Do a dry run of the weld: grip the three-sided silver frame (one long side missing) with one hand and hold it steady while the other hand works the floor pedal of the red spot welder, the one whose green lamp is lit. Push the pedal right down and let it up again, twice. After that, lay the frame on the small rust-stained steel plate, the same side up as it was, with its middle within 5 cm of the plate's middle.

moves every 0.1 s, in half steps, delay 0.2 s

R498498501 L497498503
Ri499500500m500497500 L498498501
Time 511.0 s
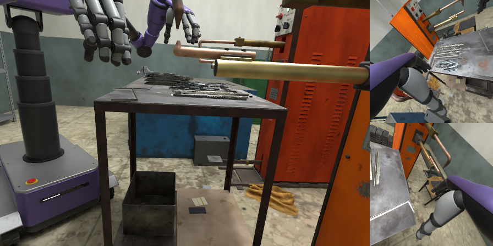C516 R443495402500600500574500433168t526482716i537682718m507683719r478684713l451681680e315478389 L486465573500600501426499567168t526518716i537318718m507317719r478316713l451319680e414472672

Ri496500500m500466497r500482502l500496502
Ri493500499m501423474r501428488l503461511
Ri492500499m503407433r503398448l510407492
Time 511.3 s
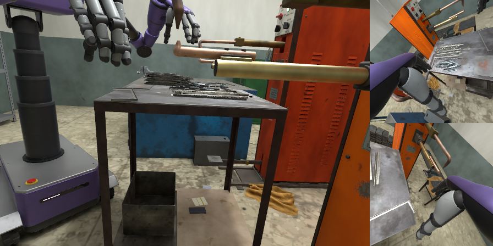C516 R443495402500600500574500433168t526482716i536682718m507680719r478683713l451681680e315478389 L486465572500600501426500567168t526518716i537318718m507317719r478316713l451319680e414472672

Ri494501499m503436426r504416408l513396443
Rm503475450r503464422l508437421
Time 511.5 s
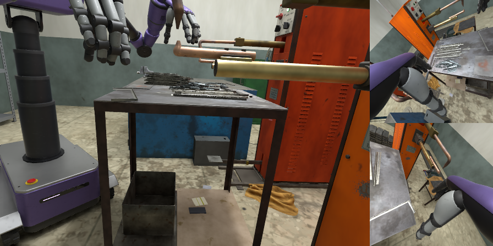C516 R443495402500600500574501433134t526481716i530682718m508601687r479606695l455630690e315478389 L486465572500600501426499567168t526518716i537318718m507317719r478316713l451319680e414472672

Ri499500500m501494481r501494461l502485440
Rm501499490l500502479
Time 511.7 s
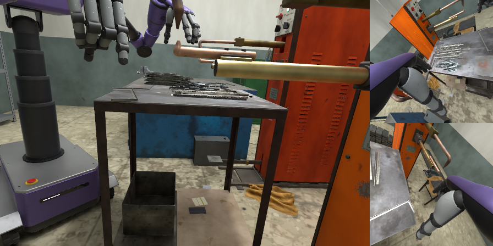C516 R443495402500600500574500432123t526481716i527683717m510578646r482570638l463569647e315478389 L486465572500600501426499567168t526518716i537318718m507317719r478316713l451319680e414472672

Rm500500492r501501497
Rl501500497 Lt504498501i500497499
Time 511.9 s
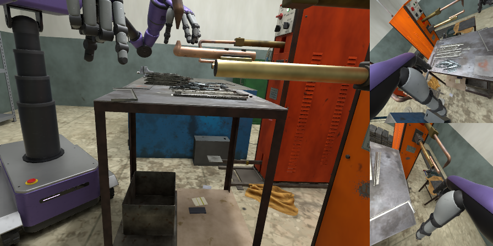C516 R443495402500600500574500433122t526481716i527683717m511576637r482570618l462567610e315478389 L486465572500600501426499567168t526518716i537318718m507317719r478316713l451319680e414472672

Lt548469504i501489496m500489499r500497499
Rl501500497 Lt594417486i505462480m500465494r498480493l497495497
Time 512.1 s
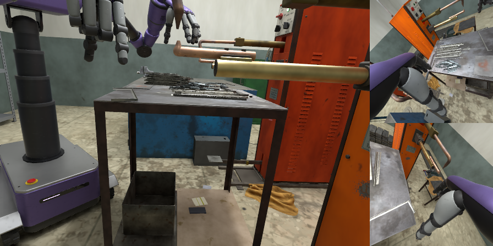C516 R443495402500600500574500433122t526481716i527683717m511576631r483570617l463567609e315478389 L486465572500600501426499567168t526518716i537318718m507317719r478316713l451319680e414472672

Rl501501498 Lt596370451i508442460m500435475r495455479l491486491
Lt538352422i508446457m501442471r493447470l484475480
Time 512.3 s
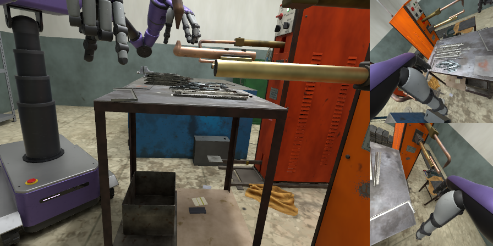C516 R443495402500600500574500433122t526481716i527683717m511576630r483571616l463567606e315478389 L486465572500600501426500567156t582484718i538303713m507301718r478309711l450318680e414472672

Lt480385431i505467470m501457470r494465477l484472474
Rl500500499 Lt463437461i503486485m501480483r497483485l489482481
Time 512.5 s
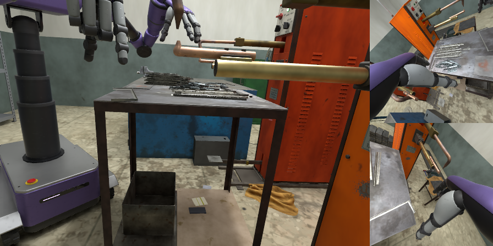C516 R443495402500600500574500433122t526481716i527683717m511576630r483571616l463568605e315478389 L486465572500600500426500567116t636410686i543272693m507262704r474281698l445310674e414472672

Lt476479489i501497496r499491491l495492490
Lt498506508i498559532m500528522r500503503l499500499
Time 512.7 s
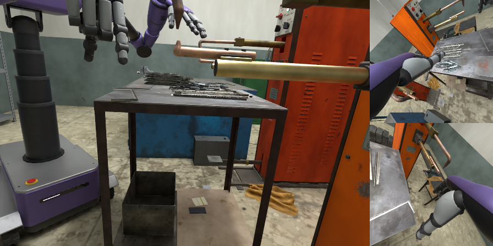C516 R443495402500600500574500433122t526481716i527683717m511576630r483571616l463568605e315478389 L486465572500600500426500567060t617332637i546254676m508237685r470258682l434293659e414472672

Lt498525525i493641516m500615540r503564533l502526518
Lt485542536i490662445m501681485r509655511l515598520
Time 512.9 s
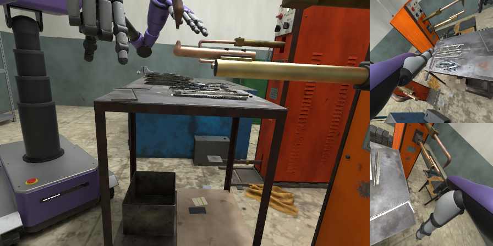C516 R443495402500600500574500433122t526481716i527683717m511576630r483571616l463568605e315478389 L486465572500600500426500567050t603322632i546257679m508234682r470252676l432292658e414472672

Lt461552536i493599402m502651406r512666430l527637468
Lt462538522r509600399l524602418
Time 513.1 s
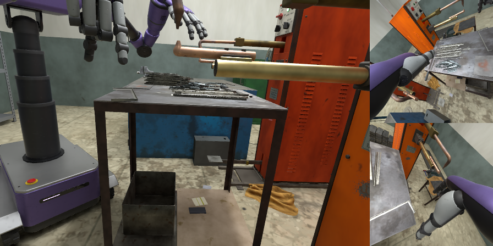C516 R443495402500600500574500433122t526481716i527683717m511576630r483571616l463568605e315478389 L486465572499600501426499567000t602340652i541367705m508318721r472298705l434311673e415471672

Lt475521510r503524430l517537427
Lt494505499i500499495m500500488
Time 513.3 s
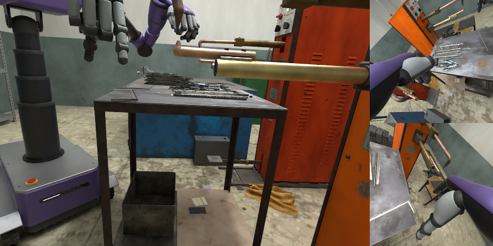C516 R443495402500600500574500433122t526481716i527683717m511576630r483571616l463568605e315478389 L486465573499600502426498567000t576373676i536428623m509430641r482432650l451424654e415471672

Lt499502499m500499492r500499489l501499491
Rt500501500i500496501 Lt499501498i500500499r500497492l500498493
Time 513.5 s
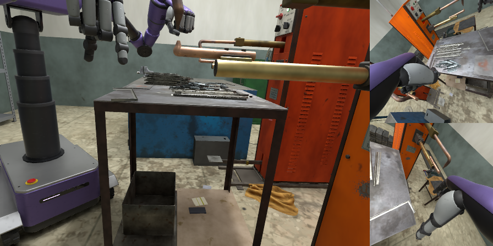C516 R443495402500600500574500433122t526481716i527683717m511576630r483571616l463568605e315478389 L486464573500600501426499567000t561384680i536427613m510431619r483437612l462437603e415472672

R497498505500498500500t500509501i500484502 L497506503l500498495
R498498507500496500500t500513502i500482502e499488485 L497518503500498500500
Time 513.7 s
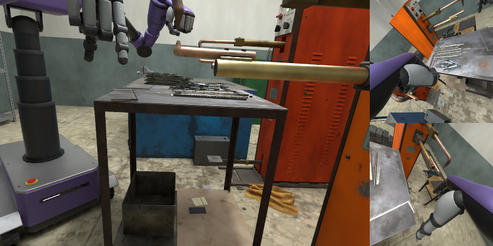C516 R443495402500600500574500433121t526482716i527681718m511576630r483571616l463568605e315478389 L486465572500600501426499567000t562385679i536426612m510430612r483435604l462436597e414472672

R500500513499492498500t500515501i500486501e496484476 L497544505500496500500
R501502516499486498500t500513500i500488500e494484475 L497570505500494500500
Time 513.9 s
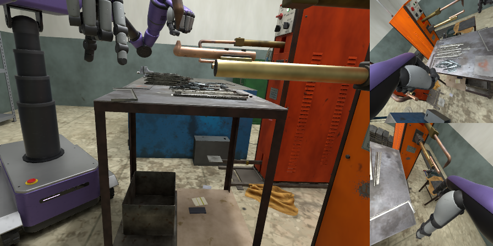C516 R443495403500600500575500433110t527487717i527670719m511576630r483571616l463568605e315477388 L486466573500600501426499567000t561386678i536426611m510430612r483434603l461435596e413473672

R502506525500482500500t500510500i500489500e490482472 L496590506500494500500
R504506530502476499500t500511500i500489500e490474463 L494600508499492498500
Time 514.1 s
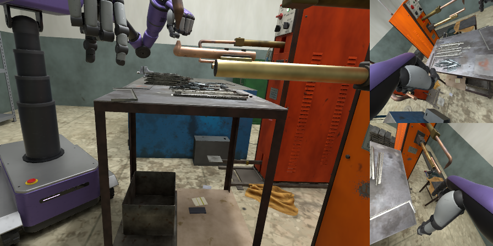C516 R443496404500600499578499437092t527500718i527660720m511576630r483571616l463568605e314475385 L486474573499600501424498565000t561386678i536426611m510430612r483434603l461435595e407476672

R504506532501474497500t500512500i500489500e487478467 L494606508499492496500
R504508532503474497500t500511500i500489500e485494482 L494606508499492496500
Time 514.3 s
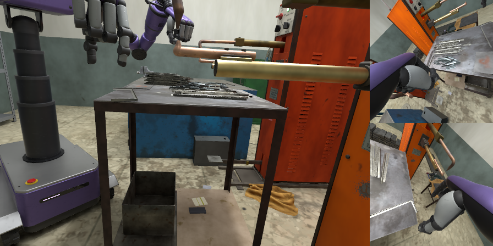C516 R444497407500600499582499442085t527504718i527654720m511576630r483571616l463568605e313472381 L486482573498600501423498564000t561386678i536426611m510430612r483434603l461435595e399481672

R505508534503474497500t500510500i500489500e487504492 L494606506499492496500
R503508535503474497500t500510500i500488500e487506494 L494608508499490496500
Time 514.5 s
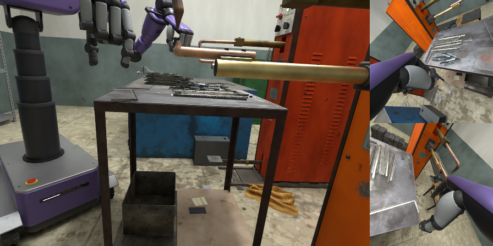C516 R444498411501600498588499453071t527514718i527645720m511576630r483571616l463568605e312471379 L486497574498600502421498561000t561386678i536426611m510430612r483434603l461435595e389485671

R503508535503474497500t500510500i500488497 L494608508499490498500
R503506535503474497500t500510500i500488490 L494604508497492497500
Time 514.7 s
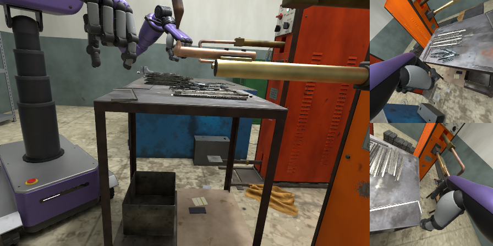C516 R445499415501600499593498462061t527520718i527637720m511576630r483571616l463568605e311471378 L485509575498600502418497558000t561386678i536427611m510430612r483434603l461435595e381488669

R506508536503472497500t500510500i501488483 L496606508499492496500
R506508536503472497500t500510494i502489483 L496608508499492496500
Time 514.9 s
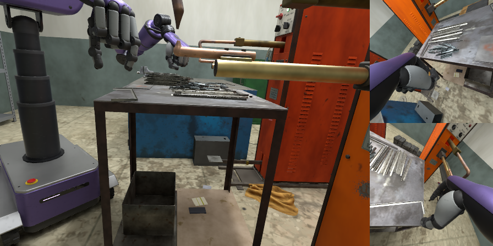C516 R445500417501600499595498469053t527525718i527630717m511576630r483571616l463568605e310472377 L485517575497600502417497556000t561386678i536427611m510430612r483434603l461435595e373491668

R505508534503474497500t500510488i502490489 L501606510499490496500
R503508533503476497500t501509483i501490496 L507606515499490496500
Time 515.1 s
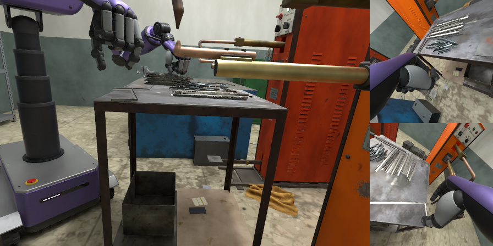C516 R446501421502600499598498480042t527531718i528621705m511576630r483571616l463568605e310471377 L485529576497600502416497553000t561386678i536427611m510430612r483434603l461435595e367493666

R503506533503474497500t501506488i501493499 L515604518499490496500
R505508534503474495500t501509490 L522602522499490496500
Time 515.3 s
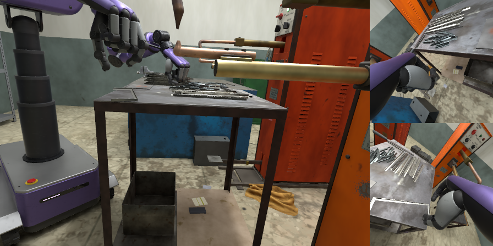C516 R447502426502600500600498492029t528540706i529614698m511576630r483571616l463568605e309471377 L486544577497600502413496550000t561386678i536427611m510430612r483434603l461435595e362495663

R507508534503474495500t501510495 L532596527499488496500
R505510534503474497500t501509497 L540592531499484496500e497536448
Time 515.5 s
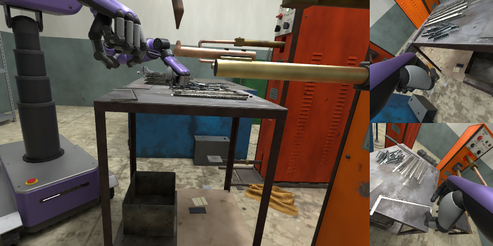C516 R447503429503600500600497500024t528543700i530611698m511576629r483571616l463568605e309471376 L488552579496600502412496547000t561386678i536427611m510430612r483434603l461435595e360497660

R505508534501474497500t501506499 L550586536500480494500
R503508535501476497500t500495502i500496499m500501500r500500499l500500499 L557582538500478494500
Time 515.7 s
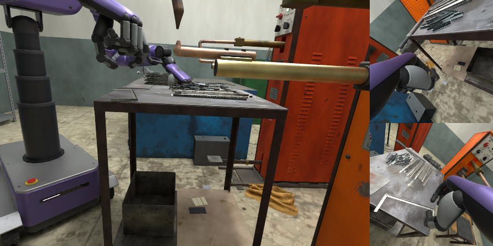C516 R448504432504600500599496511017t528550696i530611698m511576629r483571616l463568605e310471376 L491563582495600501410495543000t561386678i536427611m510430612r483434603l461435595e359500656

R503508533503476497500t501502500i500499500m500501501r499500500l501500500 L563574542501478496500
R504510530503474497500 L568568545501478496500
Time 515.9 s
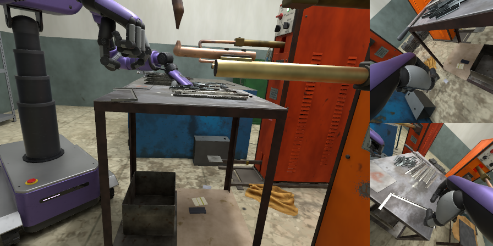C516 R449505436504600500598496521014t529553696i530611698m511576629r483571616l463568604e311470377 L497572586495600501407495537000t561386678i536427611m510430612r483434603l461435595e361503652

R505514528503474497500m500500501 L575560547503480495500
R503516527503474497500t500502499 L577556548503480495500
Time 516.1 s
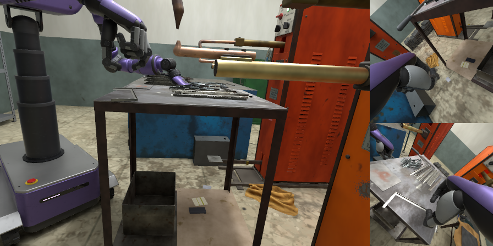C516 R450507440504600501595496530015t529551697i530609698m511576630r482571615l463568604e311470377 L504581590494600500405494529000t561386678i536427611m510430612r483434603l461435595e365506648

R502516525503478497500 L579554547502480493500
R503518520503482497500 L577554548504480492500
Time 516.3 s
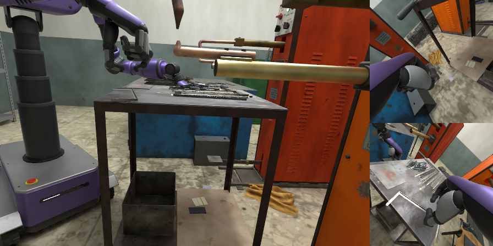C516 R450508442505600501592495540013t530554696i530610698m511576630r482571616l463568604e312469377 L512587595493600500403494522000t561386678i536427611m510430612r483434603l461435595e371507644

R502526518502488499500 L578554550504480494500
R502538518 L578554550504478494500
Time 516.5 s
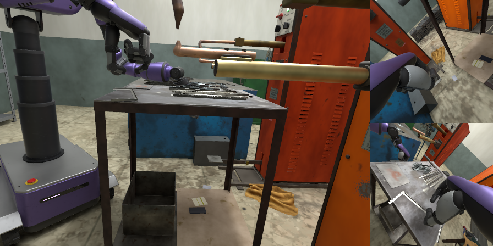C516 R451510445505600502588494548012t530555696i530610698m511576630r482571616l463568605e313469378 L521594600493600499401493515000t561386678i536427611m510430612r483434603l461435595e377509641

R501544515502500499500 L576550544504480492500
R499546509 L569546542504482492500
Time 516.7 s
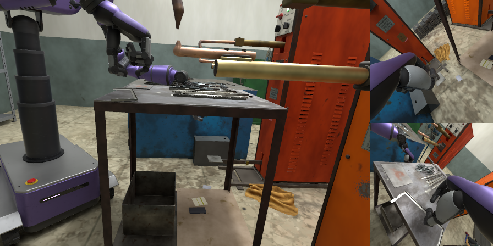C516 R451514447505600503586494551012t530555696i530610698m511576630r482571616l463568605e313471379 L529600606492600499401492508000t561386678i536427611m510430612r483434603l461435595e385509637

R499538503 L554534535504486492500
R498526501 L535522524504490492500
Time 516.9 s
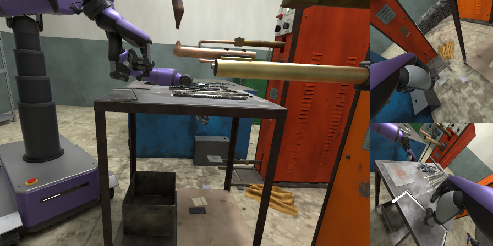C516 R451519448505600503586494551012t530555696i530610698m511576630r482571616l463568605e312473381 L537606611491600498400491502000t561386678i536427611m510430612r483434603l461435595e393509633

R496512501 L520510515506492492500
hold
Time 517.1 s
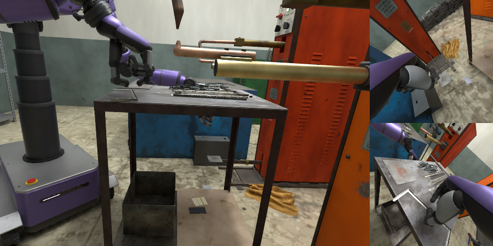C516 R452524448505600503586494551012t530555696i530610698m511576630r482571616l463568605e311474381 L543611614491600498400491497000t561386678i536427611m510430612r483434603l461435595e397509631

hold
L498498501503500495500
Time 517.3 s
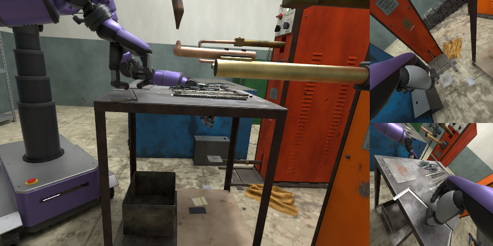C516 R451524448505600503586494551012t530555696i530610698m511576630r482571616l463568605e311475381 L544611615492600498400492495000t561386678i536427611m510430612r483434603l461435595e397509630

hold
hold
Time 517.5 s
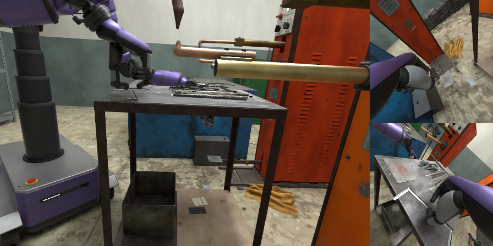C516 R451524448505600503586494551012t530555696i530610698m511576630r482571616l463568605e311475381 L544611615494600499400494495000t561386678i536427611m510430612r483434603l461435595e396510630

R496496501
hold
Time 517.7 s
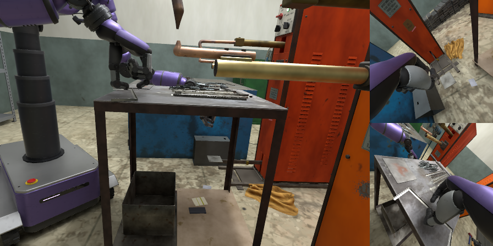C516 R451524448505600503586494551012t530555696i530610698m511576630r482571616l463568605e311475381 L545611615495600500400495495000t561386678i536427611m510430612r483434603l461435595e396510629

hold
hold
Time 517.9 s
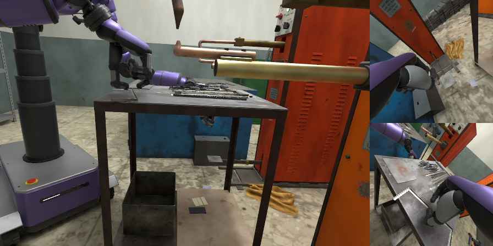C516 R451524448505600503586494551012t530555696i530610698m511576630r482571616l463568605e311475381 L545611615495600500400495495000t561386678i536427611m510430612r483434603l461435595e396510629

R499498503
L499500503
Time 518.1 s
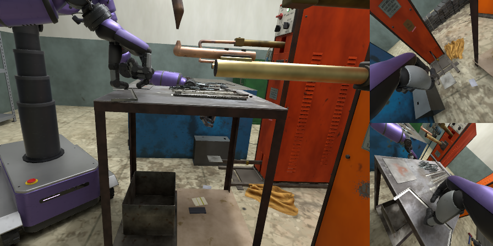C516 R451524448505600503586494551012t530555696i530610698m511576630r482571616l463568605e311475381 L545611615495600500400495495000t561386678i536427611m510430612r483434603l461435595e396510629

Re511496496 L499504503e515506489
R498496501e513500496 L498510501e515512489
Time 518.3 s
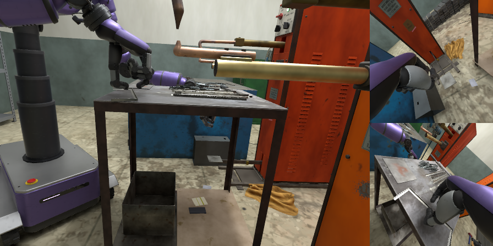C516 R451524448505600503586494551012t530555696i530610698m511576630r482571616l463568605e311475381 L545611615495600500400495495000t561386678i536427611m510430612r483434603l461435595e396510629

Re512508498 L498516501e516516490
Re513512500 L498516501e516518490
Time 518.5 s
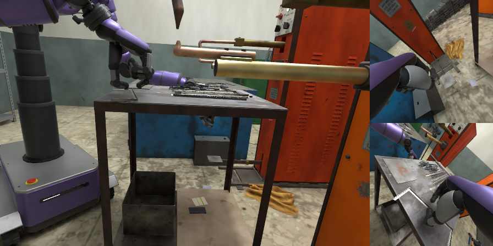C516 R451524448505600503586494551012t530555696i530610698m511576630r482571616l463568605e311475380 L545612615495600500400495495000t561386678i536427611m510430612r483434603l461435595e396511629

Re515514499 L498520501e516522490
Re516516499 L498524501e514526491
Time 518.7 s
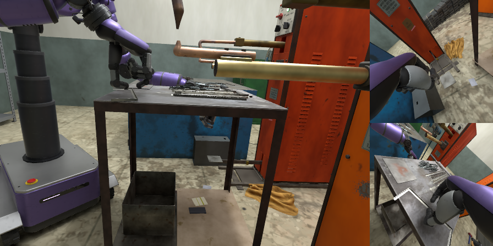C516 R451524448505600503586494551012t530555696i530610698m511576630r482571616l463568605e312476380 L544614615495600500400495495000t561386678i536427611m510430612r483434603l461435595e396513630

Re518518498 L498528501e516530492
Re520520496 L498530501500500500500e515532493
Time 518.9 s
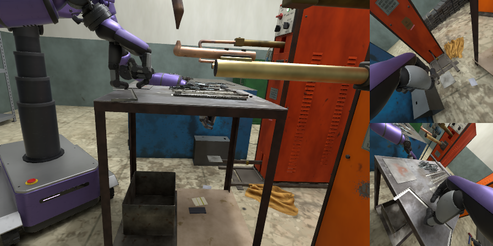C516 R451523448506600503586493551012t530555696i530610698m511576630r482571616l463568605e312478379 L544616615495600500400495495000t561386678i536427611m510430612r483434603l461435595e396516630

Re520522496 L498534501e516536492
Re521524495 L498536501e514538491
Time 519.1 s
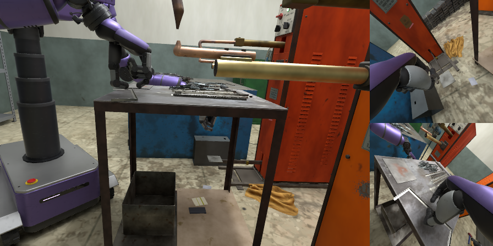C516 R451524448506600503586493551012t530555696i530610698m511576630r482571616l463568605e313481378 L544620615495600500400495495000t561386678i536427611m510430612r483434603l461435595e396519630

Re522526497 L501538502e514540491
Re522526497 L501540502e514540491
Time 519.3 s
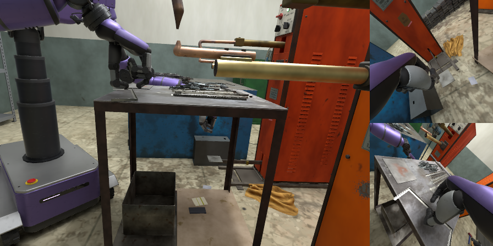C516 R451524448506600503586493551012t530555696i530610698m511576630r482571616l463568605e315484377 L544625615494600500400494495000t561386678i536427611m510430612r483434603l461435595e396523630

Re521524495 L498542501e514540491
R499496503e524524496 L498542501e514540491
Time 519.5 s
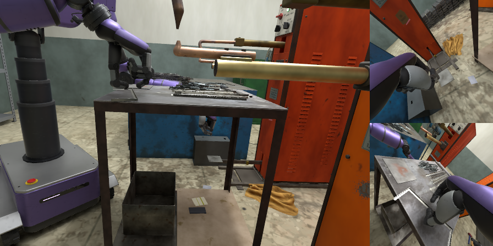C516 R451524448506600503586493551012t530555696i530610698m511576630r482571616l463568605e316487376 L544629616494600500400494495000t561386678i536427611m510430612r483434603l461435595e396528631

Re524524496 L500542500e514540491
Re522524497 L500542500e514540491
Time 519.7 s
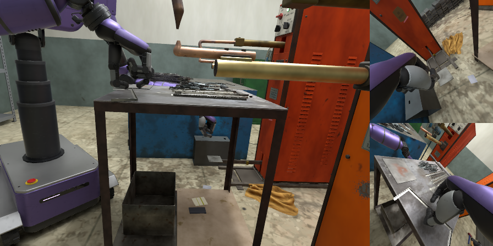C516 R451523448506600503586493551012t530555696i530610698m511576630r482571616l463568605e318490375 L544634616494600500400494495000t561386678i536427611m510430612r483434603l461435595e396532631

Re522524497 L498542501e514540491
Re522524497 L498540501e512540492
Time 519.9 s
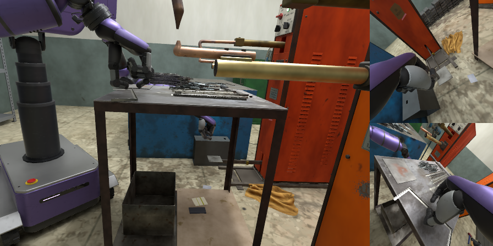C516 R451523448506600503586493551012t530555696i530610698m511576630r482571616l463568605e320493374 L544639615494600500400494495000t561386678i536427611m510430612r483434603l461435595e397536631

Re522526497 L498538501e512540492
Re522526497 L499538503e512540492
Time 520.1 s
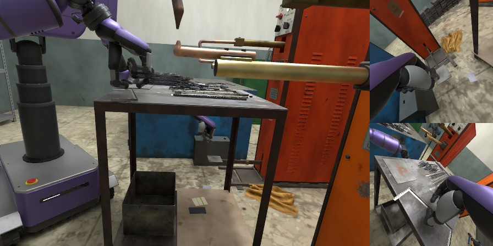C516 R451523448506600503586493551012t530555696i530610698m511576630r482571616l463568605e321495373 L544644615494600500400494495000t561386678i536427611m510430612r483434603l461435595e397540631

Re522526497 L501536502e513540494
Re524526496 L500534500e511540494
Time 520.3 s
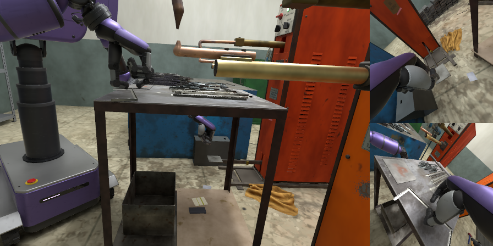C516 R451523448506600503586493551012t530555696i530610698m511576630r482571616l463568605e323498373 L544648615494600500400494495000t561386678i536427611m510430612r483434603l461435595e397545631

R500500500e523526494 L500532500e511540494
Re521526495 L500532500e511540496
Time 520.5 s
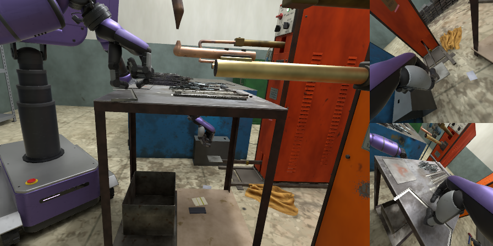C516 R451523448506600503586493551012t530555696i530610698m511576630r482571616l463568605e325501372 L544652616494600500400494495000t561386678i536427611m510430612r483434603l461435595e397549632

Re522526497 L500530500e511538496
Re518522498 L499526498e511532494
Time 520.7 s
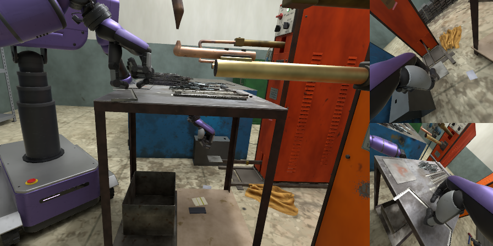C516 R451523448506600503586493551012t530555696i530610698m511576630r482571616l463568605e328504371 L544656616495600500400495495000t561386678i536427611m510430612r483434603l461435595e397553632

Re515516499 L499520498e513524494
R499498503e511514501 L500516500e513518494
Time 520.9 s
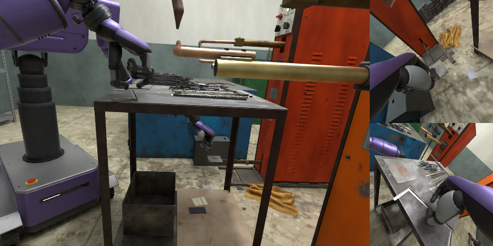C516 R451524448506600503586493551012t530555696i530610698m511576630r482571616l463568605e329506371 L544660616494600500400494495000t561386678i536427611m510430612r483434603l461435595e397557632

Re509512501 L500514500e513516494
L500512500e512514492
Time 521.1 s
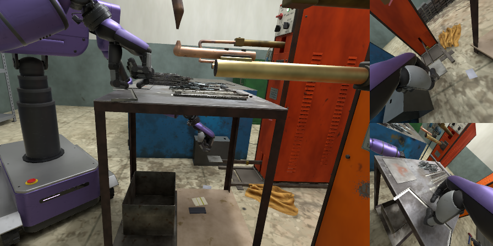C516 R451523448506600503586493551012t530555696i530610698m511576630r482571616l463568605e331507370 L544662615495600500400495495000t561386678i536427611m510430612r483434603l461435595e397559633

R498502501 L500506500e510510492
R498500501
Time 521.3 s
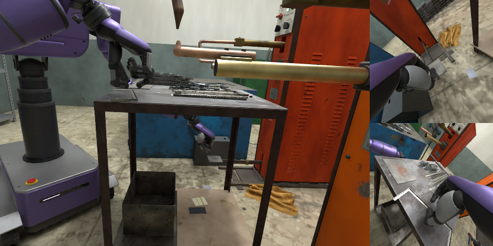C516 R451524448506600503586494551012t530555696i530610698m511576630r482571616l463568605e331508370 L544663615495600500400495495000t561386678i536427611m510430612r483434603l461435595e397560633

hold
hold
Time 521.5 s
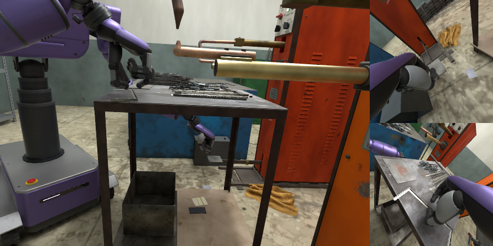C516 R451524448505600503586494551012t530555696i530610698m511576630r482571616l463568605e332509370 L545663615495600500400495495000t561386678i536427611m510430612r483434603l461435595e397560633

hold
hold
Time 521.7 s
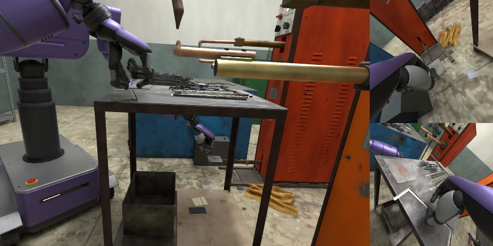C516 R451524448506600503586494551012t530555696i530610698m511576630r482571616l463568605e332509370 L545663615495600500400495495000t561386678i536427611m510430612r483434603l461435595e397560633

hold
R500500500
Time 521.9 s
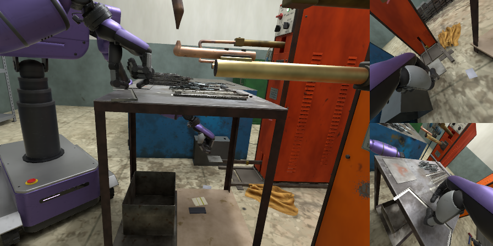C516 R451524448505600503586494551012t530555696i530610698m511576630r482571616l463568605e332509370 L544663615495600500400495495000t561386678i536427611m510430612r483434603l461435595e397560633

R501504497
R503506497
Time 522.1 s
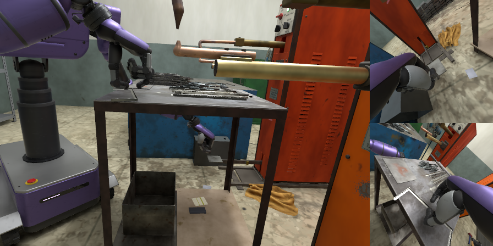C516 R451524448505600503586494551012t530555696i530610698m511576630r482571616l463568605e332509370 L544663615495600500400495495000t561386678i536427611m510430612r483434603l461435595e397560633

R503506497
R503504497
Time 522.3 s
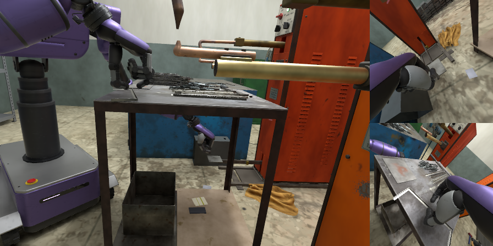C516 R452524448505600503586494551012t530555696i530610698m511576630r482571616l463568605e332509370 L544663615495600500400495495000t561386678i536427611m510430612r483434603l461435595e397560633

R501504497
R499506498
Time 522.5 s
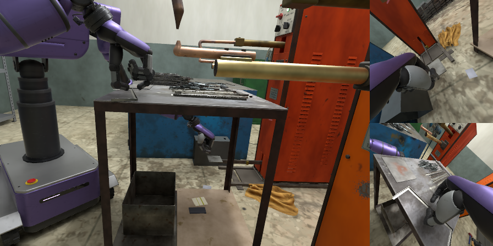C516 R452525447505600503586494551012t530555696i530610698m511576630r482571616l463568605e332509370 L544663615495600500400495495000t561386678i536427611m510430612r483434603l461435595e397560633

R500508500
R498510501
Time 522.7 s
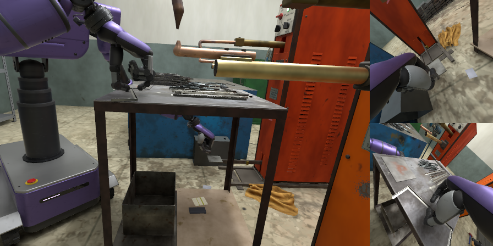C516 R452526447505600503586494551012t530555696i530610698m511576630r482571616l463568605e331509370 L544663615495600500400495495000t561386678i536427611m510430612r483434603l461435595e397560633

R499510503 L500498500
R499510503
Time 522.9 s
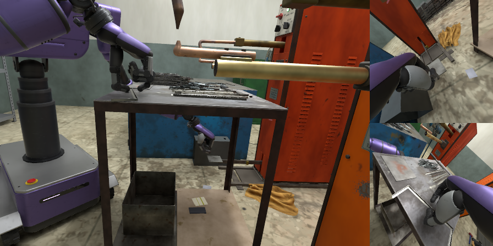C516 R453527447505600503586494551012t530555696i530610698m511576630r482571616l463568605e331510370 L544663615495600500400495495000t561386678i536427611m510430612r483434603l461435595e397560633

R498508501
R498498501
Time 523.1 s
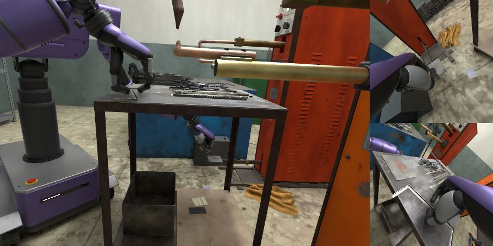C516 R453528447505600503586494551012t530555696i530610698m511576630r482571616l463568605e330511370 L544663615495600500400495495000t561386678i536427611m510430612r483434603l461435595e397560633

hold
L500498500
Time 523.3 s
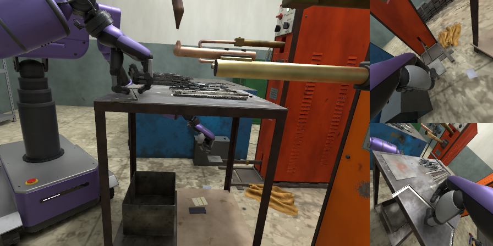C516 R453528447505600503586494551012t530555695i530610698m511576630r482571616l463568605e330511370 L544663615495600500400495495000t561386678i536427611m510430612r483434603l461435595e397560633

hold
hold
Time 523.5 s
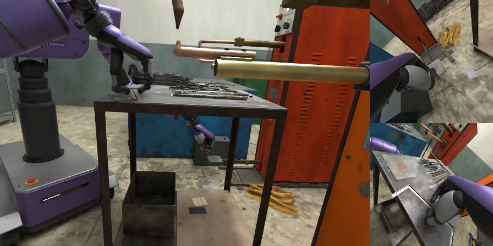C516 R453528447505600503586494551012t529555695i530610698m511576630r482571616l463568605e330511370 L544663615495600500400495495000t561386678i536427611m510430612r483434603l461435595e397560633

Rt500499501
Rt500500501i500498500
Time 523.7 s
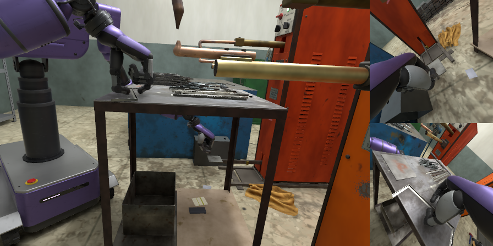C516 R453528447505600503586494551012t529555695i530610698m511576630r482571616l463568605e330511370 L545663615495600500400495495000t561386678i536427611m510430612r483434603l461435595e397560633

Rt500504500i500495500
Ri500495500
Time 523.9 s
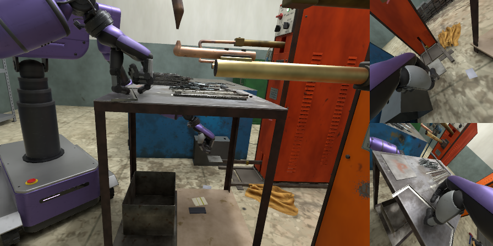C516 R453528447505600503586494551012t529555696i530610698m511576630r482571616l463568605e330511370 L545663615495600500400495495000t561386678i536427611m510430612r483434603l461435595e397560633

Rt500504500i500494500
Ri501494500
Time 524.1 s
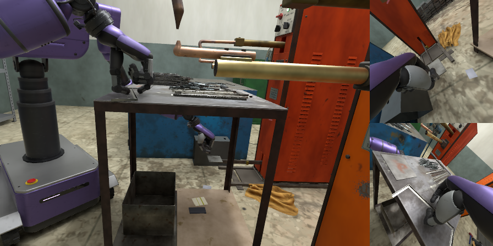C516 R453528447505600503586494551009t529557696i530607698m511576630r482571616l463568605e330511370 L545663615495600500400495495000t561386678i536427611m510430612r483434603l461435595e397560633

Rt500502500i501494500
Rt500503500i501494500
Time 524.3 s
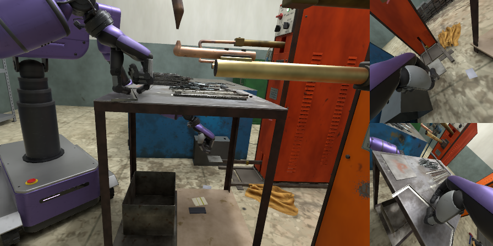C516 R453528447505600503586494551005t530559696i530605698m511576630r482571616l463568605e330511370 L545663615495600500400495495000t561386678i536427611m510430612r483434603l461435595e397560633

Rt500503500i500494500
Rt500504500i500494500
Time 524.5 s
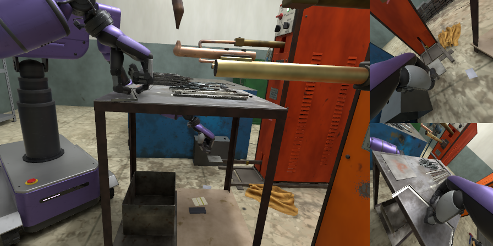C516 R453528447505600503586494551002t530560696i531601698m511576630r482571616l463568605e330511370 L545663615495600500400495495000t561386678i536427611m510430612r483434603l461435595e397560633

Rt500504500i500494500
Rt500504500
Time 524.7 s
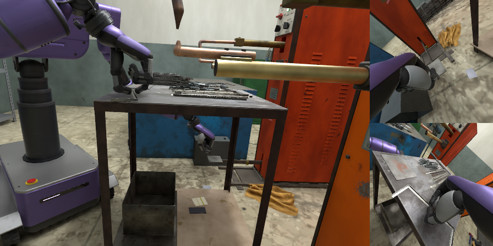C516 R453528447505600503586494551000t530563696i531597699m511576630r482571616l463568605e330511370 L545663615495600500400495495000t561386678i536427611m510430612r483434603l461435595e397560633

Rt500504500
Rt499505500i500498500
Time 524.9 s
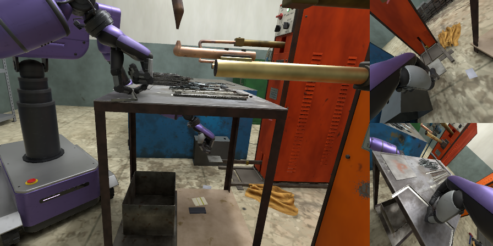C516 R453528447505600503586494551000t530566696i532594699m511576630r482571616l463568605e330511370 L545663615495600500400495495000t561386678i536427611m510430612r483434603l461435595e397560633

R496502501498510501500t499505500
R496504501498526501500t500501499i500499499
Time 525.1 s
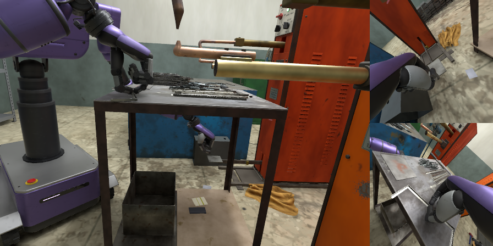C516 R453528447505600503586494551000t530567696i532594699m511576630r482571616l463568605e330511370 L545663615495600500400495495000t561386678i536427611m510430612r483434603l461435595e397560633

R497504503500534500500t501504497i501493497m500500497r500500497l500501497
R497506503500536500500t502509495i502489494m500499494r500500495l501500495
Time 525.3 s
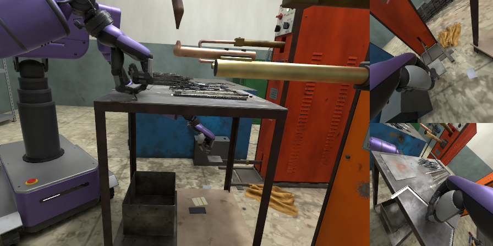C516 R452528447505600503589494546000t529570696i532593699m511576630r482571616l463568605e330511371 L545663615495600500400495495000t561386678i536427611m510430612r483434603l461435595e397560633

R497498503498524501500t502512495i503487494r500500495l501501495
R497490503496508501500i502489494m500500494r500500495l502501496
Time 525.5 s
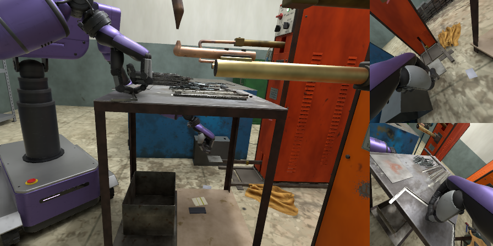C516 R452529447506600503594493533000t529570695i532591697m511576628r482571614l463569603e330513372 L545663615494600500400495495000t561386678i536427611m510430612r483434603l461435595e397560633

R499480503t502512495m500500494r500501495l501501496
R498470501t502512495i502488494m500500494r500501495l501501496
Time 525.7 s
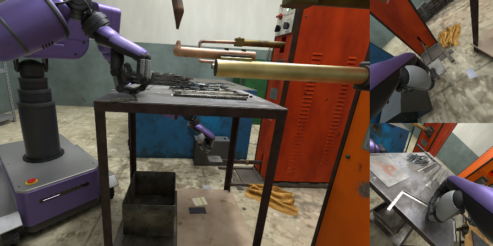C516 R452528447506600502597494525000t529571695i533590697m511575623r482570610l463569599e331513373 L545663615495600500400495495000t561386678i536427611m510430612r483434603l461435595e397560633

R497464499503500501500m500500495r500501495l500501496
R499464498507500502500t502513495i502488494m500500495r500501495l500501496
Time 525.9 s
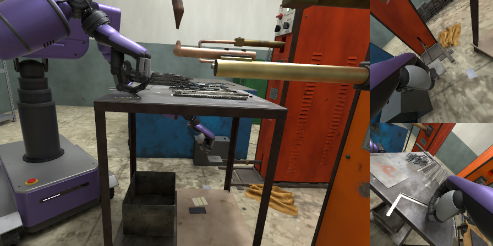C516 R452526447506600502596494526000t529571695i532590697m512575620r483571607l463570597e332511372 L545663615495600500400495495000t561386678i536427611m510430612r483434603l461435595e397560633

R501468497509498503500m500500495r500501495l500501496
R500474500509498503500m500501496r500501496l500501496
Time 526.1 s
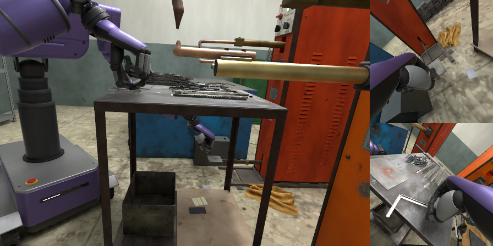C516 R452522447506600503597494525000t530571695i534590698m511575616r483571604l463571594e333510372 L545663615495600500400495495000t561386678i536427611m510430612r483434603l461435595e397560633

R500482500t503513494m500502497r499502497l500501497
hold
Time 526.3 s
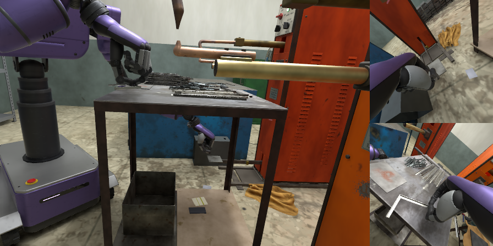C516 R452519447504600508596494526000t529571696i532590698m512576613r483572600l462572591e333509372 L545663615495600500400495495000t561386678i536427611m510430612r483434603l461435595e397560633

Rm500502498r499503498l500501499
hold
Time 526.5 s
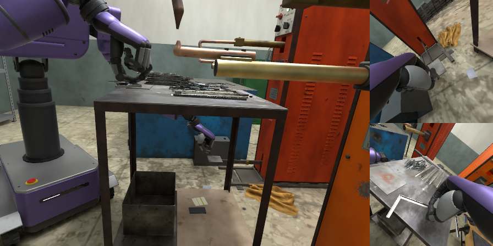C516 R452518447504600508596494526000t529571696i532590698m512577611r483573599l462572590e334509372 L545663615495600500400495495000t561386678i536427611m510430612r483434603l461435595e397560633

hold
L506498500
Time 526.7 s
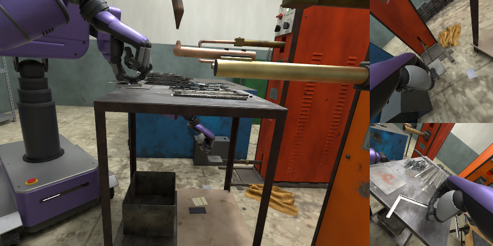C516 R452518447504600508596494526000t529571696i532590698m512578610r482575598l461573589e334509372 L545663615495600500400495495000t561386678i536427611m510430612r483434603l461435595e397560633

L518500498
L539504496
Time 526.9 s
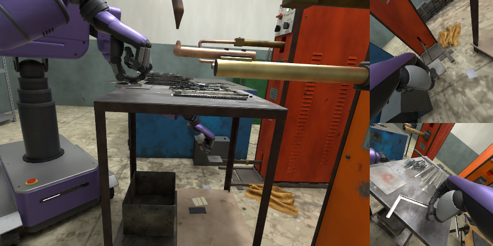C516 R452518447504600508596494526000t529571696i532590698m512579610r482575598l461573589e334509372 L545663615495600500400495495000t561386678i536427611m510430612r483434603l461435595e398560633

L557510494
L553520495
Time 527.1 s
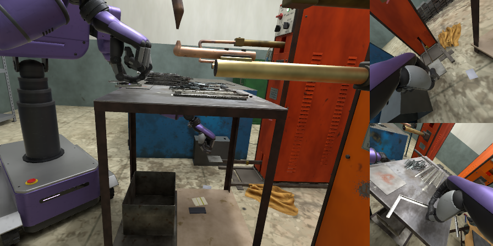C516 R452518447504600508596494526000t529571696i532590698m512579610r482575598l461573589e333509372 L549664615494600500400494495000t561386678i536427611m510430612r483434603l461435595e402560631

L534534495
L515544499
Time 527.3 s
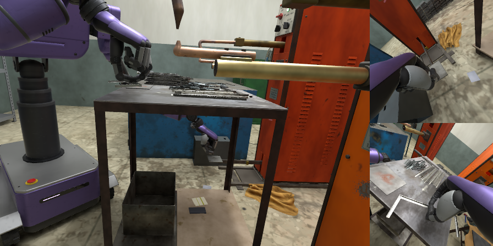C516 R452518447504600508596494526000t529571696i532590698m512579610r482575598l461573589e333509372 L554666614493600500400493495000t561386678i536427611m510430612r483434603l461435595e410559629

L504550499
L497556499
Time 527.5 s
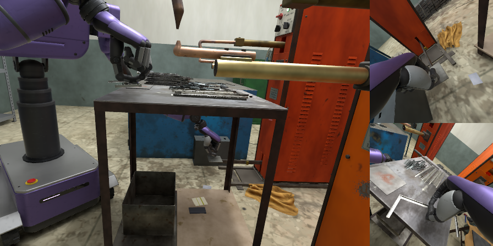C516 R452518447504600508596494526000t529571696i532590698m512579610r482575598l461573589e333509372 L557670614492600499400492495000t561386678i536427611m510430612r483434603l461435595e414558626

L496564499t499501502
L488592502
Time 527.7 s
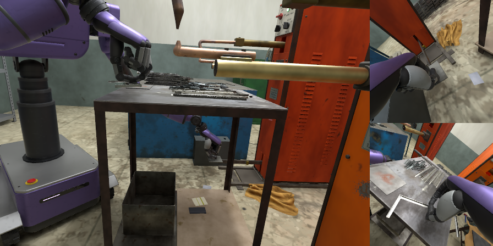C516 R452518447504600508596494526000t529571696i532590698m512579610r482575598l461573589e333509372 L559675613494600499400494495000t561384674i536426611m510430612r483434603l461435595e415558625

L484612503
L486610503t498503507
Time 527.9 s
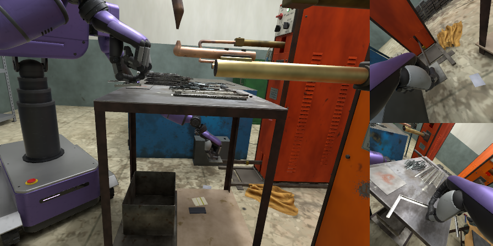C516 R452518447504600508596494526000t529571696i532590698m512579610r482575598l461573589e333509372 L559679613496600498400496496000t561383672i536426611m510430612r483434603l461435595e417558622

L487606500506498504500
L485592501t498504509
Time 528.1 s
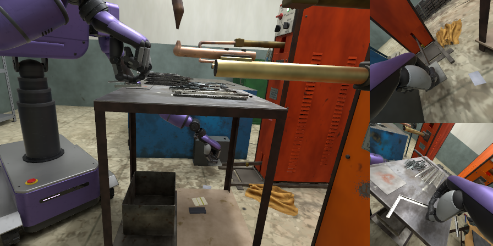C516 R452518447504600508596494526000t529571696i532590698m512579610r482575598l461573589e333509372 L559688613497600497400497496000t561383671i536426611m510430612r483434603l461435595e421558619

L484574501
L482556502t498506511
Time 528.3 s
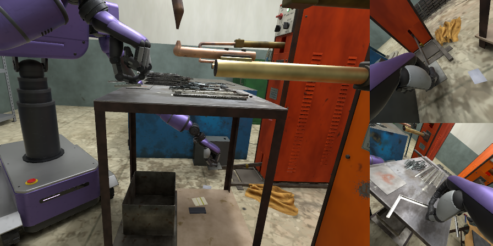C516 R452518447505600508596493526000t529571696i532590698m512579610r482575598l461573589e333509372 L560697613499600496400499496000t560382670i536426611m510430612r483434603l461435595e426557616

Lt498507512
L480534503t498507514i499500500
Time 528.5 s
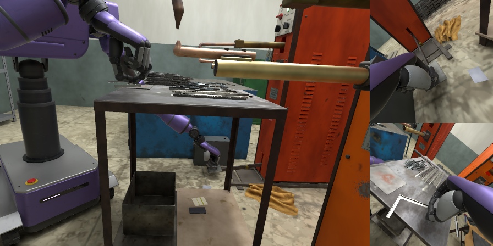C516 R452518447504600508596494526000t529571696i532590698m512579610r482575598l461573589e333509372 L560698613500600496400500496000t560382670i536425611m510430612r483434603l461435595e427557615

L480520503t498508515
L482496502t497509516
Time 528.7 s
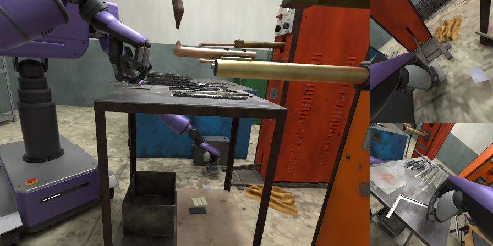C516 R452518447504600508596494526000t529571696i532590698m512579610r482575598l461573589e333509372 L560698613501600496400500495000t560382671i536425611m510430612r483434603l461435595e426557615

L482472502t497512518
L484454503t497513518
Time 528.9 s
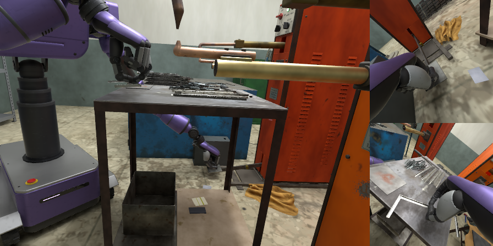C516 R452518447504600508596494526000t529571696i532590698m512579610r482575598l461573589e334509372 L560695613501600497400501495000t561381672i536424611m510430612r483434603l461435595e421559617

L486446503t497514518
L484446503
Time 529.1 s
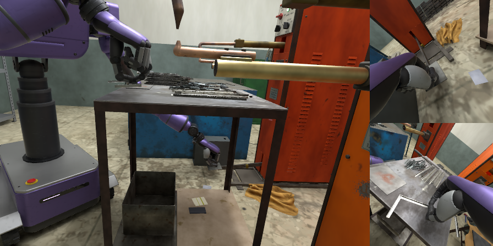C516 R452518447504600508596494526000t529571696i532590698m512579610r482575598l461573589e334509372 L559685613501600498400501495000t561383677i535424611m510430612r483434603l461435595e415560621

Rt504513494 L484450503t496513514
L484466503t496514513
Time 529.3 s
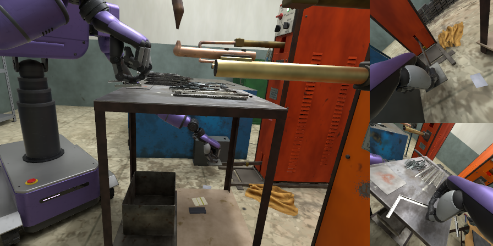C516 R452518447504600508596494526000t529571696i532590698m512579610r482575598l461573589e334509372 L560677613501600498400501495000t561384679i535425611m510430612r483434603l461435595e412560625

L494472500t498508507
L500476500t500503502
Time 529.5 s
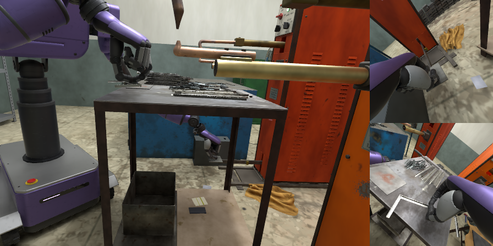C516 R452518447504600508596494526000t529571696i532590698m512579610r482575598l461573589e334509372 L558672614498600499400498494000t558391688i535425611m510430612r483434603l461435595e410560627

Lt503493491
Lt503491489
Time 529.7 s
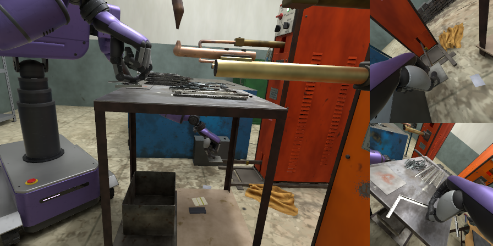C516 R452518447504600508596494526000t529571696i532590698m512579610r482575598l461573589e334509372 L557669614497600500400497495000t557397692i535425611m510430612r483434603l461435595e410559628

Lt502491489
Lt501496495
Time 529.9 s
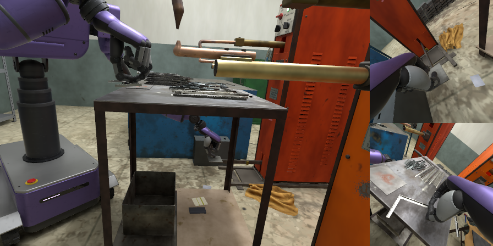C516 R452518447504600508596494526000t529571696i532590698m512579610r482575598l461573589e334509372 L557669614495600500400495495000t560391685i535425611m510430612r483434603l461435595e411558628

Lt500497496
Lt500498498
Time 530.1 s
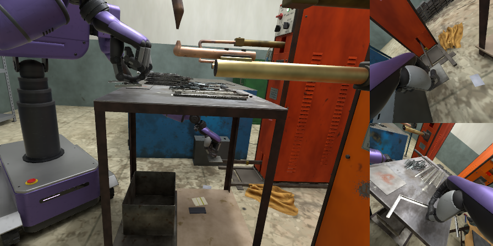C516 R452518447504600508596494526000t529571696i532590698m512579610r482575598l461573589e334509372 L557668614495600500400495495000t560388681i535425611m510430612r483434603l461435595e411558628

L497498499
hold
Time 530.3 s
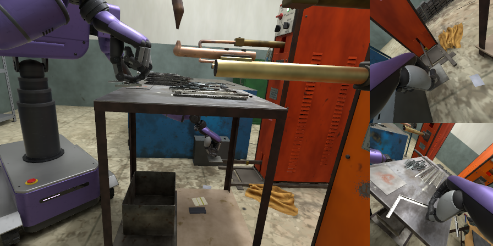C516 R452518447504600508596494526000t529571696i532590698m512579610r482575598l461573589e334509372 L557668614495600500400495495000t560387679i535425610m510430612r483434603l461435595e411558628

Li500501500
hold
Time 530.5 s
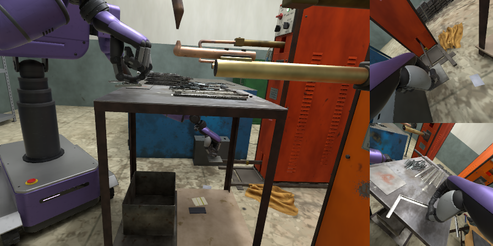C516 R452518447504600508596494526000t529571696i532590698m512579610r482575598l461573589e334509372 L557668614495600500400495495000t560387679i535425610m510430612r483434603l461435595e411558628

hold
L498510501i501501500
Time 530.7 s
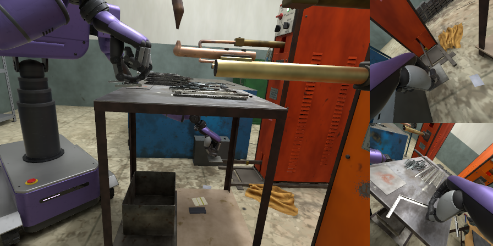C516 R452518447504600508596494526000t529571696i532590698m512579610r482575598l461573589e334509372 L557668614495600500400495495000t560387679i535426610m510430612r483434603l461435595e411558628

Rt505514494 L498522501
L498538501
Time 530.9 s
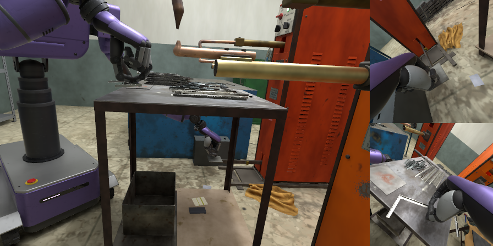C516 R452518447504600508596494526000t529571696i532590698m512579610r482575598l461573589e334509372 L557668614495600500400495495000t560387679i535426610m510430612r483434603l461435595e411558628

L499546503
L499556503
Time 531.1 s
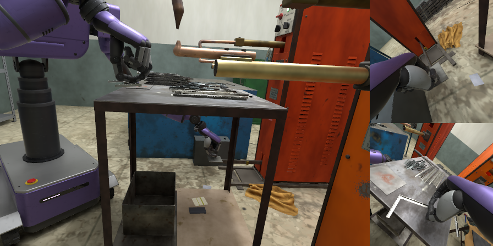C516 R452518447504600508596494526000t529571696i532590698m512579610r482575598l461573589e333509372 L557672613494600500400494495000t560387679i536426610m510430612r483434603l461435595e413558627

L492574503
L488602502
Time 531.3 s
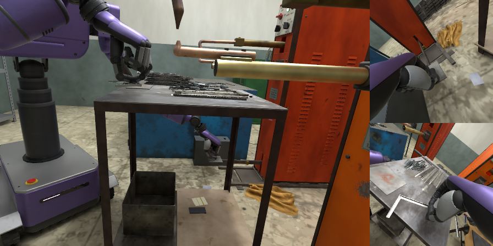C516 R452518447504600508596494526000t529571696i532590698m512579610r482575598l461573589e333509372 L558675613496600499400495495000t560385675i536426610m510430612r483434603l461435595e414558625

L486612503
R501498502 L488606502
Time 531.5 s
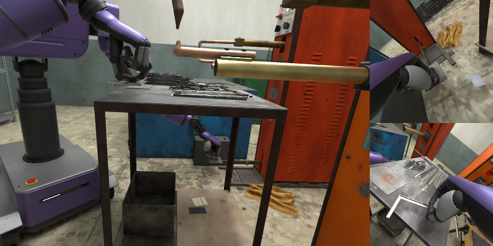C516 R452518447504600508596494526000t529571696i532590698m512579610r482575598l461573589e333509372 L559684613497600498400497496000t560384672i536426610m510430612r483434603l461435595e417558623

L487600500t499502507
L485584501t499503508
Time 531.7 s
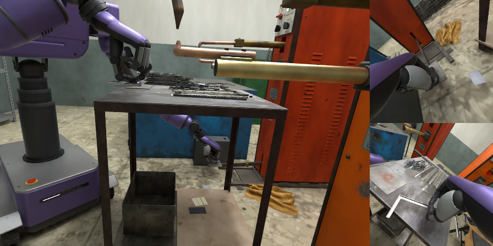C516 R452518447504600508596494526000t529571696i532590698m512579610r482575598l461573589e333509372 L559690613498600497400498496000t560383672i536426610m510430612r483434603l461435595e422558619

L484566501t500504509
L484550501t500505510i499501501
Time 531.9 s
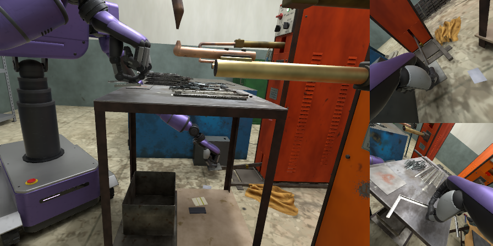C516 R452518447505600508596493526000t529571696i532590698m512579610r482575598l461573589e333509372 L559697613499600496400499496000t560382671i536425610m510430612r483434603l461435595e426557616

Lt500506512
L484532501t499506513
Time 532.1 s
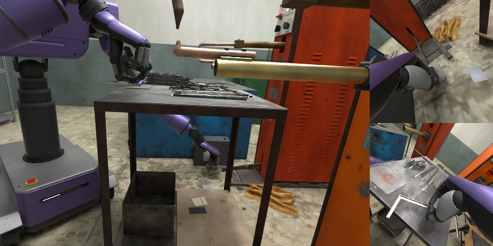C516 R452518447504600508596494526000t529571696i532590698m512579610r482575598l461573589e333509372 L559698613500600496400500496000t560382671i536425610m510430612r483434603l461435595e426557615

L484516501t499507514i500501500
L484490501t499509515
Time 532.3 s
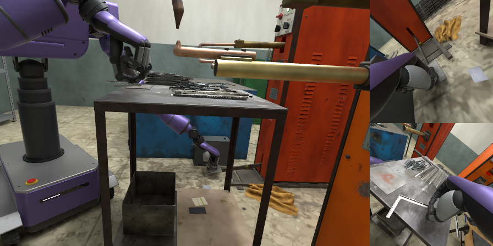C516 R452518446504600508596494526000t529571696i532590698m512579610r482575598l461573589e333509372 L559699613501600496400500495000t560382671i536425610m510430612r483434603l461435595e425557616

L485468501t499510516
L486452503t499511516
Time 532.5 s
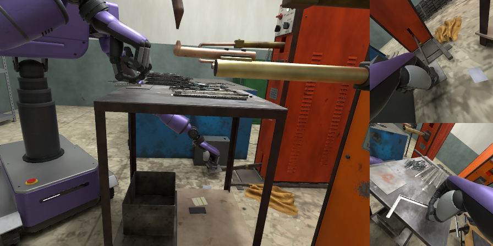C516 R452518447504600508596494526000t529571696i532590698m512579610r482575598l461573589e333509372 L559693613501600497400501495000t560383674i536425610m510430612r483434603l461435595e421559619

L488442502t499511516
L486438503t499511514e501496510
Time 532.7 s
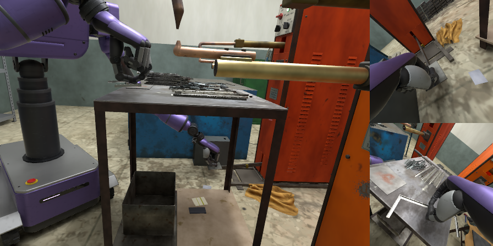C516 R452518447504600508596494526000t529571696i532590698m512579610r482575598l461573589e334509372 L559687613501600498400501495000t560383676i536425610m510430612r483434603l461435595e415559622

L486434503
L486432503t498510510
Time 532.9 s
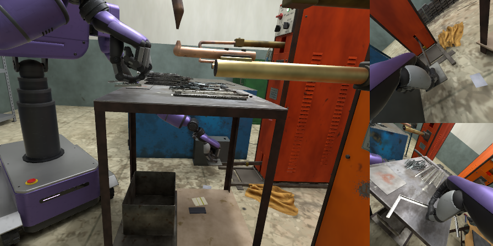C516 R452518447504600508596494526000t529571696i532590698m512579610r482575598l461573589e334509372 L559674613501600498400501494000t561386682i536425611m510430612r483434603l461435595e411560626

L500408500t499501500
L504400499t501495492
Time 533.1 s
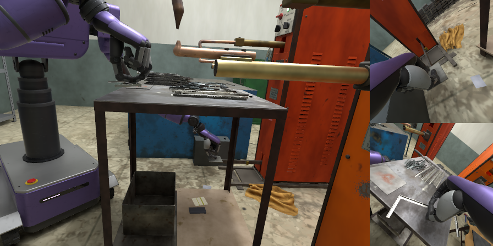C516 R452518447504600508596494526000t529571696i532590698m512579610r482575598l461573589e334509372 L557668614498600500400498494000t560394691i536426610m510430612r483434603l461435595e408560628

L502418499t501493490
L500448500t501497496
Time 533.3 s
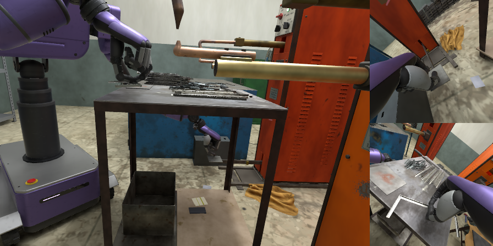C516 R452518447504600508596494526000t529571696i532590698m512579610r482575598l461573589e334509372 L557659614498600500400498494000t559394690i536426610m510430612r483434603l461435595e407558632

L501466502t500497496
Rt506514493 L499484503t500497496
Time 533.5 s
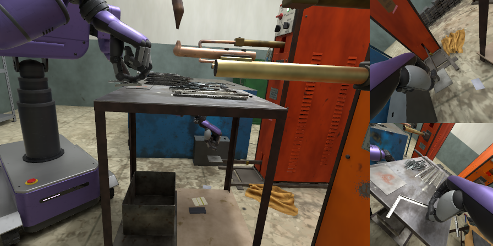C516 R452518447504600508596494526000t529571696i532590698m512579610r482575598l461573589e334509372 L557651614497600500400497494000t560389683i536426610m510430612r483434603l461435595e406557634

hold
L500498500
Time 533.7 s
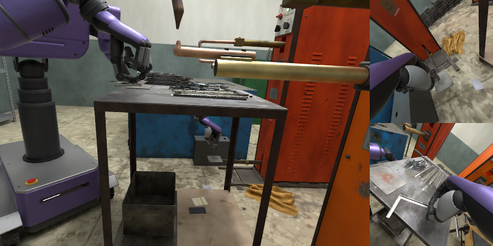C516 R452518447504600508596494526000t529571696i532590698m512579610r482575598l461573589e334509372 L557648614496600500400496495000t560388681i536426610m510430612r483434603l461435595e407557635

Li500501500
Lt500498499
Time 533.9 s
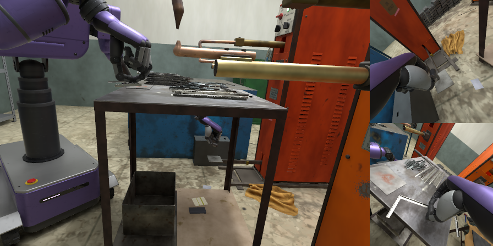C516 R452518447504600508596494526000t529571696i532590698m512579610r482575598l461573589e334509372 L557648614495600500400495495000t561387680i536426610m510430612r483434603l461435595e408556635

hold
R499498509
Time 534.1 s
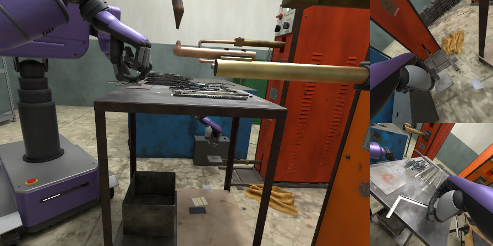C516 R452518447504600508596494526000t529571696i532590698m512579610r482575598l461573589e333509372 L557648614495600500400495495000t561387680i536426610m510430612r483434603l461435595e408556635

R498498520
R497498541
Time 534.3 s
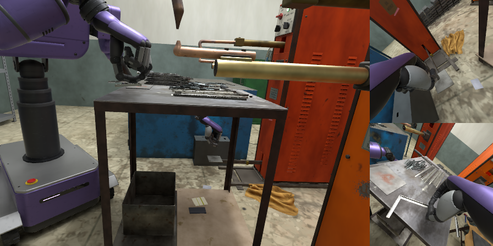C516 R452518447504600508596494526000t529571696i532590698m512579610r482575598l461573589e334509372 L557648614495600500400495495000t561387680i536426610m510430612r483434603l461435595e408556635

R497498566499498498500
R498498589
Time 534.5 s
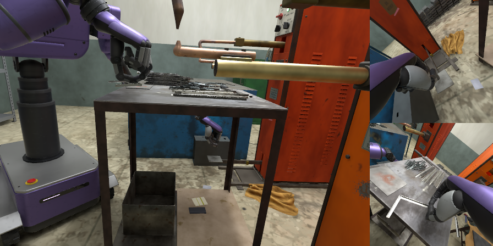C516 R452518449504600509596494526000t529571696i532590698m512579610r482575598l461573589e335509374 L557648614495600500400495495000t561387680i536426610m510430612r483434603l461435595e408556635

R500496601499498498500e534496539
R500494606499498498500e535464516
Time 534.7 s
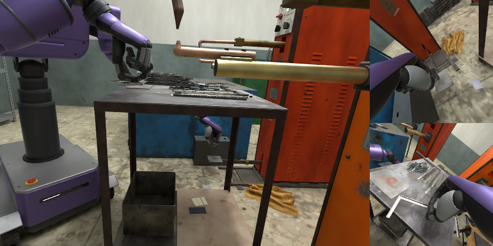C516 R452518457504600509596493526000t529571696i532590698m512579610r482575598l461573589e338510378 L557648614495600500400495495000t561387680i536426610m510430612r483434603l461435595e408556635

R500494606499496496500e535432490
R497494604501496496500e535414484
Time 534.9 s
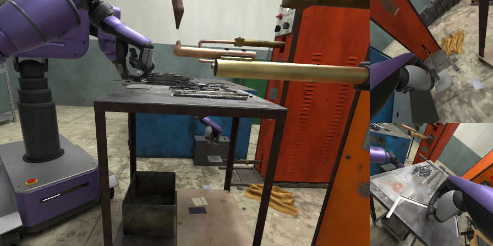C516 R452518469505600509596493527000t529571696i532590698m512579610r482575598l461573589e343506381 L557648614495600500400495495000t561387680i536426610m510430612r483434603l461435595e408556635

R497494604e534408489
R499492604505496496500e535404497
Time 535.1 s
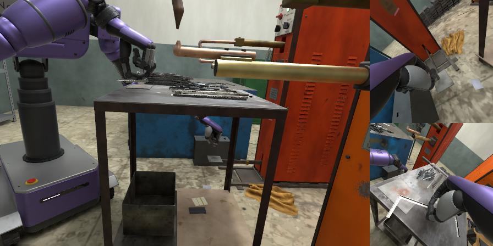C516 R452517480505600507596493528000t529571696i532590698m512579610r482575598l461573589e348495381 L557648614495600500400495495000t561387680i536426610m510430612r483434603l461435595e408556635

R497494604e535402505
R496500596505498496500e532410513
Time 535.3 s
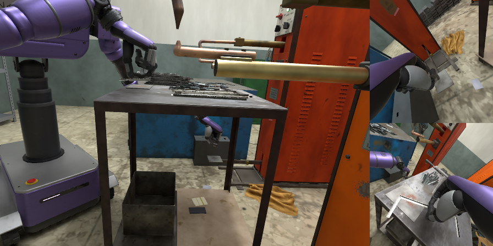C516 R452517491506600507596493529000t529571696i532590698m512579610r482575598l461573589e354483382 L557648614495600500400495495000t561387680i536426610m510430612r483434603l461435595e408556635

R497506585505498496500e524426515
R499520561e513446506
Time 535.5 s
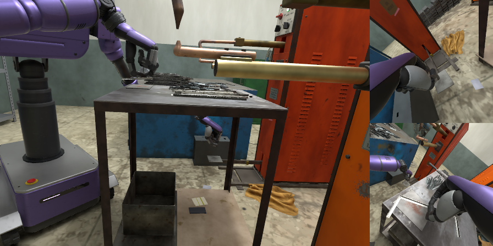C516 R452517503506600507595492530000t529571696i532590698m512579610r482575598l461573589e359471385 L557648614495600500400495495000t561387680i536426610m510430612r483434603l461435595e408556635

R499538528505498496500e499468492
R497542505e489494479
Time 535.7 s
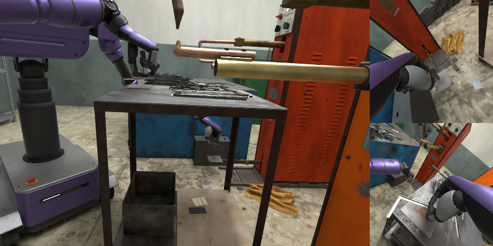C516 R452519511506600507595492530000t529571696i532590698m512579610r482575598l461573589e362462388 L557648614495600500400495495000t561387680i536426610m510430612r483434603l461435595e408556635

R499528496
R497514499
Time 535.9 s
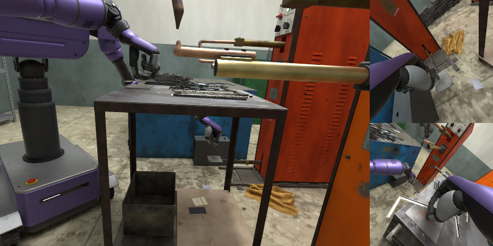C516 R452525513507599507595491531000t529571696i532590698m512579610r482575598l461573589e362459388 L557648614495600500400495495000t561387680i536426610m510430612r483434603l461435595e408556635

hold
R498500501
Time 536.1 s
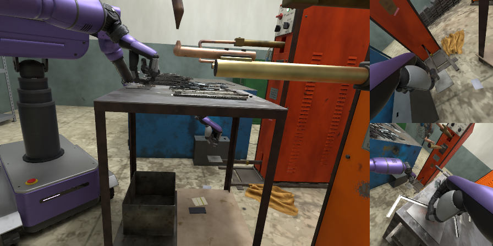C516 R452527513508599509595490531000t530571696i532590698m512579610r482575598l461573589e361461387 L557648614495600500400495495000t561387680i536426610m510430612r483434603l461435595e408556635

hold
hold
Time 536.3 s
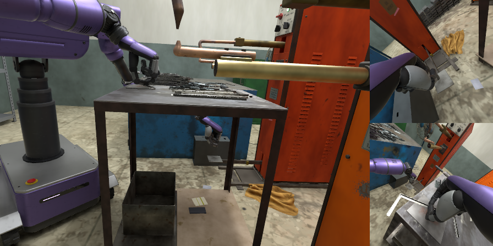C516 R452527513508599509595490531000t530571696i532590698m512579610r482575598l461573589e361462386 L557648614495600500400495495000t561387680i536426610m510430612r483434603l461435595e408556635

Rt503507497i501494497
Rt500501500i500499500l500500501
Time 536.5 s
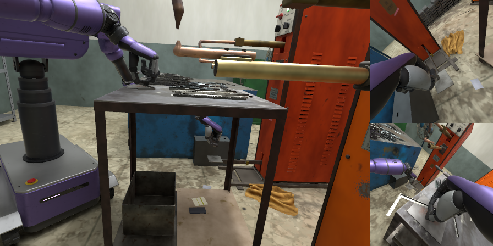C516 R452527513508599509595490531000t530571696i532590698m512579610r482575598l461573589e361462386 L557648614495600500400495495000t561387680i536426610m510430612r483434603l461435595e408556635

Rt500498500i500502500l500500501
Rt500497500i500503500l501500500
Rt500495500i499505500l501500500
R498500501t500492500i499510500m500499503r500499503l501499503
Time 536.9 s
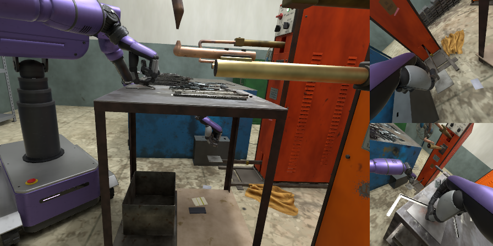C516 R452527513508599509595490531000t529569696i532592698m512579610r482575598l461573589e361462386 L557648614495600500400495495000t561387680i536426610m510430612r483434603l461435595e408556635

Rt500491500i498512500m500495507r500499506l502497508
Rm499500509r500498506l501498506
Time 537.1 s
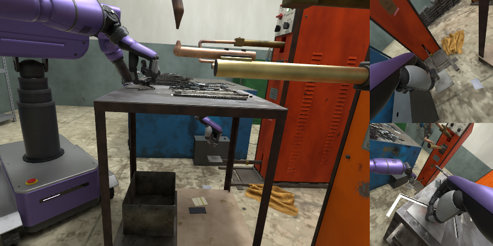C516 R452527513508599509595490531000t529565696i531596698m512578610r482575599l461573590e361462386 L557648614495600500400495495000t561387680i536426610m510430612r483434603l461435595e408556635

Rm499500511r500497511l502496506
Rm500500509l502497505
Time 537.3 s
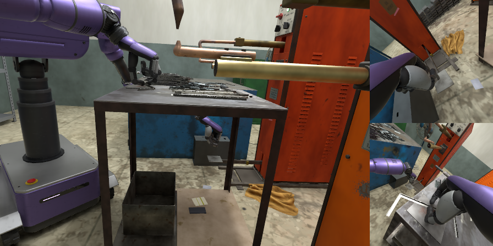C516 R452527513508599509595490531005t529560696i530605698m511576618r482573605l461570596e361462386 L557648614495600500400495495000t561387680i536426610m510430612r483434603l461435595e408556635

Rm500500509r500498508l502498505
Rm500500504r500500504l501500503
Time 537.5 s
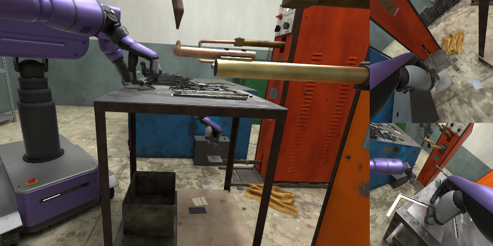C516 R452527513508599509595490531006t529559696i530606699m511576623r482571611l463568599e361462386 L557648614495600500400495495000t561387680i536426610m510430612r483434603l461435595e408556635

Rm500501504r500500503l500500503
Rl500501502
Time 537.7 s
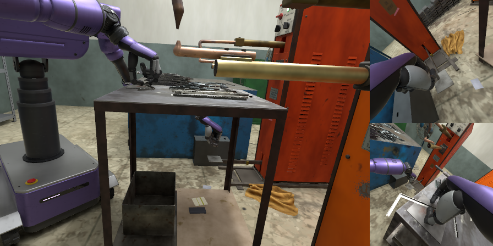C516 R452527513508599509595490531006t529559696i530606699m511576627r483570614l463567601e361462386 L557648614495600500400495495000t561387680i536426610m510430612r483434603l461435595e408556635

Rl500501502
hold
hold
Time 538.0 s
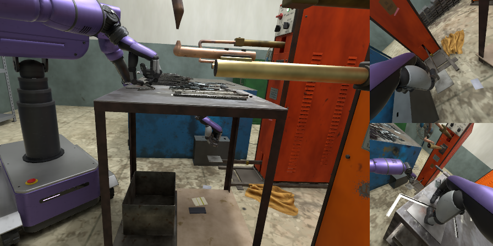C516 R452527513508599509595490531006t529559696i530606699m511576629r483571616l462568604e361462386 L557648614495600500400495495000t561387680i536426610m510430612r483434603l461435595e408556635

R499488503t500492500i499508499
R499474503t500488500i499511499
R498454501
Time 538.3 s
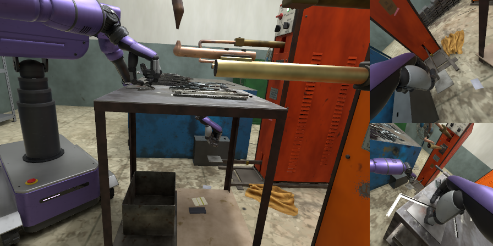C516 R452527513508599509595490531007t529559696i530606698m511576629r483571616l462568604e361461386 L557648614495600500400495495000t561387680i536426610m510430612r483434603l461435595e408556635

R499436496l501500500e497444491
R506426485e492414484
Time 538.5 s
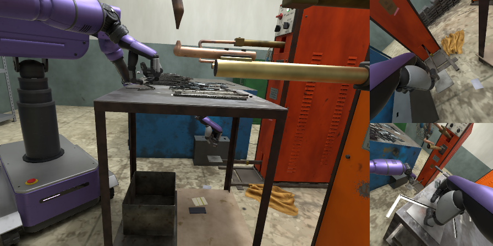C516 R452524513508599509595489531020t529550696i529615698m511576629r483571616l462568604e361459386 L557648614495600500400495495000t561387680i536426610m510430612r483434603l461435595e408556635

R512424473e484402476
R518430454e475414468
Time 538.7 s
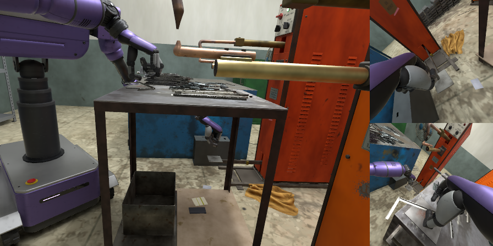C516 R452516512508599509595489530024t529547696i529617698m511576629r483571616l463568604e361449385 L557648614495600500400495495000t561387680i536426610m510430612r483434603l461435595e408556635

R523432442e470446461
R522438440503500501500e473478463
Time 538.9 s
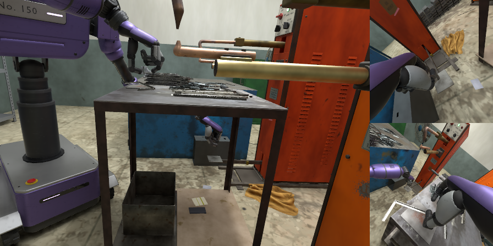C516 R454509509508599509595489531024t529547696i529617698m511576629r483571616l463568604e359438383 L557648614495600500400495495000t561387680i536426610m510430612r483434603l461435595e408556635

R520450447e475476468
R515462463e478466478
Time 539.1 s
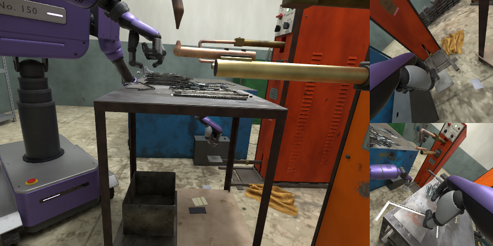C516 R457500501508599509595490531024t529547696i529617698m511576629r483571616l463568604e356433379 L557648614495600500400495495000t561387680i536426610m510430612r483434603l461435595e408556635

R508474478e485472488
R503488489e494492494
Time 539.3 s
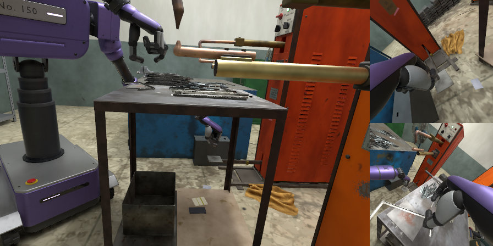C516 R459496496507599510595490531024t529547696i529617698m511576629r483571616l463568604e353428377 L557648614495600500400495495000t561387680i536426610m510430612r483434603l461435595e408556635

Re499506496
hold
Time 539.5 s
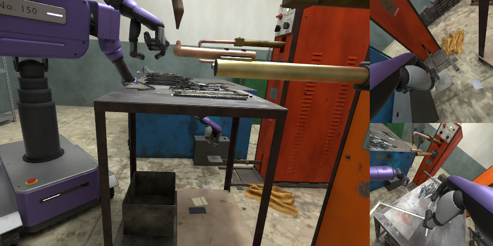C516 R459495495507599510595490531024t529547696i529617698m511576629r483571616l463568604e352425377 L557648614495600500400495495000t561387680i536426610m510430612r483434603l461435595e408556635

hold
hold
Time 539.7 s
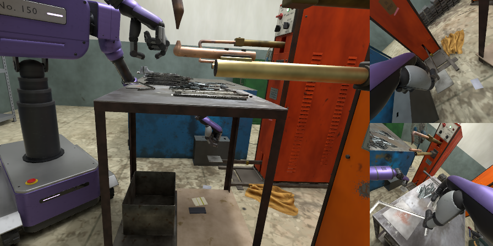C516 R460495495507599510595490531024t529547696i529617698m511576629r483571616l463568604e352425377 L557648614495600500400495495000t561387680i536426610m510430612r483434603l461435595e408556635

hold
hold
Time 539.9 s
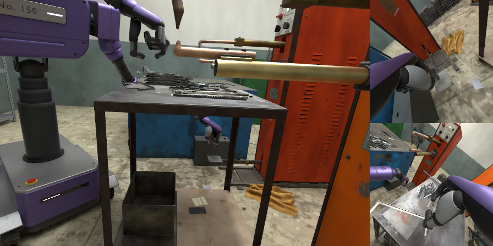C516 R460495495508599510595490531024t529547696i529617698m511576629r483571616l463568604e352425377 L557648614495600500400495495000t561387680i536426610m510430612r483434603l461435595e408556635

hold
hold
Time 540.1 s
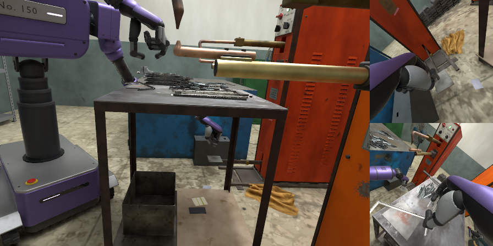C516 R460495495508599510595490531024t529547696i529617698m511576629r483571616l463568604e352425377 L557648614495600500400495495000t561387680i536426610m510430612r483434603l461435595e408556635

hold
hold
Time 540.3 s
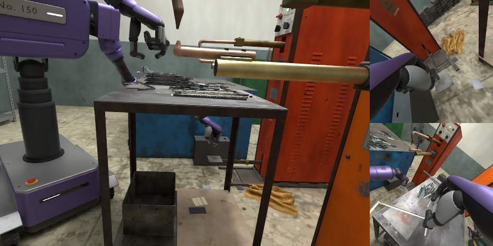C516 R460495495508599510595490531024t529547696i529617698m511576629r483571616l463568604e352425377 L557648614495600500400495495000t561387680i536426610m510430612r483434603l461435595e408556635

hold
hold
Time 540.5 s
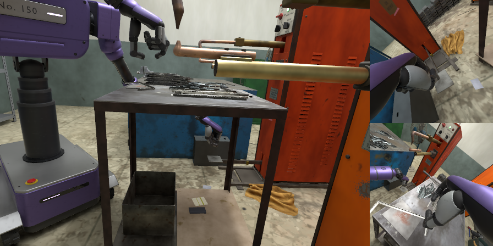C516 R460495495508599510595490531024t529547696i529617698m511576629r483571616l463568604e352425377 L557648614495600500400495495000t561387680i536426610m510430612r483434603l461435595e408556635

done
